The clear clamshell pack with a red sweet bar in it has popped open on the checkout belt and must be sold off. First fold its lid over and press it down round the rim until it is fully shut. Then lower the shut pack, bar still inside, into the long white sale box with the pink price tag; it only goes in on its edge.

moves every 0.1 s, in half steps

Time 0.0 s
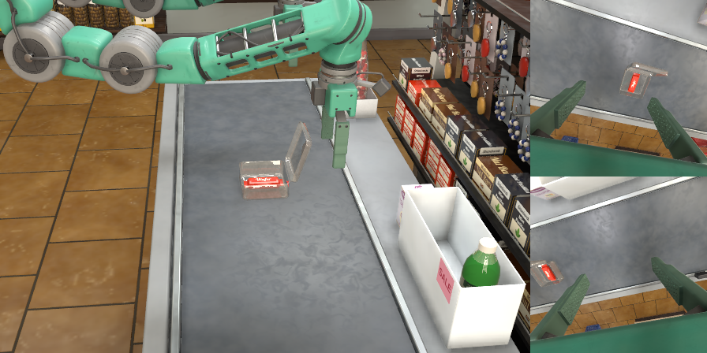C532 R533646508500600500510500400104e441603517 L518650646500600500510500401104e426607641

hold
B500502505
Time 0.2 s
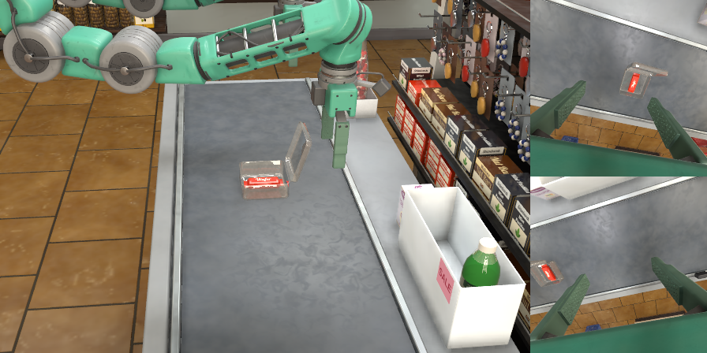C532 R533646508500600500510500400104e441603517 L518651646500600500511500401104e426607641

B500506519
B500511537
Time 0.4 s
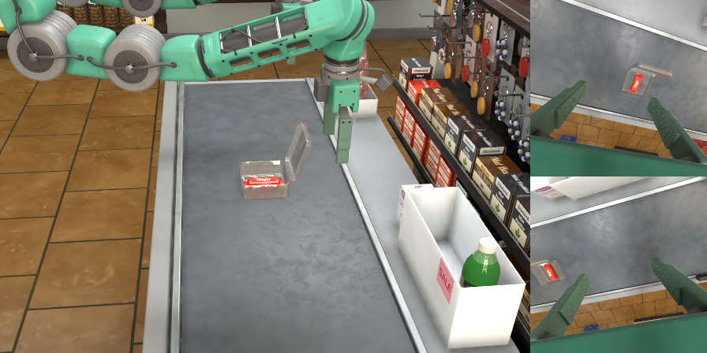C532 R534645512500600500512500401104e442603519 L516651650500600500513500401104e424607643

B500515551
B500518560
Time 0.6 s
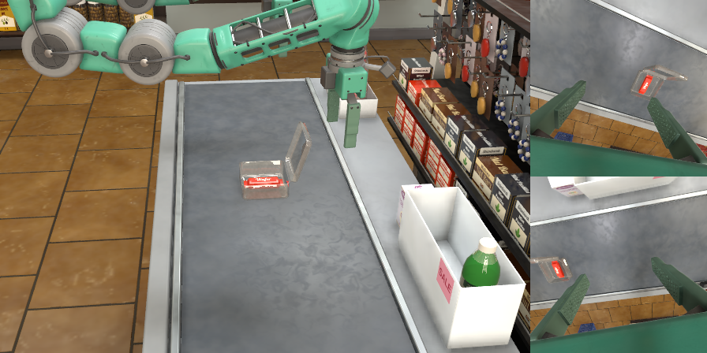C532 R539646527500600500520500402104e446603527 L510650663500600500520500402104e419607649

B500519563
B500518559
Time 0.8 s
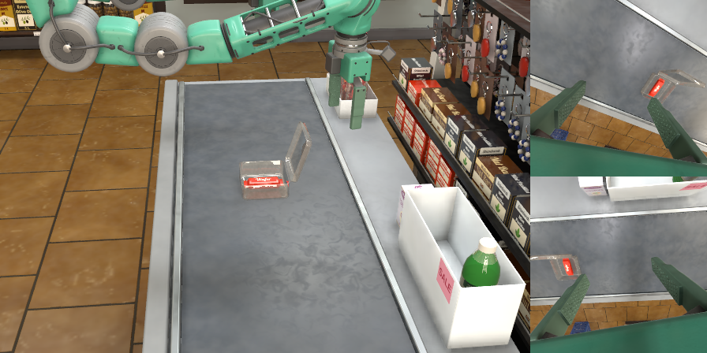C532 R543646552500600500531500405104e451603537 L499650683500600500532500405104e412607657

B499515550
B499511536
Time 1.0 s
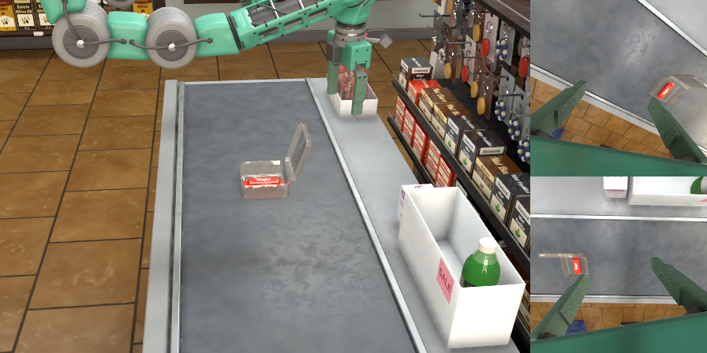C532 R544646566500600500538500407104e454603547 L491650694500600500539500408104e405607662

B500505518
hold
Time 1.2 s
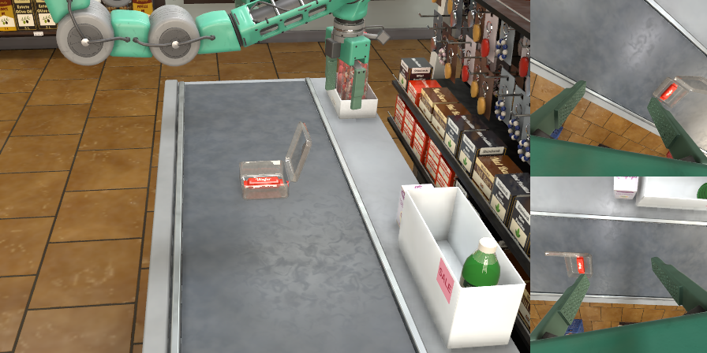C532 R545646571500600500540500408104e455603550 L488650697500600500540500409104e402607664

hold
hold
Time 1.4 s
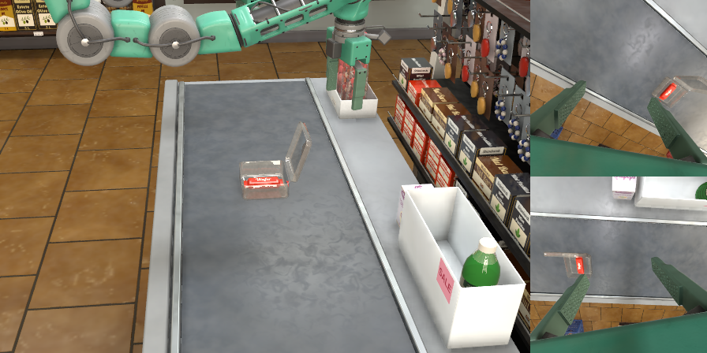C532 R545646569500600500540500408104e455603550 L489651696500600500540500408104e402607664

hold
hold
L500502500
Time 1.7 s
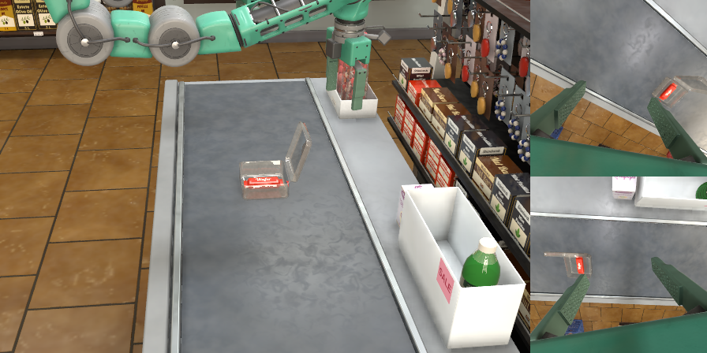C532 R545646569500600500540500408104e455603550 L489650696500600500540500408104e402607664

R500506500e500506500 L500506500e500506500
R500518500e500518500 L500516500e500516500
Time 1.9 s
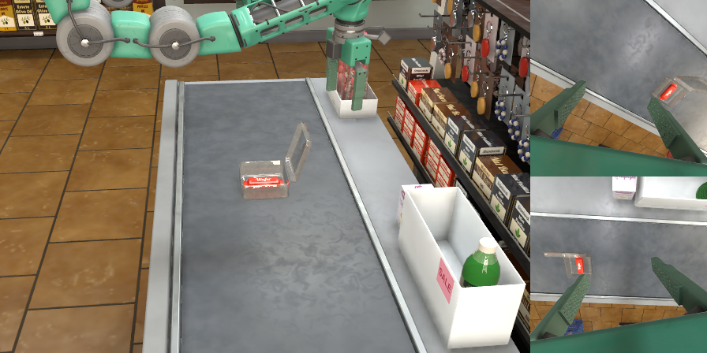C532 R545646569500600500540500408104e455604550 L489651696500600500540500408104e402608664

R500530500e500530500 L500528500e500530500
R500538500e500538500 L500540500e500540500
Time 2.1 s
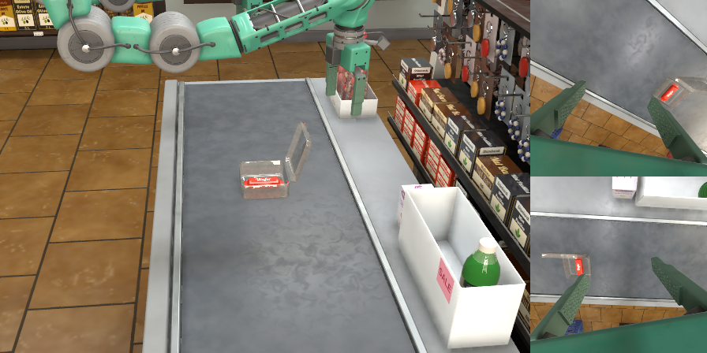C532 R545650570500600500540500408104e455606550 L489655696500600500540500408104e402610664

R500546500e500544500 L500548500e500546500
R500556500e498550499 L500556500e498550499
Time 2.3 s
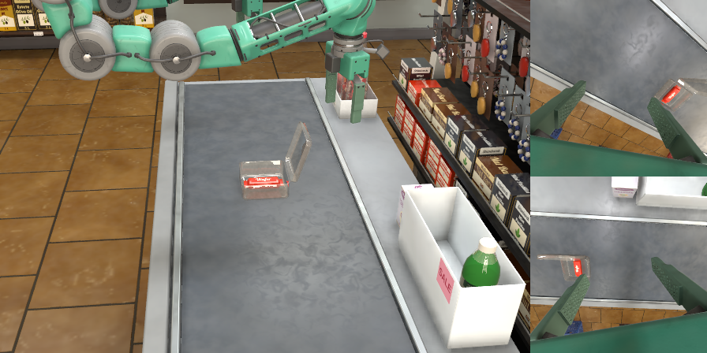C532 R545655570500600500540500408104e455611550 L489660696500600500540500408104e402615664

R500558500e498552499 L500558500e498552499
R500552500e500550500 L500552500e500550500
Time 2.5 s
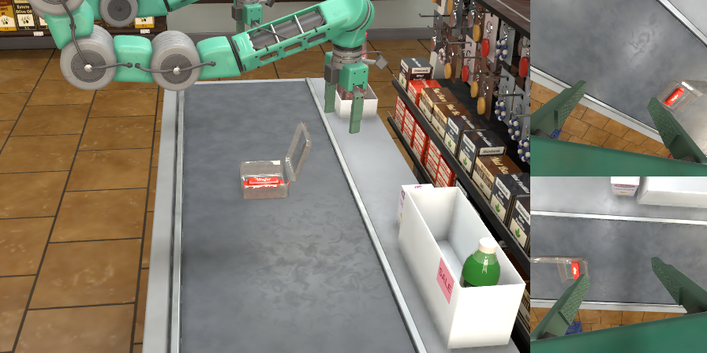C532 R545661569500600500540500408104e454616550 L489666696500600500540500408104e402620664

R500546500e500548500 L500548500e500548500
R500546500e500548500 L500546500e500548500
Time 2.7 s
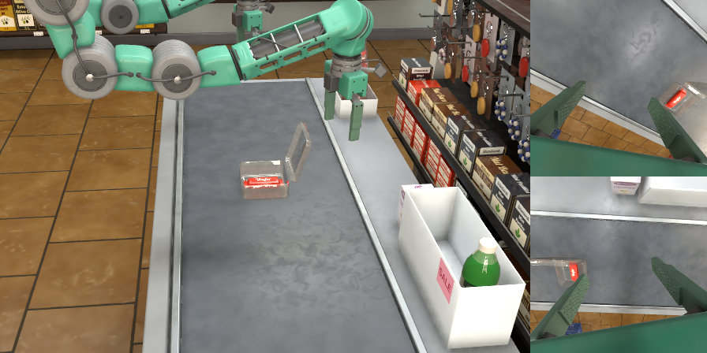C532 R545666570500600500540500408104e454621550 L489671696500600500540500408104e402625664

R500548500e500548500 L498548499e500548500
R500548500e500548500 L500546500e500548500
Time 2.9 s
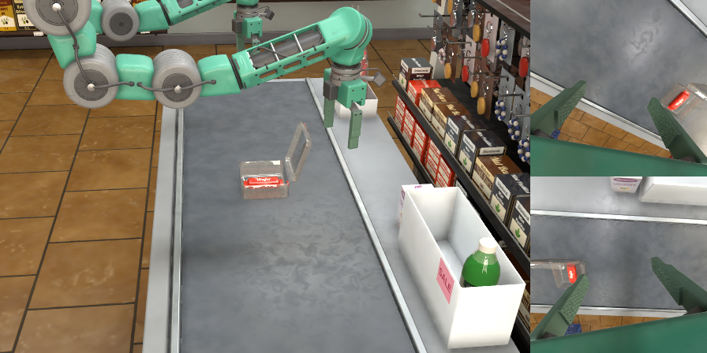C532 R545671569500600500540500408104e454626550 L489676696500600500540500408104e402630664

R500546500e500548500 L500546500e500548500
R500546500e500548500 L500548500e500548500
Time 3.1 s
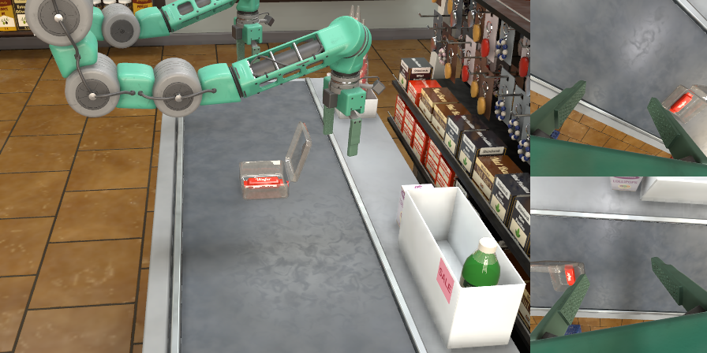C532 R545675569500600500540500408104e454631550 L489680696500600500540500408104e402635664

R500546500e500548500 L500548500e500548500
R500546500e500546500 L500546500e500546500
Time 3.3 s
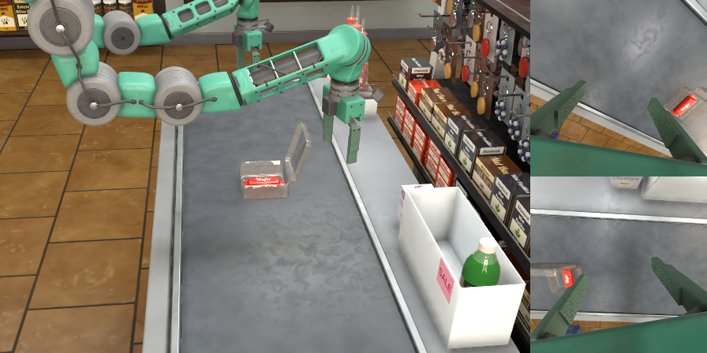C532 R545680569500600500540500408104e455636550 L489685696500600500540500408104e402640664

R500546500e500546500 L500544500e500546500
R500546500e500546500 L500546500e500546500
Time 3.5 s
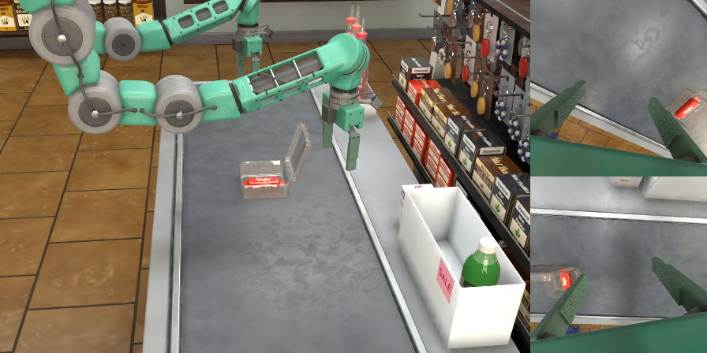C532 R545685569500600500540500408104e454640550 L489690696500600500540500408104e402644664

R500546500e500546500 L500548500e500546500
R500546500e500546500 L500546500e500546500
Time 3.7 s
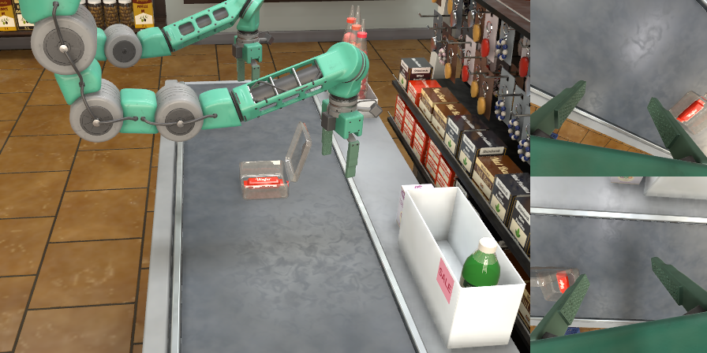C532 R545689569500600500540500408104e454645550 L489694696500600500540500408104e402649664

R500544500e500546500 L500544500e500544500
R500544500e500544500 L500544500e500544500
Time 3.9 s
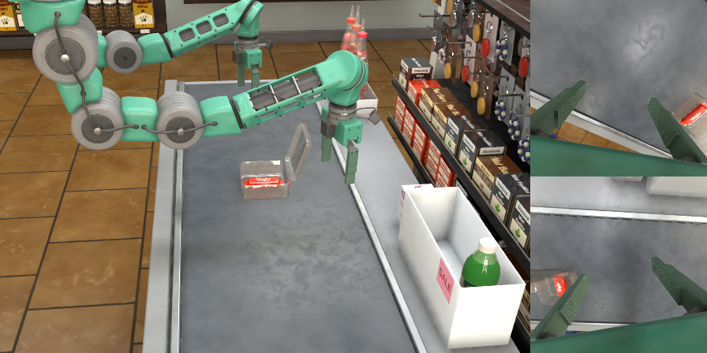C532 R545694569500600500540500408104e454650550 L489699696500600500540500408104e402654664

R500540500e500542500 L500542500e500542500
R500536500e500538500 L500534500e500540500
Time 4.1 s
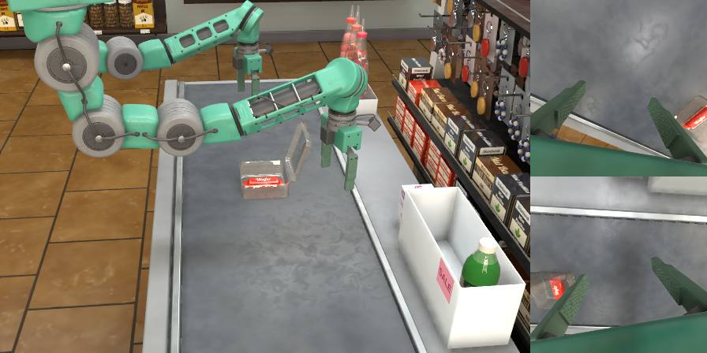C532 R545698569500600500540500408104e455654550 L489703696500600500540500408104e402658664

R500524500e502532501 L500524500e502532501
R500514500
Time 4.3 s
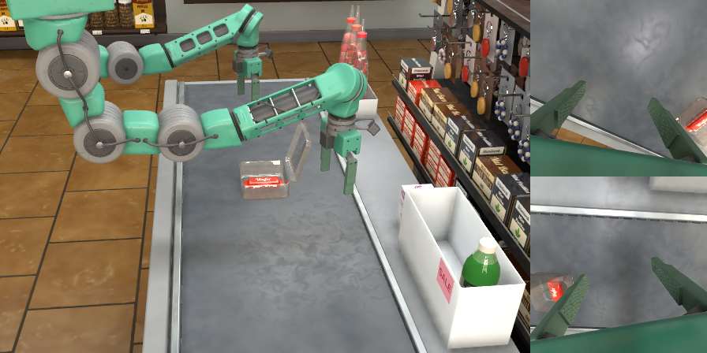C532 R545700569500600500539500408104e455657550 L489705696500600500540500408104e402662664

L500504500
hold
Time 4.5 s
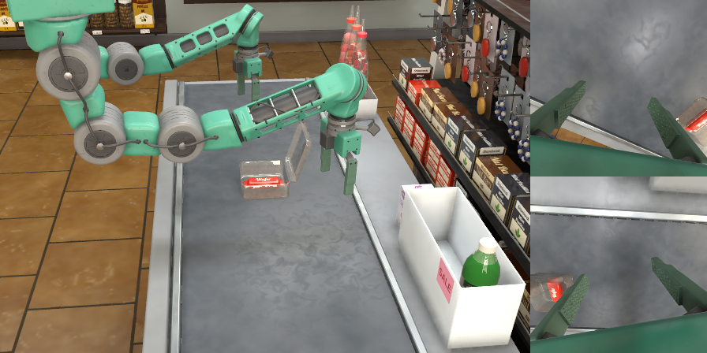C532 R545700569500600500540500408104e455658550 L489705696500600500540500408104e402662664

hold
R500502500
hold
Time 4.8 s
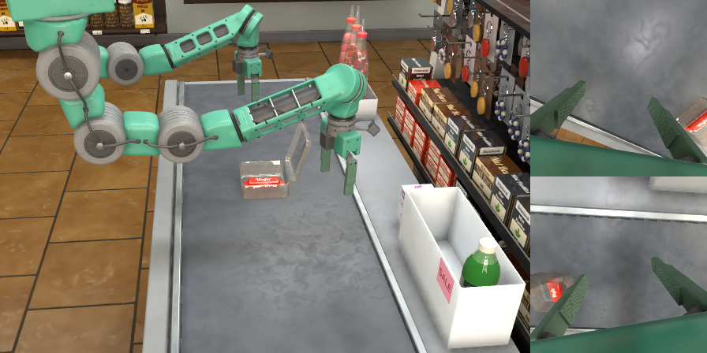C532 R545700569500600500540500408104e455658550 L489705696500600500540500408104e402662664

R497500500500500500490 L501500498500500500484
R490502500498496499500 L507496490
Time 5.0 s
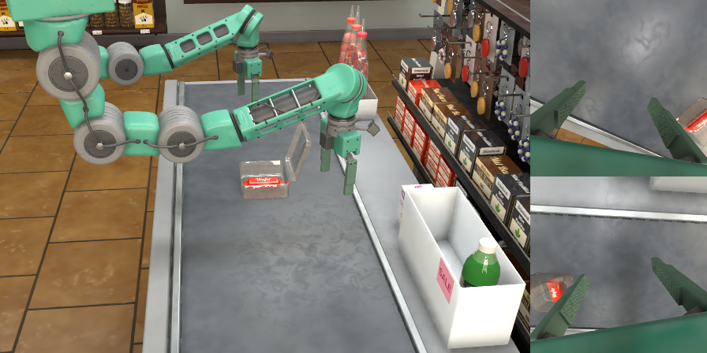C532 R545700569500600500540500408104e455658550 L489705696500600500540500408104e402662664

R477502501498490496500 L515488479501502498500
R454504501495484494500 L527478460501506496500
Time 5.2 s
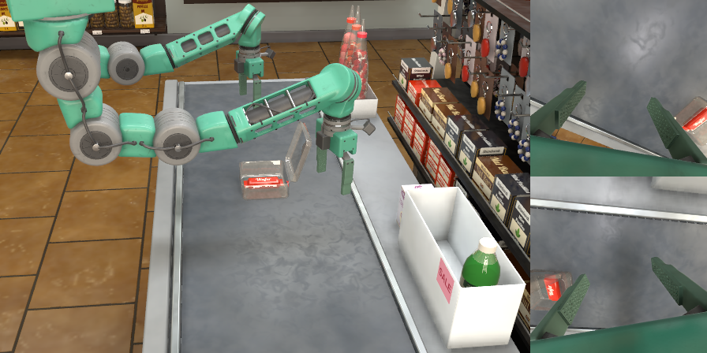C532 R542700570502600499544498410104e452659550 L491704693501600500539500408099e403662663

R434506502491478489500 L537466443502508494500
R417508502489470487500 L547458428501508491500
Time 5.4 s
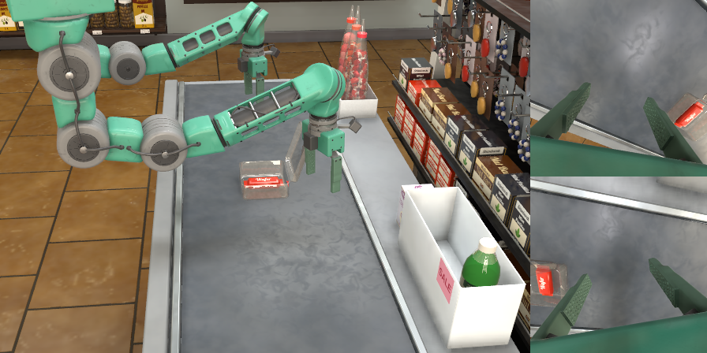C532 R534701570507600496551493414094e445663549 L495700687503600501536500407088e405661662

R409508503488466486500 L555452418501510491500
R406508500488466486500 L558454414501510491500
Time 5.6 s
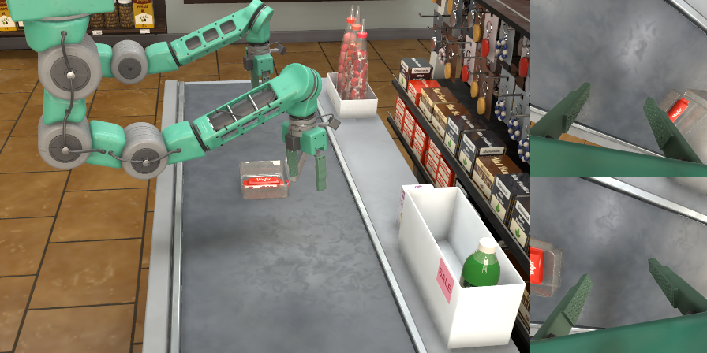C532 R527702570511599494558488420094e434667548 L499696681505600501534499406088e407659659

R404508502488466486500 L559458412501510491500
R405508505488464486500 L560468410501512491500
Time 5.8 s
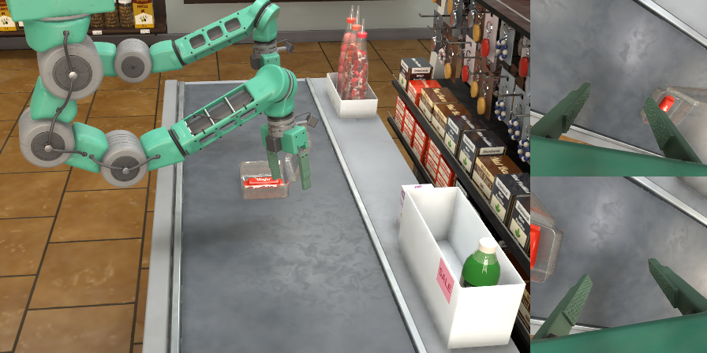C532 R515702570519598491569480430094e423671545 L506691670509600501530499405088e411657656

R405508505488464486500 L563476407503512490500
R405508505489464485500 L565484404503512490500
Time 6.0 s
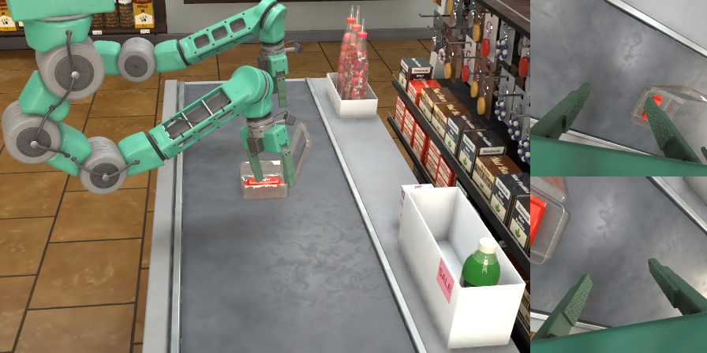C532 R506703571525596489576473440094e412674542 L513689660512599502526499403088e415655653

R403508504489464485500 L564492403503512490500
R405508505488466486500 L562498404503512490500
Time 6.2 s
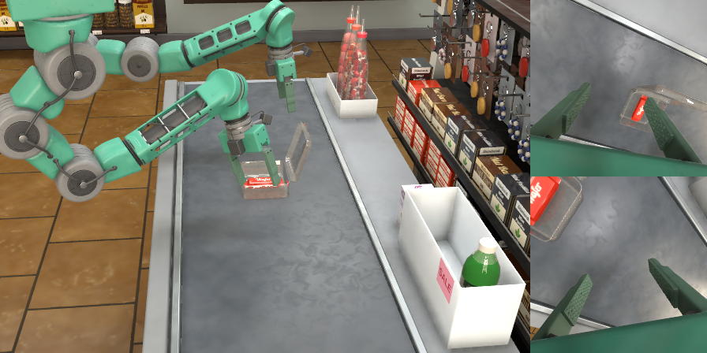C532 R498704571531595489580468448094e400675536 L518688653514599502523499403088e418653649

R406508506488466486500 L565502404503512490500e531474461
R406508506488466486500 L565502404501512488500e531468461
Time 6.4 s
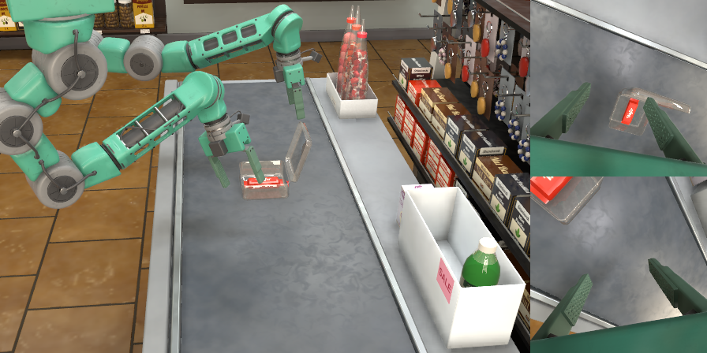C532 R487704572539592489584460463094e390675529 L526688641518598503517500402088e422651645

R406508506488466486500 L564502406501510488500
R414506506489468487500 L555502414501510491500
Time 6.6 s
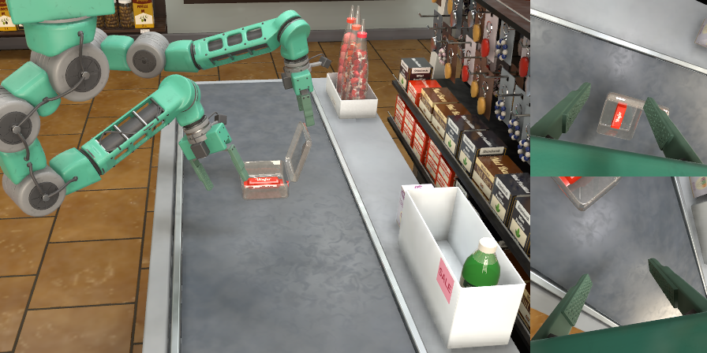C532 R477705573545589490585454475094e383673520 L532689631521598503514500401088e425647641

R428506507491472489500 L549500427501508491500
R449506505494480491500 L537502450500506493500
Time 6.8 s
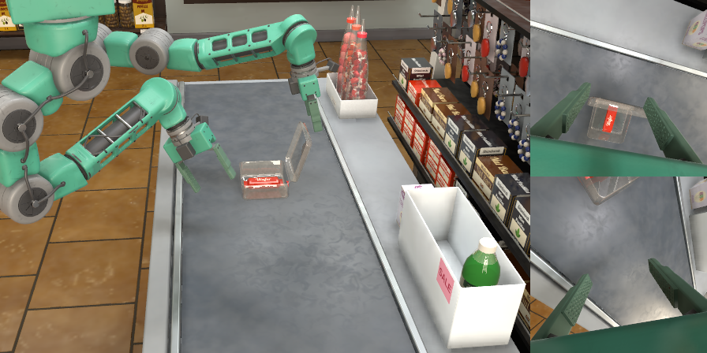C532 R470705573549587492585450484094e379672511 L536689624524597503511500401088e428643637

R468504504496490495500 L522502469499504494500
R485502504498496499500 L511502488
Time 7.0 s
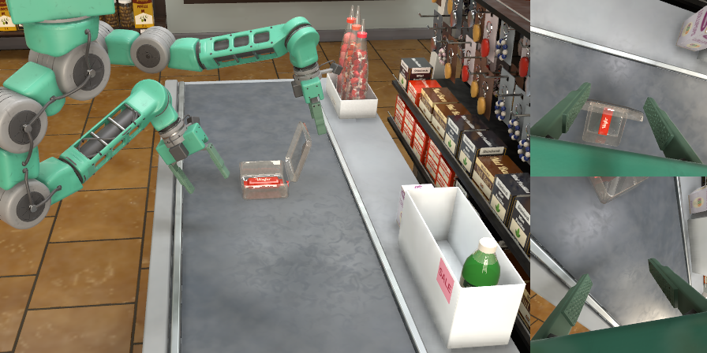C532 R467705574551586492585448487094e379671506 L538689621525597502510500400088e430641635

hold
R500502500
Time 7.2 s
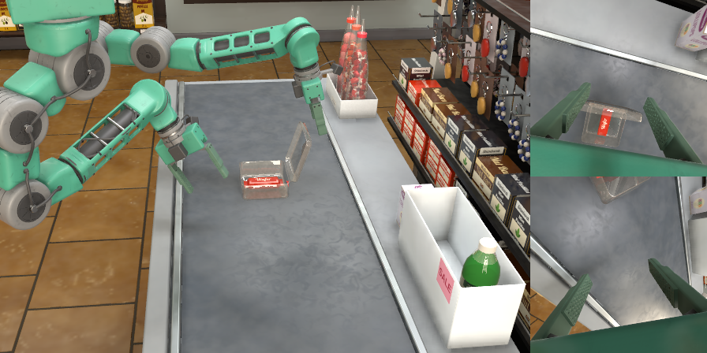C532 R467705574551586492585449488094e379671505 L538689621526597502510500400088e430641635

hold
L500500500
L500506500
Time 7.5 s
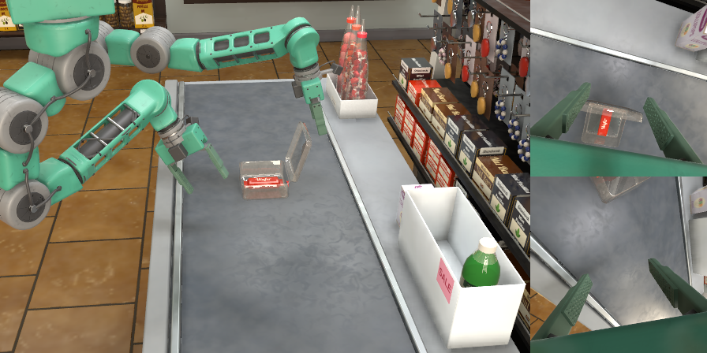C532 R467705574551586492585449487094e379671505 L538689621526597502510499400088e430642635

L500518500
L499538502500500503500
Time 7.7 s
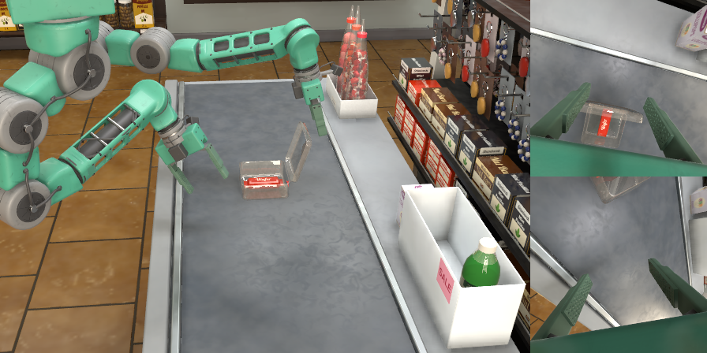C532 R467705574551586492585449487094e379672505 L538690621526597502510499400088e429642635

L493558502
L473548500501500506500
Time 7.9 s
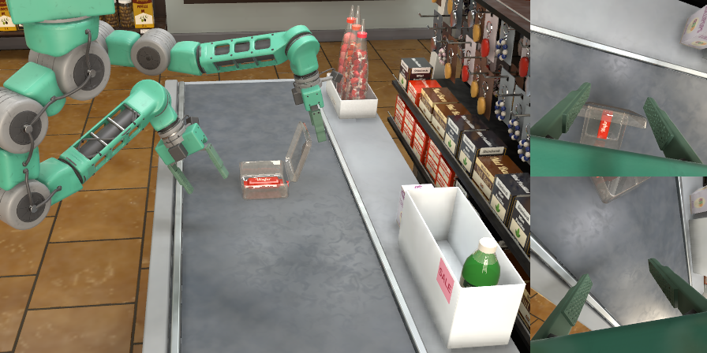C532 R467705574551586492585449487094e379672505 L538695622525597502510500400088e429644635

L442522495499500509500
L423490491499500509500
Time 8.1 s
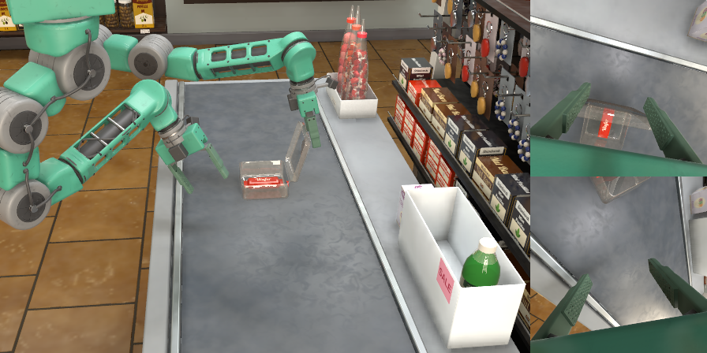C532 R467705574550586492585449487094e379672505 L533698621522597502510500400088e426648636

L411488492499500512500
L410492491499500514500
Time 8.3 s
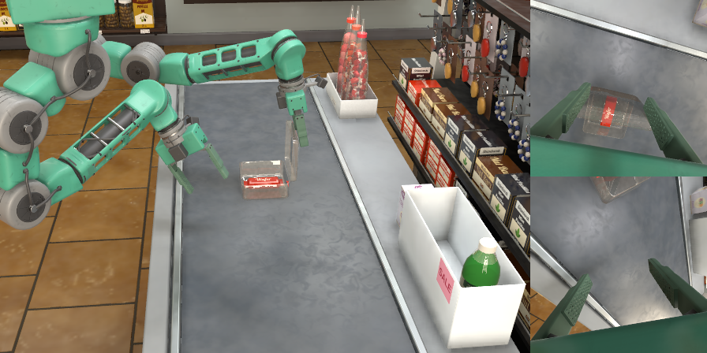C532 R467705574550586492585449487094e379672505 L526697621520598502510500400088e421653636

L410504491500500517500
L411520490499500519500
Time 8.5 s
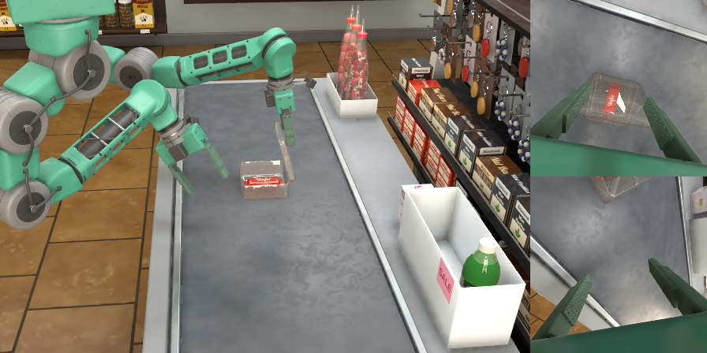C532 R467705574550586492585449487094e379672505 L517697620515599501510500401088e416657636

L413532491499500519500
L420542491497500518500
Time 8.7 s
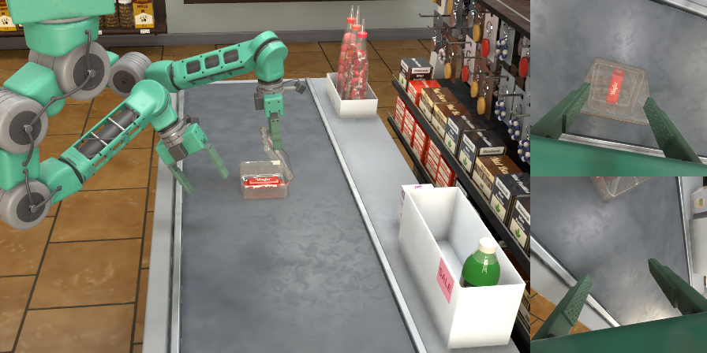C532 R467705574550586492585449487094e379672505 L507700619508600501510500400088e412660636

L427552491498500516500
L439556492
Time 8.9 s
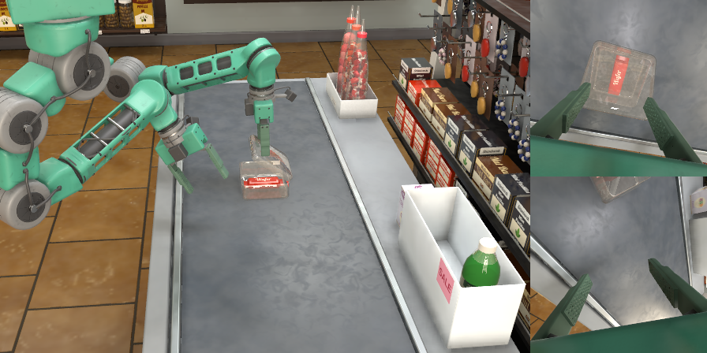C532 R467705574550586492585449487094e379672505 L499705618503600500510500400088e407664637

L452556495501500506500e460530503
Re502506501 L461552496e465524504
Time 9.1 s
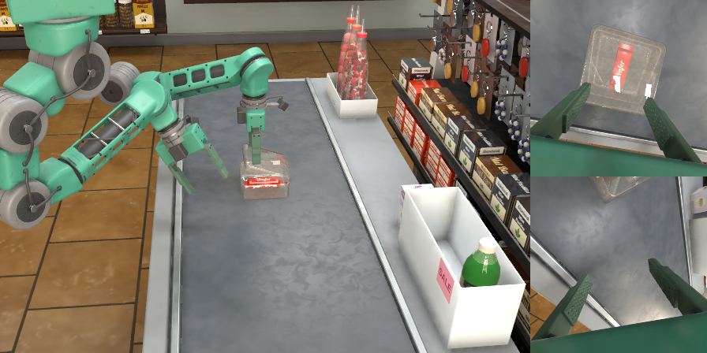C532 R467705574550586492585449487094e379671505 L494711618501600500510500400088e403667637

L468548496
L477544498
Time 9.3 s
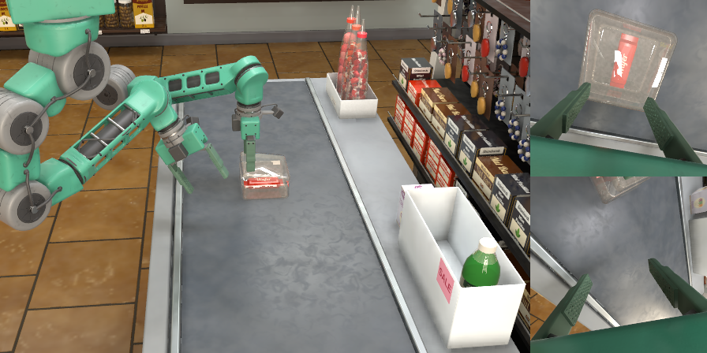C532 R467705574551586493585449487094e379672506 L490716617500600500510500400088e400670638

L486538499
L492538501
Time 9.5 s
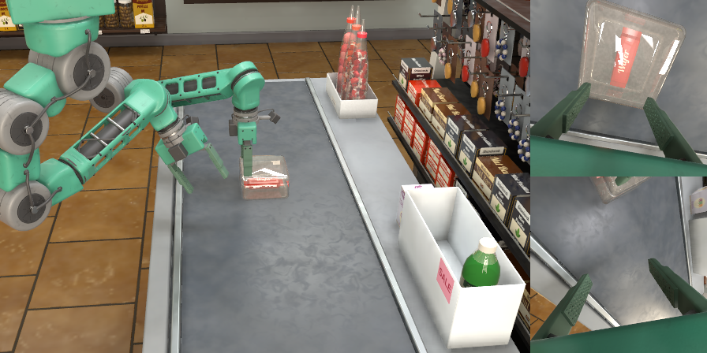C532 R467705574551586493585449487094e379672506 L489718617501600500510500400088e398671638

L492546501
L490552503
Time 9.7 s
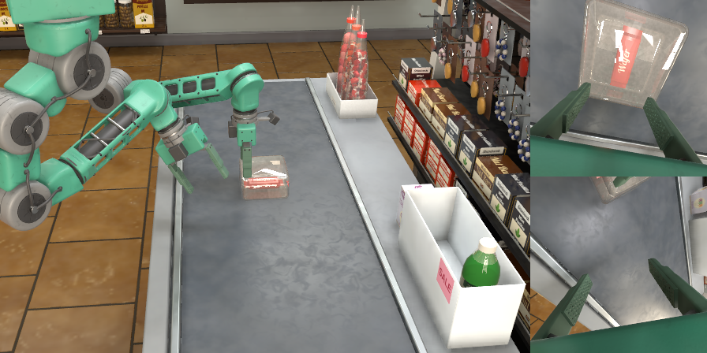C532 R467705574550586492585449487094e379672505 L488719617500600500510500400088e397672638

L503502500498500499500
hold
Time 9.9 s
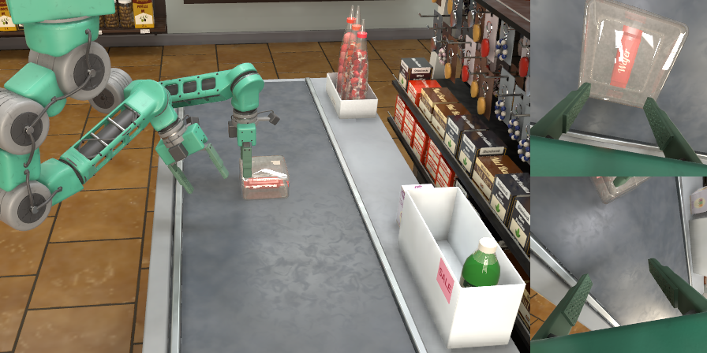C532 R467706574551586492585449487094e379672505 L489719617500600500510500400088e398672638

hold
hold
hold
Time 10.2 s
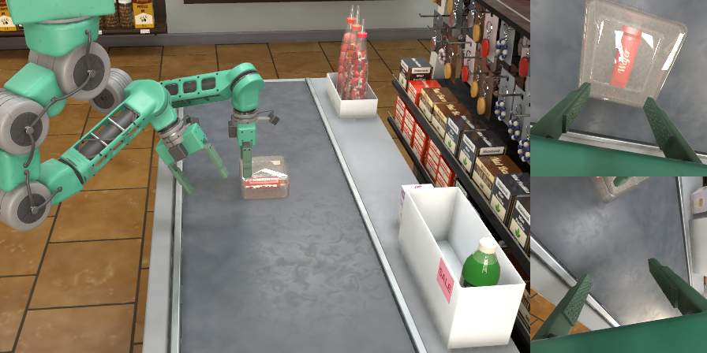C532 R467705574551586492585449487094e379672505 L489719617501600500510500400088e398672638

L501498498
L503492500
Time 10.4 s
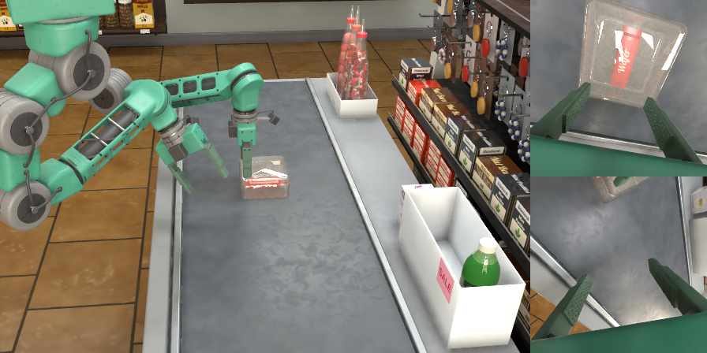C532 R467705574550586492585449487094e379672505 L489719617501600500510500400088e398672638

R506498499500496500500 L522480501
R515496496500490500500 L544472505
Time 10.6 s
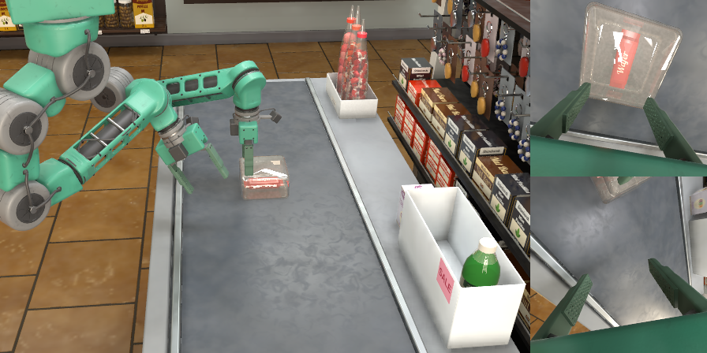C532 R468705574550586493585449489094e379672506 L491717617501600500510500400088e399671638

R529492494500482500500 L567478507500498500500
R541488491500474500500 L579490508
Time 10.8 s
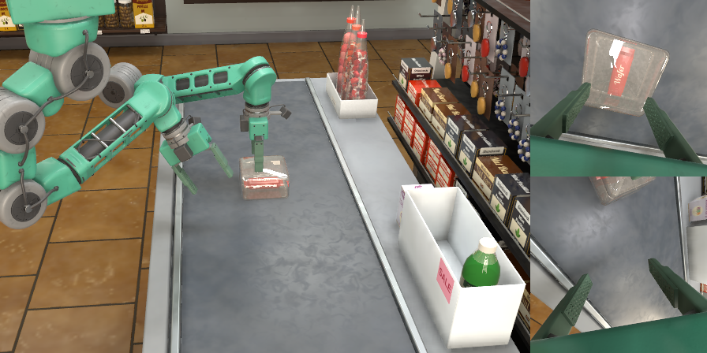C532 R471705573551586497586449495094e377672507 L498715618500600500510500401088e405667637

R550484489501468498500 L583500508
R555486496501464496500 L585506510
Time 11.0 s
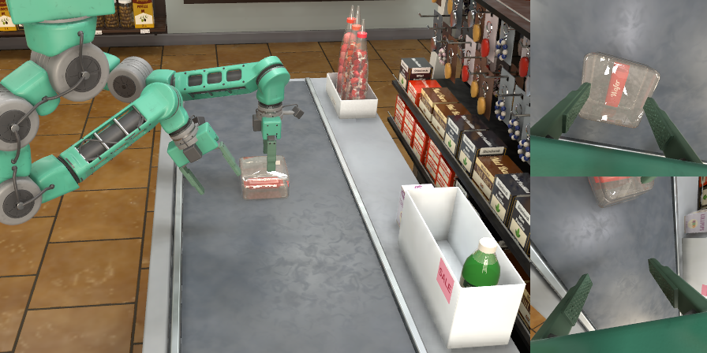C532 R476703572551586503586449505094e373673512 L507715619500600500510500401088e412663637

R552496523501470486500 L576512508
R544508555502478474500 L560516506
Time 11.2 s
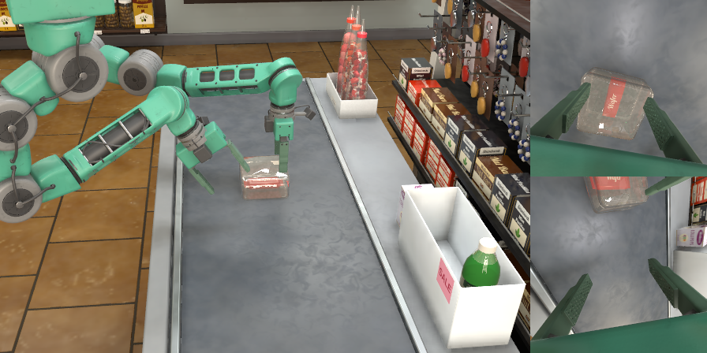C532 R482703575556583508582444513094e372674516 L514717619500600500510500401088e420658636

R527520582505492466500 L533520502
R513526594507502463500 L512526501
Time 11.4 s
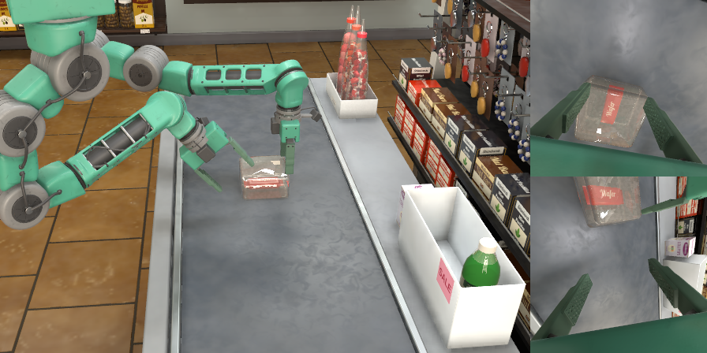C532 R484705583565575510574434514094e376676513 L517719620500600500510500401088e423654636

R506528601507506460500 L507520500
R506526601507506460500 L513508502
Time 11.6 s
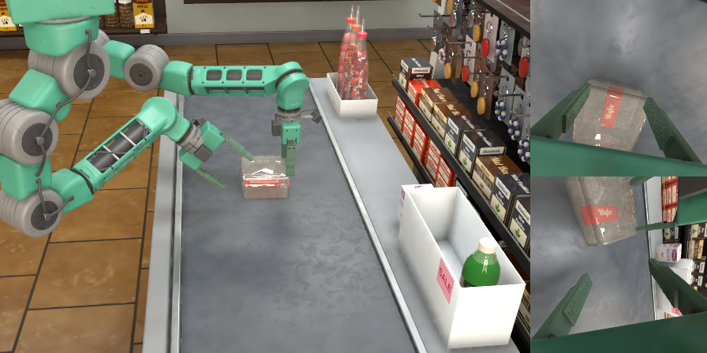C532 R485708593575565510564424511094e383679510 L518719620501600500510500401088e424654636

R507526599507506460500 L518508503
R505526598508506461500 L520510503
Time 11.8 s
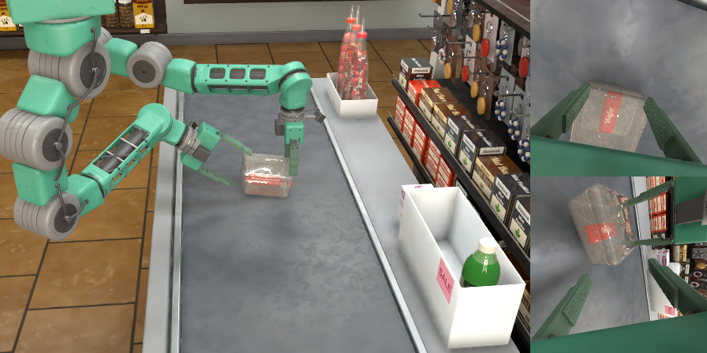C532 R486710603584554510553416508094e390683511 L520719620501600500510500401088e426652636

R507524592509506464500 L518512503
R514524579506504468500 L516512502
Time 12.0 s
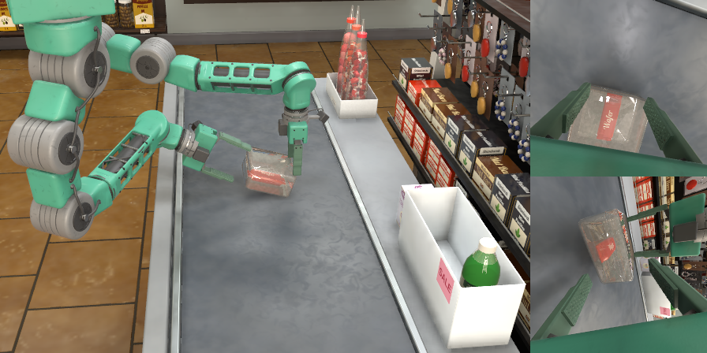C532 R487713612590543509543410505094e396687516 L522719620501600500510500401088e428649636

R529524551504502481500
R544524525
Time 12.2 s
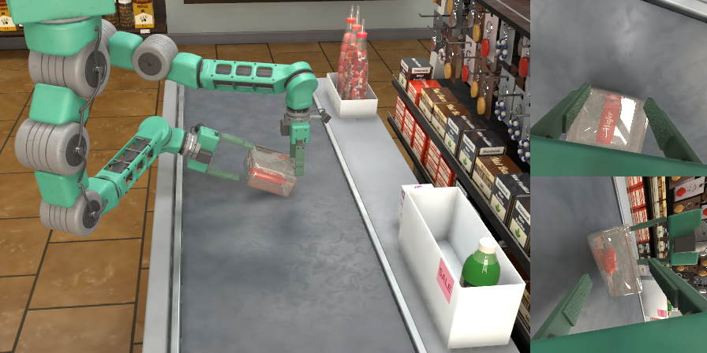C532 R490715617592537509537407503094e399689522 L523719620501600500510500401088e430647635

R554522507
R554524504
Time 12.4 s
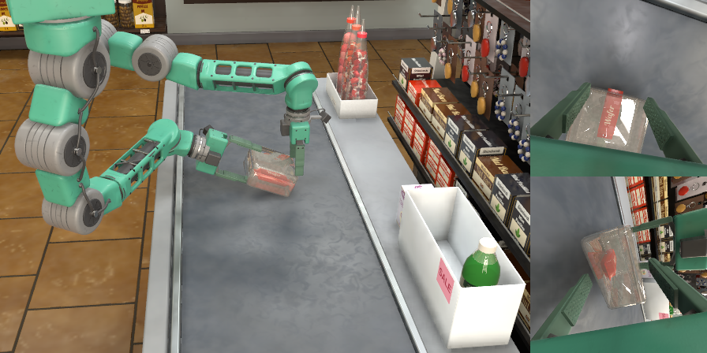C532 R496718618592538509537407503094e399690525 L523719620501600500510500401088e430647635

R543518502500500500500
R530514500
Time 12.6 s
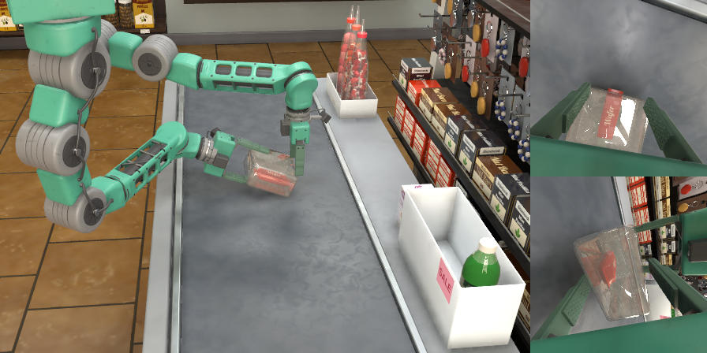C532 R500719618592537509537407503094e399691528 L524719620501600500510500401088e430647635

R514508501
hold
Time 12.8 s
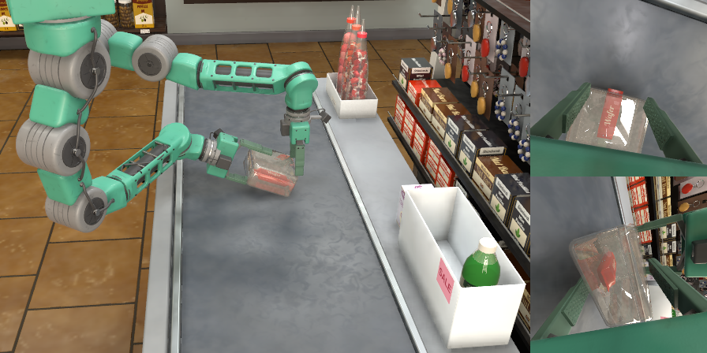C532 R502720618592537509537407503094e400691529 L524719620501600500510500401088e430647635

hold
R498500499
hold
R500500500500500500472
hold
R500502500
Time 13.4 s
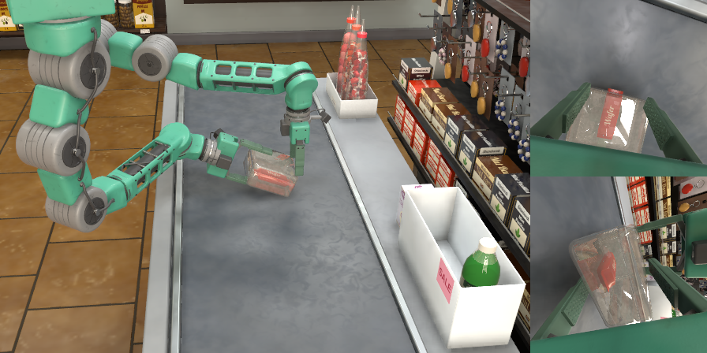C532 R502720618592537509537407503094e400691529 L524719620501600500510500401088e430647635

R501502498
hold
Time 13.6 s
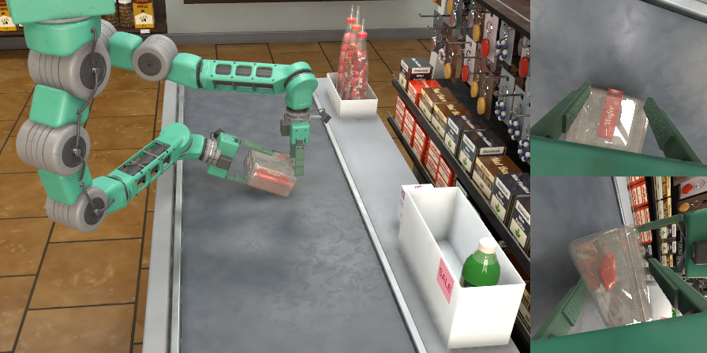C532 R502720618592537509537407503092e400691529 L524719620501600500510500401088e430647635

hold
R500500500
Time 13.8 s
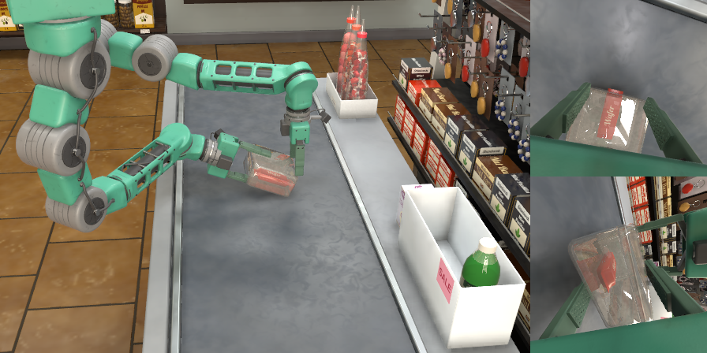C532 R502720618592537509537407503081e400691529 L524719620501600500510500401088e430647635

hold
L496504502
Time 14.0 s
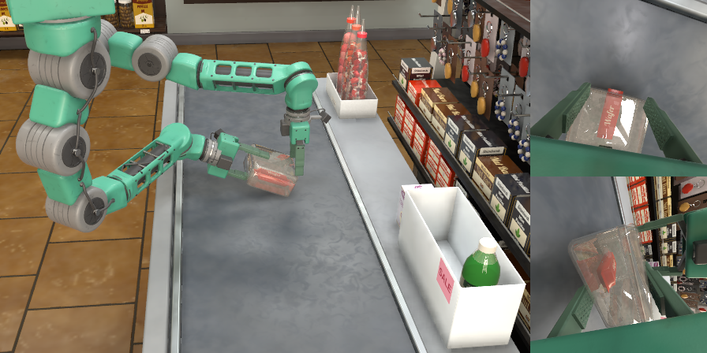C532 R502720618592537509537407503068e400691529 L524719620501600500510500401088e430647635

L496492502
R501494498 L496472509
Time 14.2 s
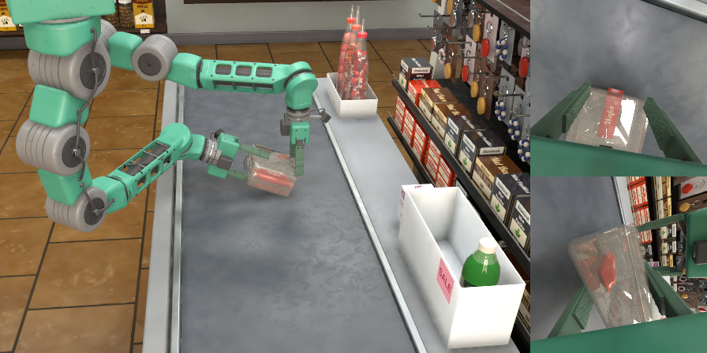C532 R502720618592537509537407503068e400691529 L523719620501600500510500401088e430647636

R501484496 L499444519
R503466485499500504500 L495432541
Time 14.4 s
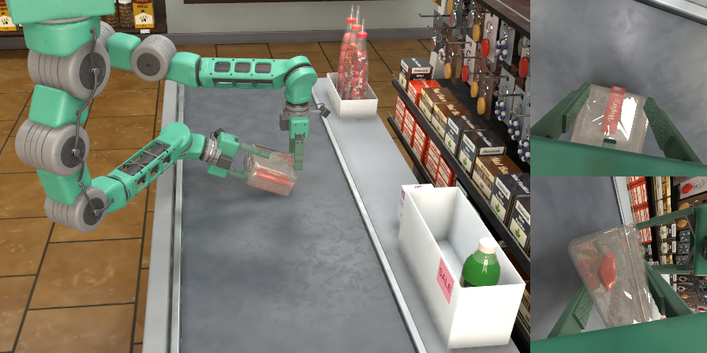C532 R502719618592538509537407503068e399691529 L523714622501600500510500401088e429647636

R509452467499500512500 L482438569
R515446442497502520500 L470452592
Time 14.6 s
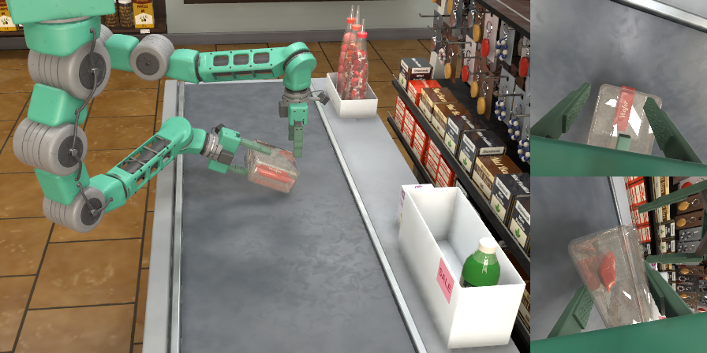C532 R503714615591541509541409504068e398690527 L522707628501600500510500401088e427648639

R520454418498504530500 L466458601
R525458404497504538500 L467460600
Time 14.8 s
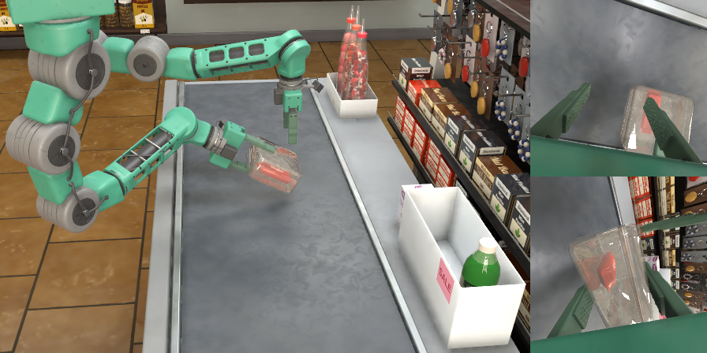C532 R505710607586550508550413504068e395688526 L518703638501600500510499401088e424651644

R526460400496504539500 L466462601
R523460400496504539500e493494512 L468464595e477492538
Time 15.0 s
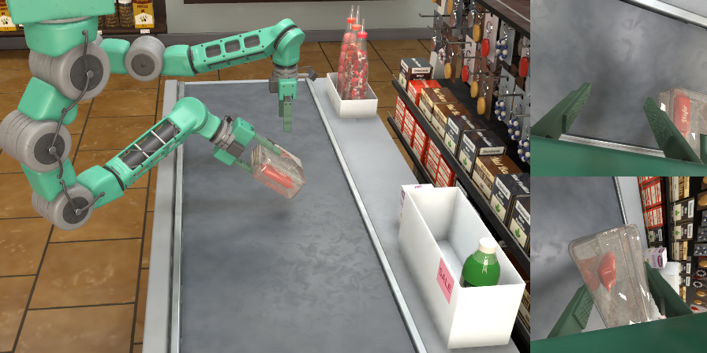C532 R508706597578562506562421504068e393687527 L515699648501600499510499401088e421652648

R523462400496504539500 L470468589
R522462405497504538500 L477474570
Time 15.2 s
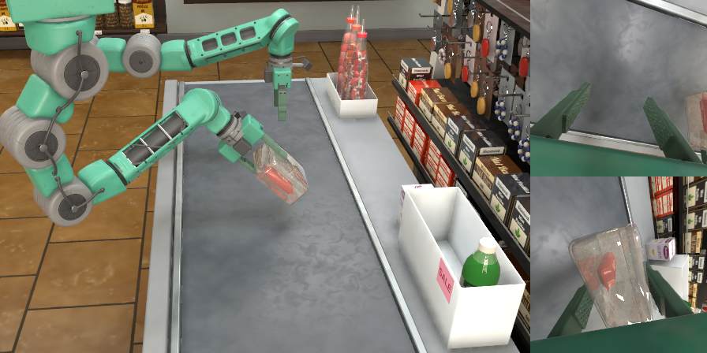C532 R510702587569572505572431504068e394686531 L512695658501600500510499401088e419651651

R521466414497502535500 L484484545
R516472427497502528500 L491490526
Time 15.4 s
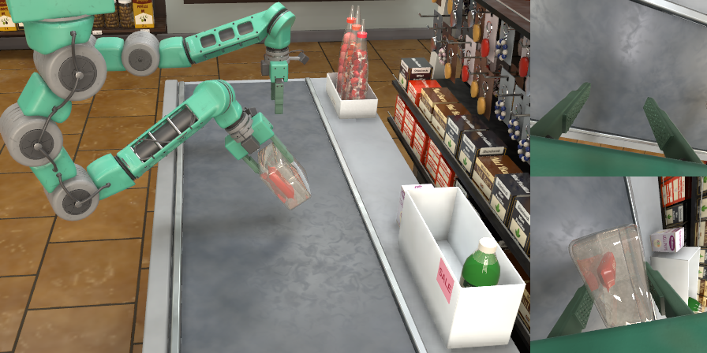C532 R512698578560580504580440504068e397685535 L510694663501600499510499401088e418651653

R511480451496502519500 L497496510502500501500
R507490473497502510500
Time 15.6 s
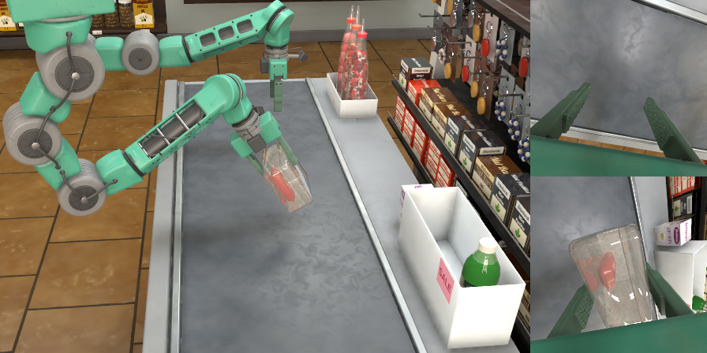C532 R513696572553584503584446504068e401684537 L510693664501600500510500401088e417650654

R503496490
Re500488500
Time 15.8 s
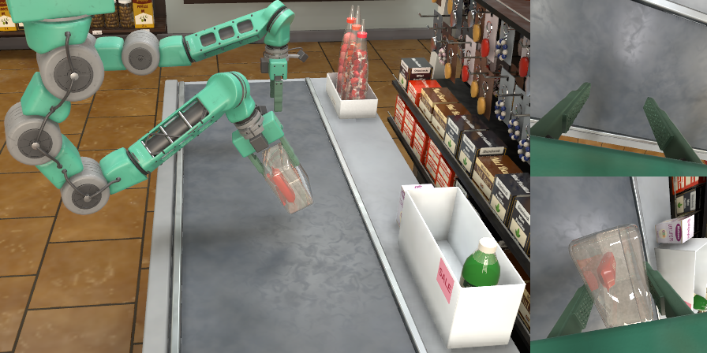C532 R513695571552585503585448504068e402684538 L510693664501600500510500401088e417650654

hold
hold
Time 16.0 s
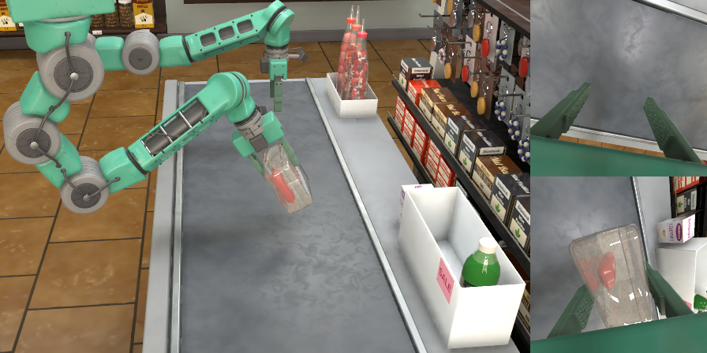C532 R513695571552585503585448504068e402683538 L510693664501600500510500401088e418650654

B500499501
B497495507
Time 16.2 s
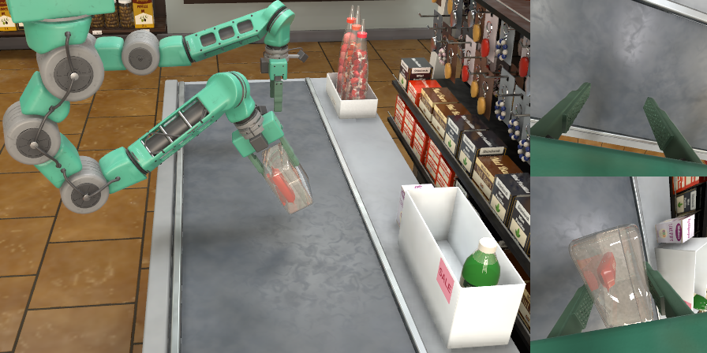C532 R513695571552585503585448504068e402683538 L510693664501600500511500401088e418650654

B491487518
B484476532
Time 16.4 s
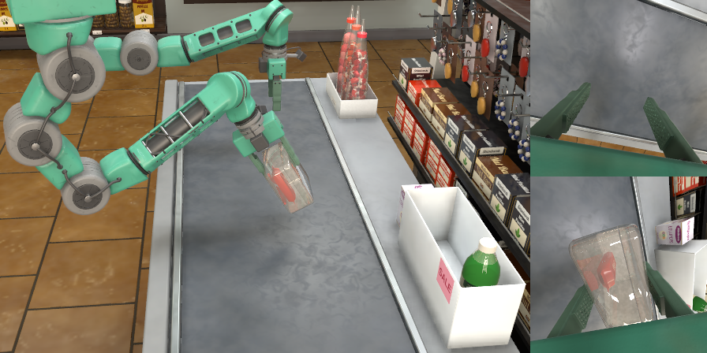C532 R513695572552585504585448506068e403683535 L508693665501600500513500401088e416650652

B479467544
B475458555
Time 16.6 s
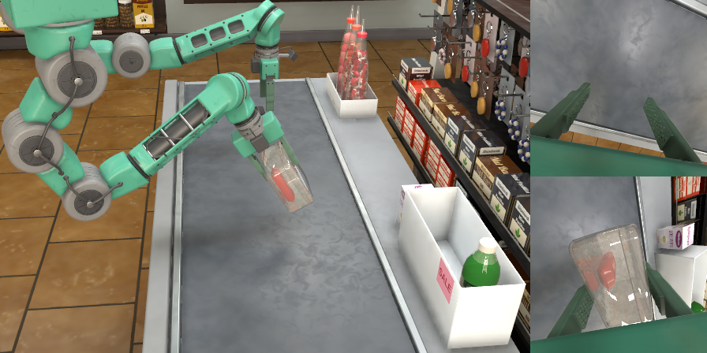C532 R513695572551585507585448511068e405683529 L501693664501600500519500402088e410650646

B472452564
B469447570
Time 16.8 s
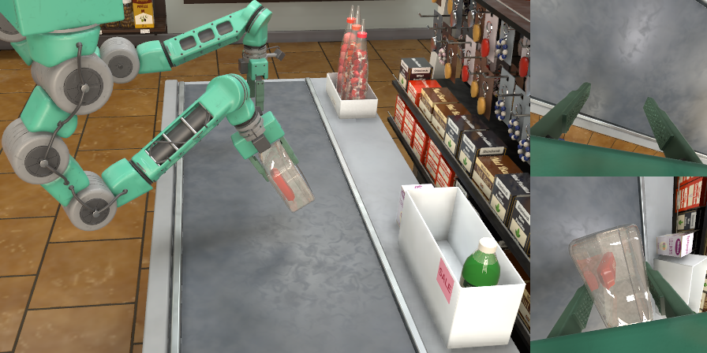C532 R513695573551585512583448519069e409683519 L492693664501600500528500404088e404650636

B467444573
B468444573
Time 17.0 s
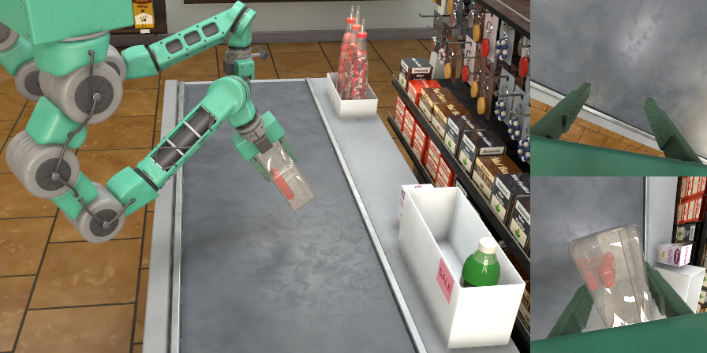C532 R512695573549585517580448529069e416683509 L481693661501600500539500408088e397650624

B469446572
B470449568
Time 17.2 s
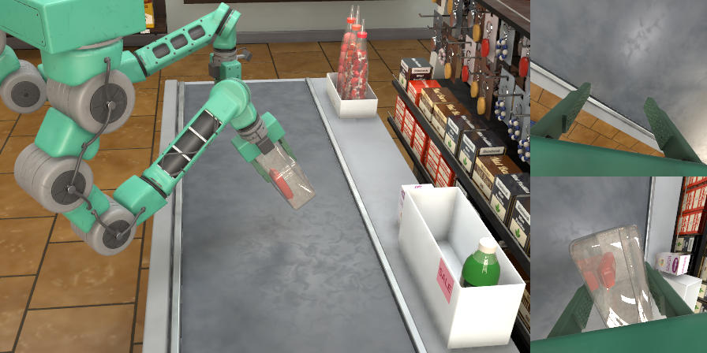C532 R512695574547585523577448537069e423683499 L472693658501600500549500413088e391650612

B472453562
B476460553
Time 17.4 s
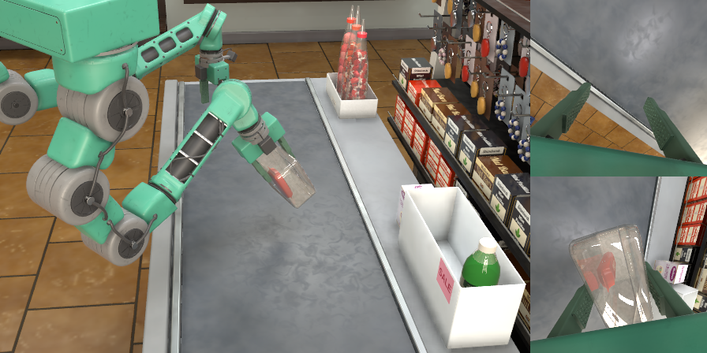C532 R511695574544586527573448545069e430683491 L463693654501600500557500418088e388650601

B481468543
B487478530
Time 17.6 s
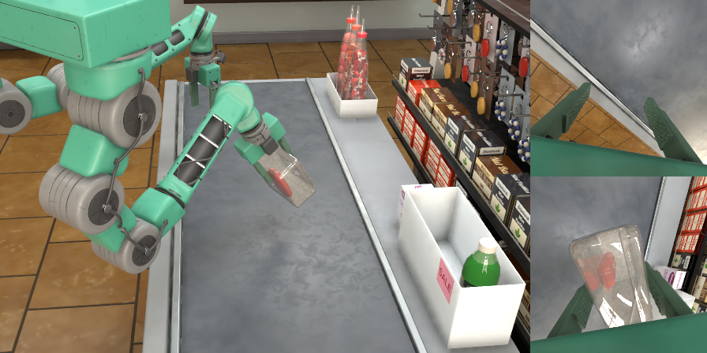C532 R511695575542585530569448550069e436683486 L458693651501600500563500422088e386650592

B492488517
hold
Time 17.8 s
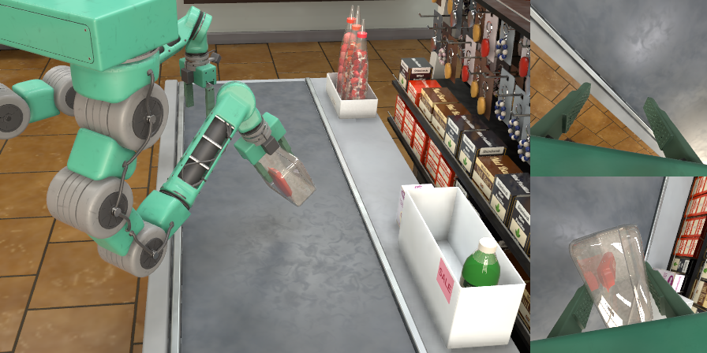C532 R511695575541585532568448552069e439683484 L455693650501600500565500424088e385650589

hold
hold
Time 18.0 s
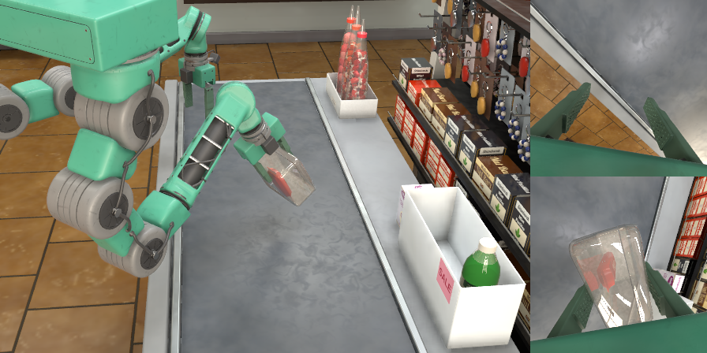C532 R511695575541585532568448552069e439683484 L455693650500600500565500424088e385650589

hold
hold
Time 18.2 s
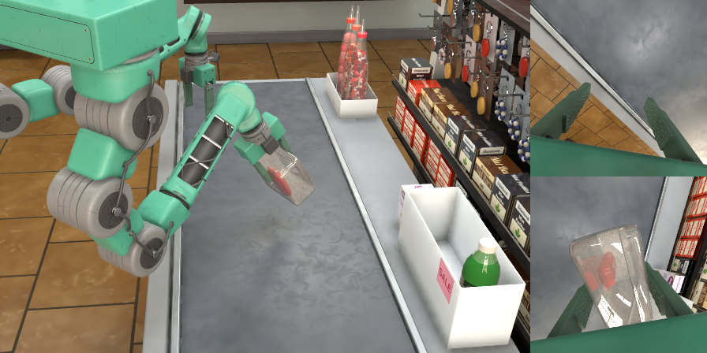C532 R511695576541585532568448552069e438683485 L455693650500600501565500424088e385650589

hold
hold
R511494495499502502500
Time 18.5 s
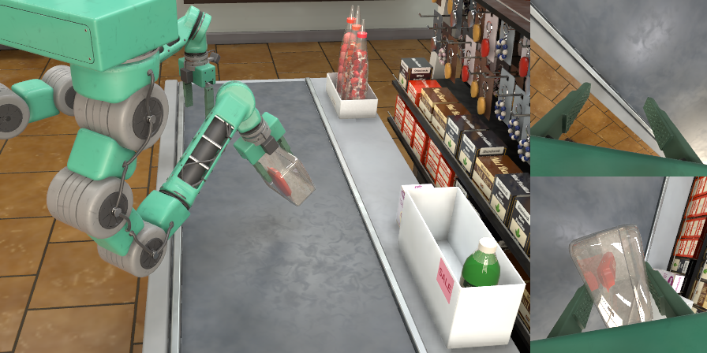C532 R511695575541585532568448552069e438683485 L455693650500600500565500424088e385650589

R523486489499506504500
R546472481496510509500
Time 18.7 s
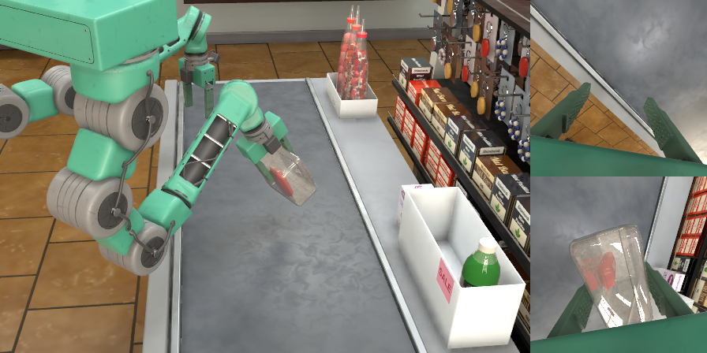C532 R513694574541586531570449551069e439683486 L455693650500600500565500424088e385650589

R564460473495514514500
R583450464493518517500
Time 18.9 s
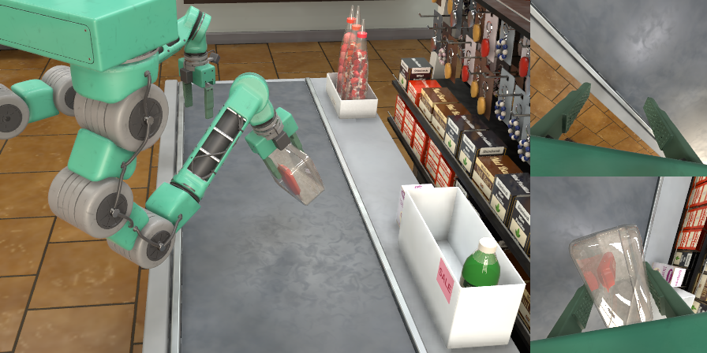C532 R519691572538588527574453549069e443681491 L455693650500600500565500424088e385650589

R592446458491520519500
R595444458491520519500
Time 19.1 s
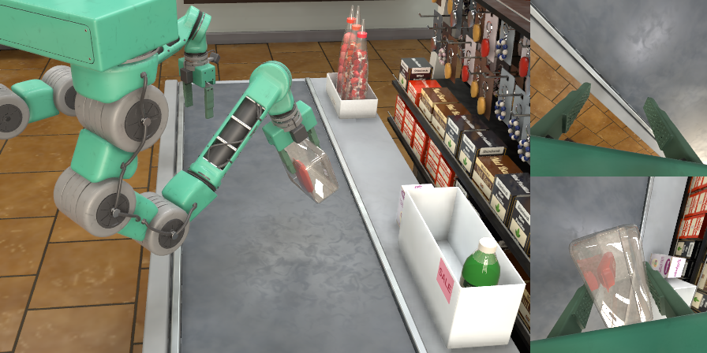C532 R528686568533592522580460544069e450678497 L455693650500600501565500424088e385650589

R595442458493520520500
R593446457493520520500
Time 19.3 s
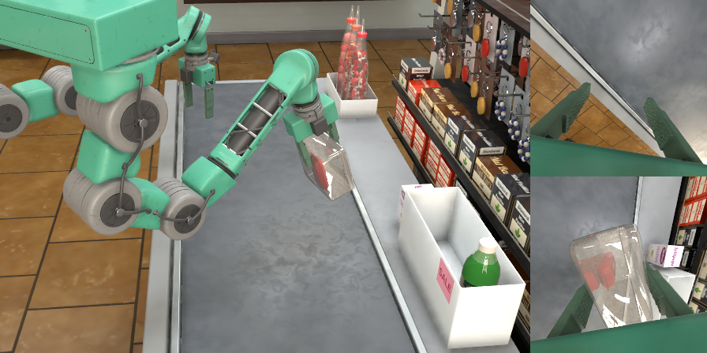C532 R538680563528594518586467540069e459672502 L455693650500600501565500424088e385650589

R595450455493520517500
R599460453493520517500
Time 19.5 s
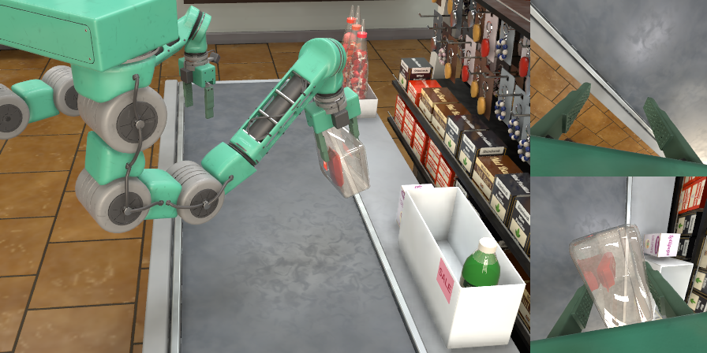C532 R547675559523596513590474534069e467665506 L455693650501600501565500424088e385650589

R601466453493518517500
R604478449492518514500
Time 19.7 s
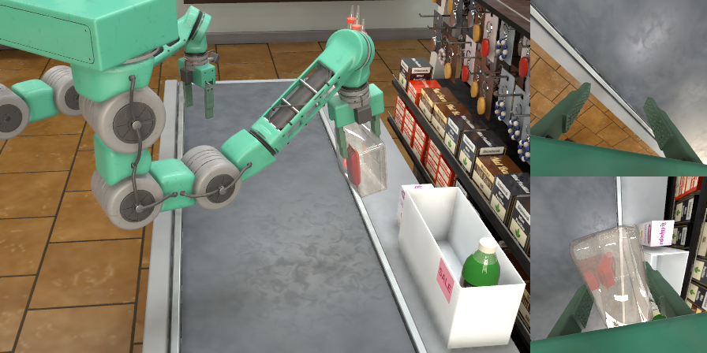C532 R555672555519598511593479530069e476658508 L455693650500600501565500424088e385650589

R603488447493516512500
R602500445493514512500
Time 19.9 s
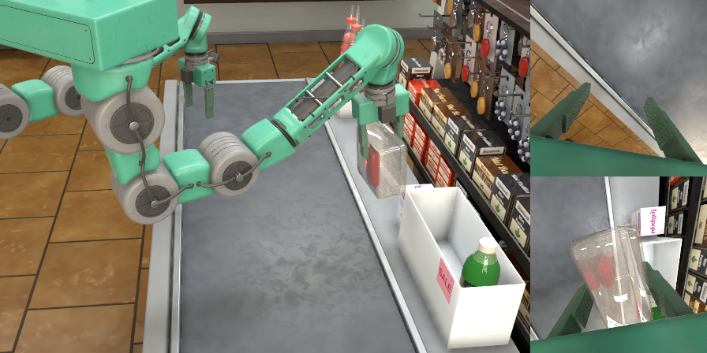C532 R568669549513599506596486523069e485651508 L455693650501600501565500424088e385650589

R603504447495512511500
R604510445496512509500
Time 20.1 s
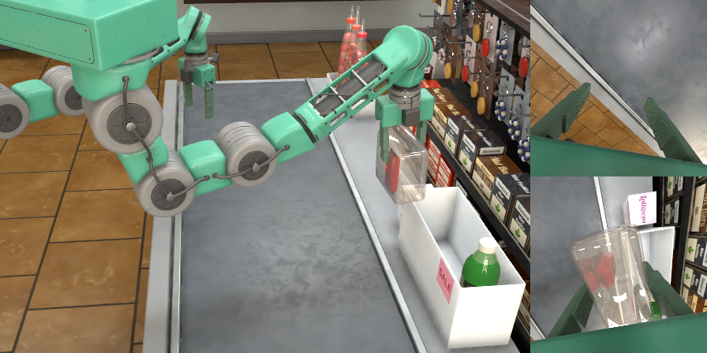C532 R578670543508600504598491519069e493646508 L455693650501600501565500424088e385650589

R603512447496512509500
R597514449496510509500
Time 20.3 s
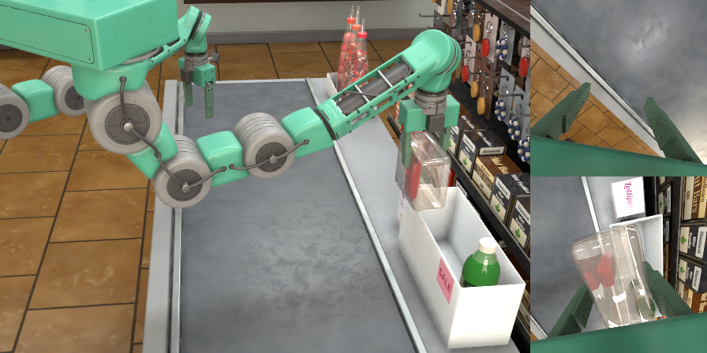C532 R589671537505600502599495515069e502641508 L455693650501600501565500424088e385650589

R585510455497510508500
R562510469
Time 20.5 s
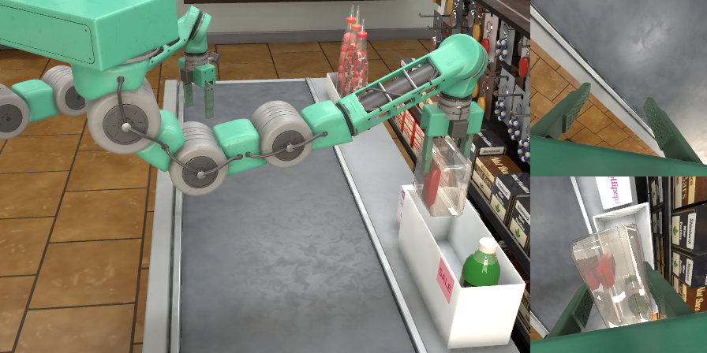C532 R598671532501600501599499512069e509634507 L455693650501600501565500424088e385650589

R539508481499504502500
R518508493
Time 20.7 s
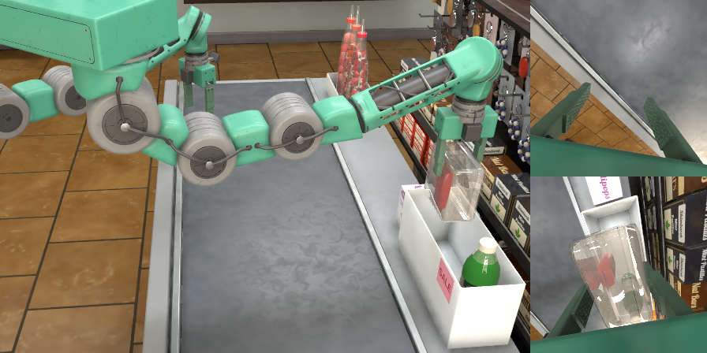C532 R602672530500600501599500510069e513630506 L455693650500600501565500424088e385650589

Re503476500
Re497482500 Le500502500
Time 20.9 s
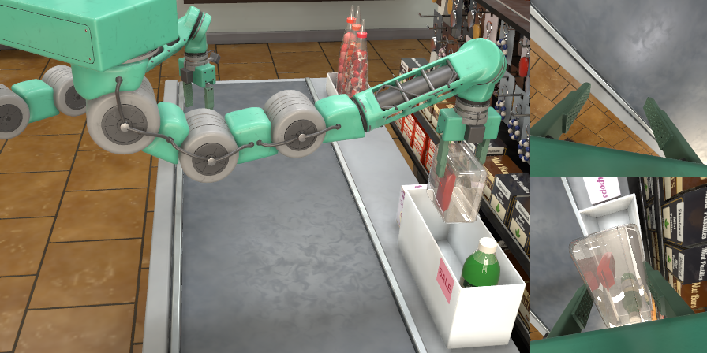C532 R603672530500600501600500510069e513629506 L455693650500600500565500424088e385650589

hold
hold
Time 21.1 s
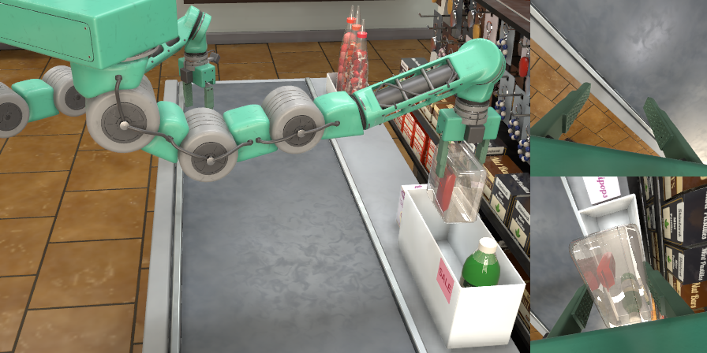C532 R603672530500600500599500510069e513627506 L455693650500600501565500424088e385650589

hold
R502512501
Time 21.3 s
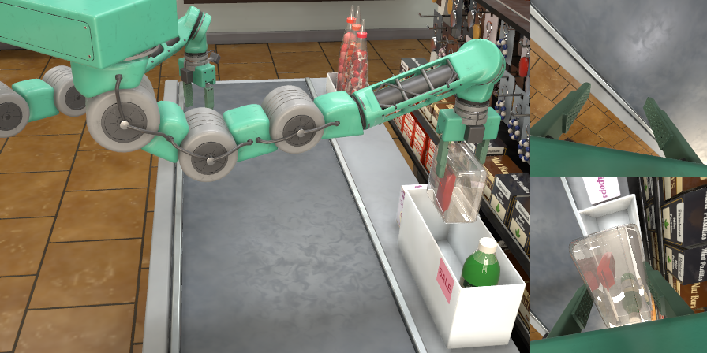C532 R603672530500600500599500510069e513627506 L455693650500600500565500424088e385651589

R503524502
R500550503
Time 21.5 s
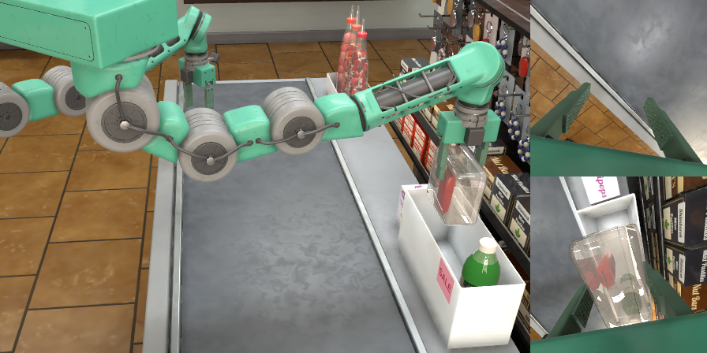C532 R603674530500600500599500510069e513629506 L455693650500600500565500424088e385651589

R500570503
R502590501
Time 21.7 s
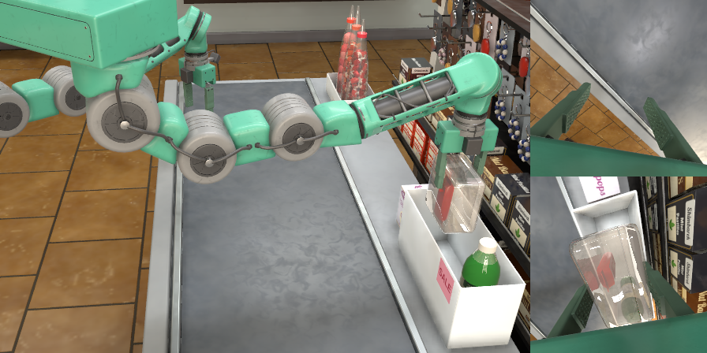C532 R603679530500600500599500510069e512632506 L455693650500600500565500424088e385650589

R502598501
R500604500
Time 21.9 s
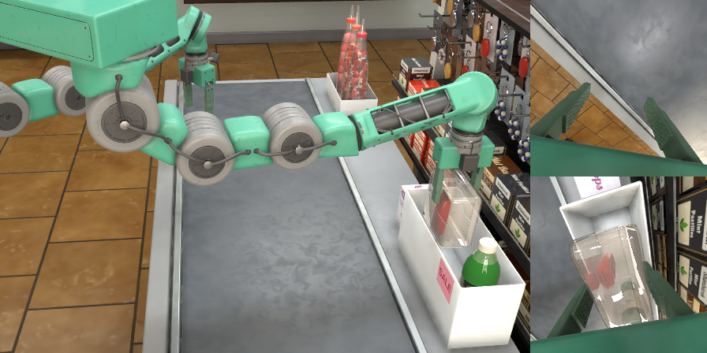C532 R603691530500600500599500510069e512637506 L455693650500600500565500424088e385650589

R500604500
R500596500
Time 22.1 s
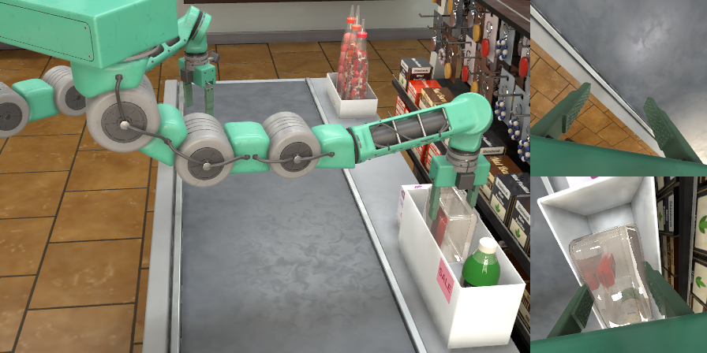C532 R603702530500600500599500510069e512642506 L455693650500600500565500424088e385650589

R502582501
R502562501
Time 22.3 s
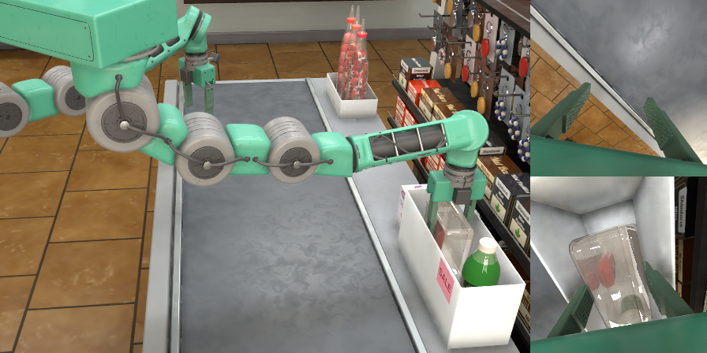C532 R603711530500600500599500510069e512644506 L455693650500600500565500424088e385650589

R500542500
R501522498
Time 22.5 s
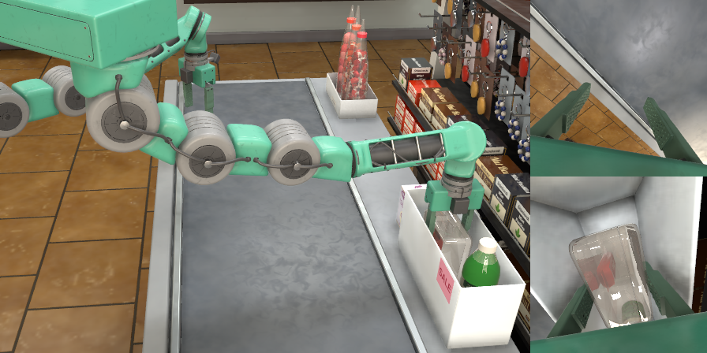C532 R603715530500600500599500510069e512645506 L455693650500600500565500424088e385650589

R501514498
hold
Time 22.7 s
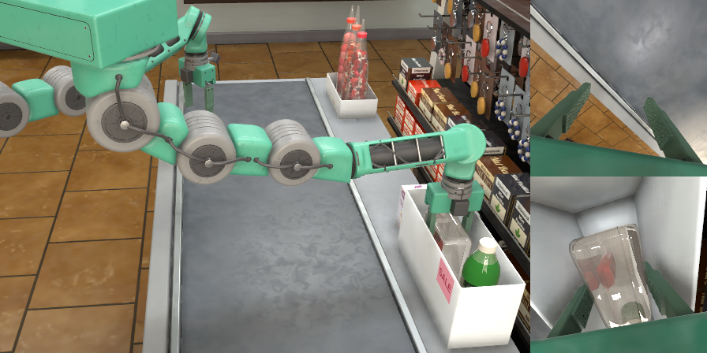C532 R603716530501600501599499510069e512645506 L455693650500600500565500424088e385650589

hold
hold
R496508499499500502512
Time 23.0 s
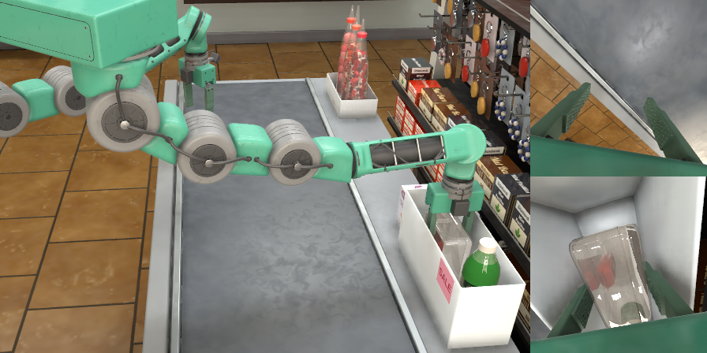C532 R604716530501600501599499510069e512645506 L455693650500600500565500424088e385650589

R496506499
hold
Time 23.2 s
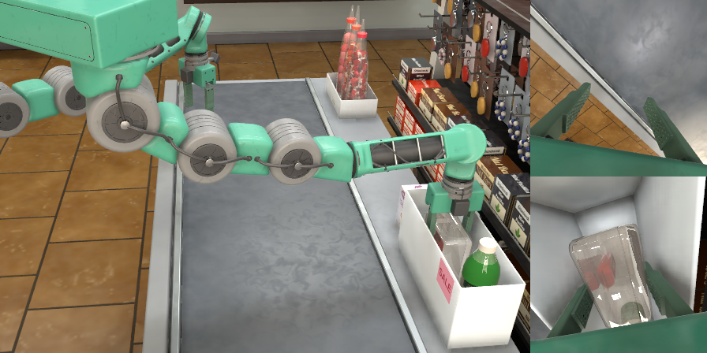C532 R604716530501600500599499510069e512644506 L455693650500600500565500424088e385651589

R496504499
R500496500
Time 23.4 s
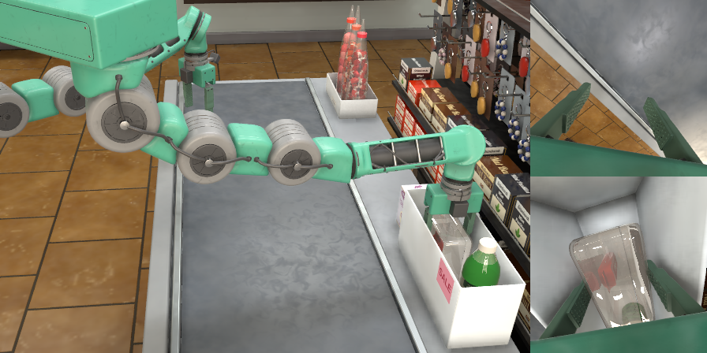C532 R603717530500600500599500510081e512644506 L455693650500600500565500424088e385651589

R503490500
R500486500
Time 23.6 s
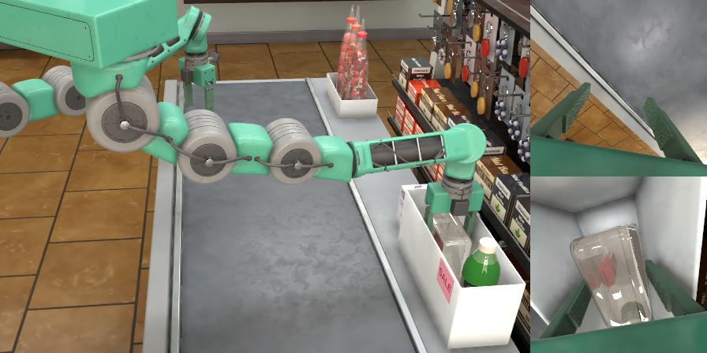C532 R603716530500600500599500510081e512644506 L455693650500600500565500424088e385650589

R498476499
R500458500
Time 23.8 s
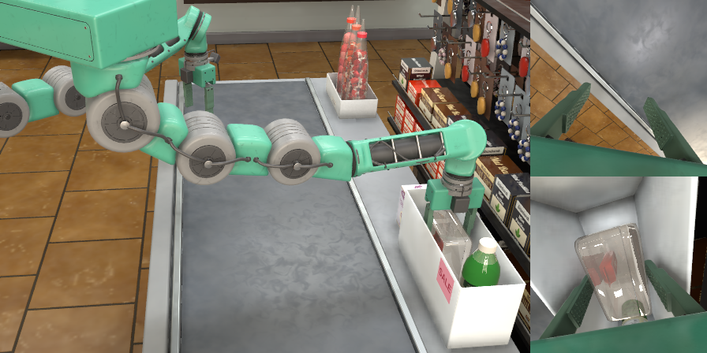C532 R603713530500600500599500510081e512644506 L455693650500600500565500424088e385650589

R502434501
R502412501
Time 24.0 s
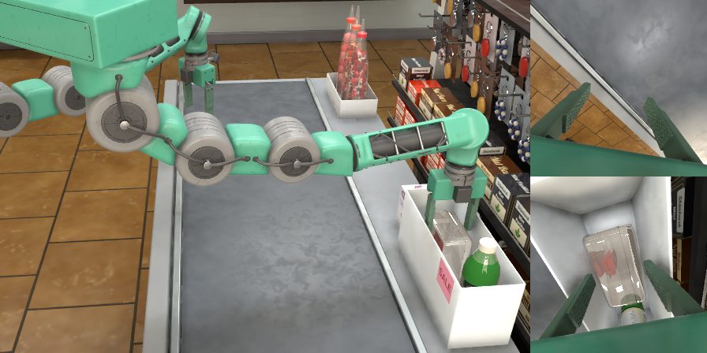C532 R603706530500600500599500510081e512643506 L455693650500600500565500424088e385650589

R498404499
R490400497
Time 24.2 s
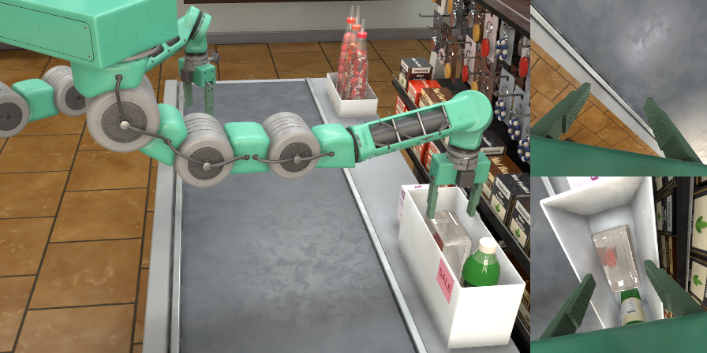C532 R603696530500600500599500510081e512641506 L455693650500600500565500424088e385650589

R480402497
R461426496
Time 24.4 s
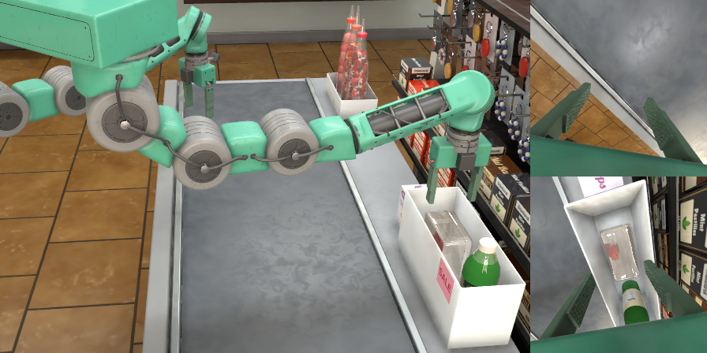C532 R601686530501600500599499510081e511639506 L455693650500600500565500424088e385650589

R446452496
R449476495
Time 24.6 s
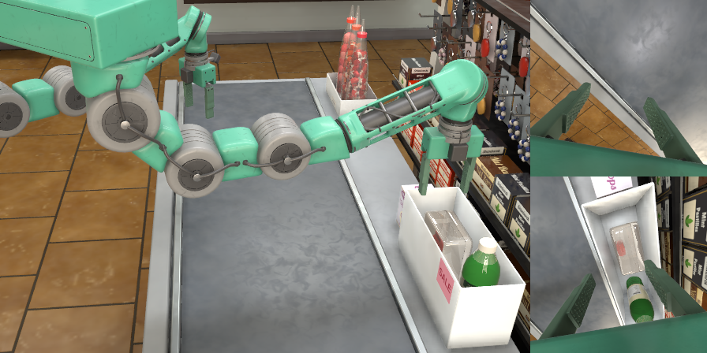C532 R595682529501600500600499510081e507641505 L455693650500600500565500424088e385650589

R465486497
hold
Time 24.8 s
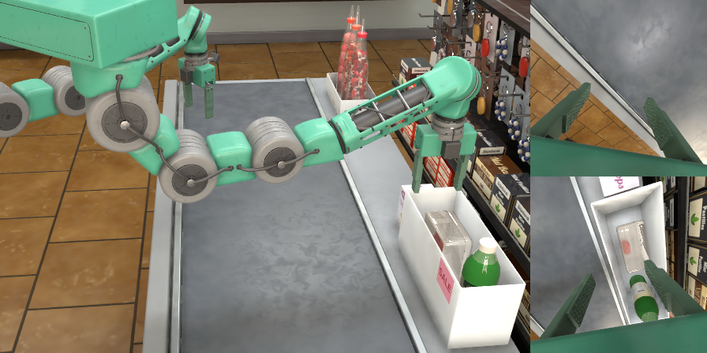C532 R592681529501600500599499510081e504643505 L455693650500600500565500424088e385650589

R496498499
hold
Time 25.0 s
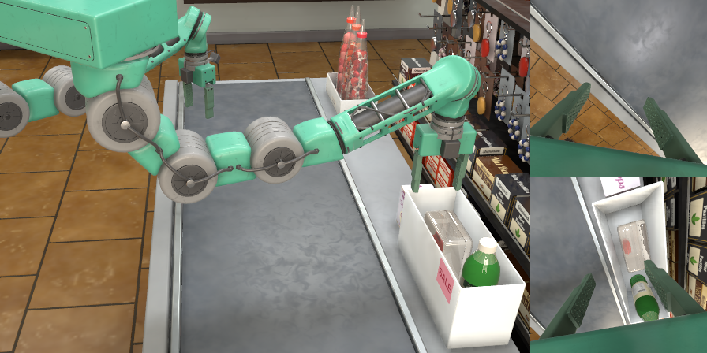C532 R592680529500600500600500510081e504643505 L455693650500600500565500424088e385650589

hold
hold
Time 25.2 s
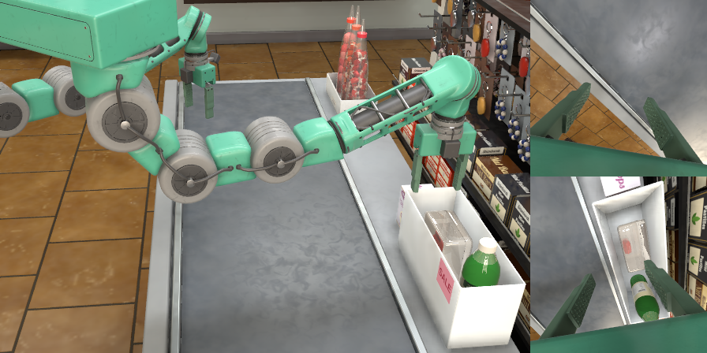C532 R592680529500600500600500510081e504643505 L455693650500600500565500424088e385650589

hold
hold
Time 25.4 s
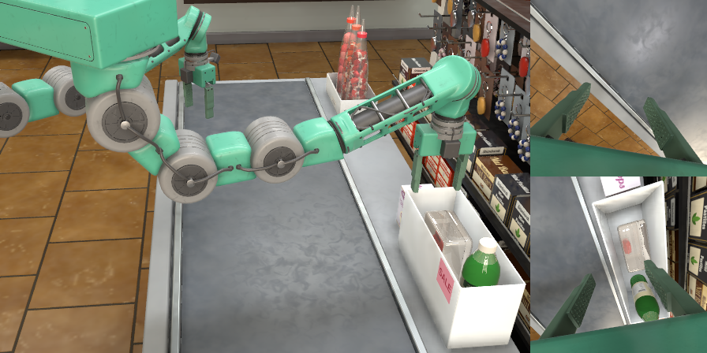C532 R592680529500600500600500510081e504643505 L455693650500600500565500424088e385650589

hold
hold
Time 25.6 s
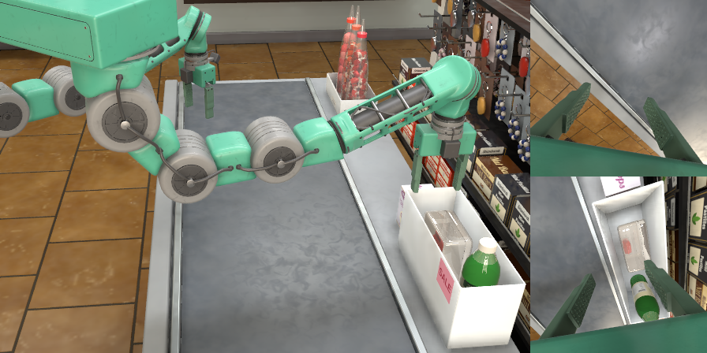C532 R592680529500600500599500510081e504643505 L455693650500600500565500424088e385650589

done
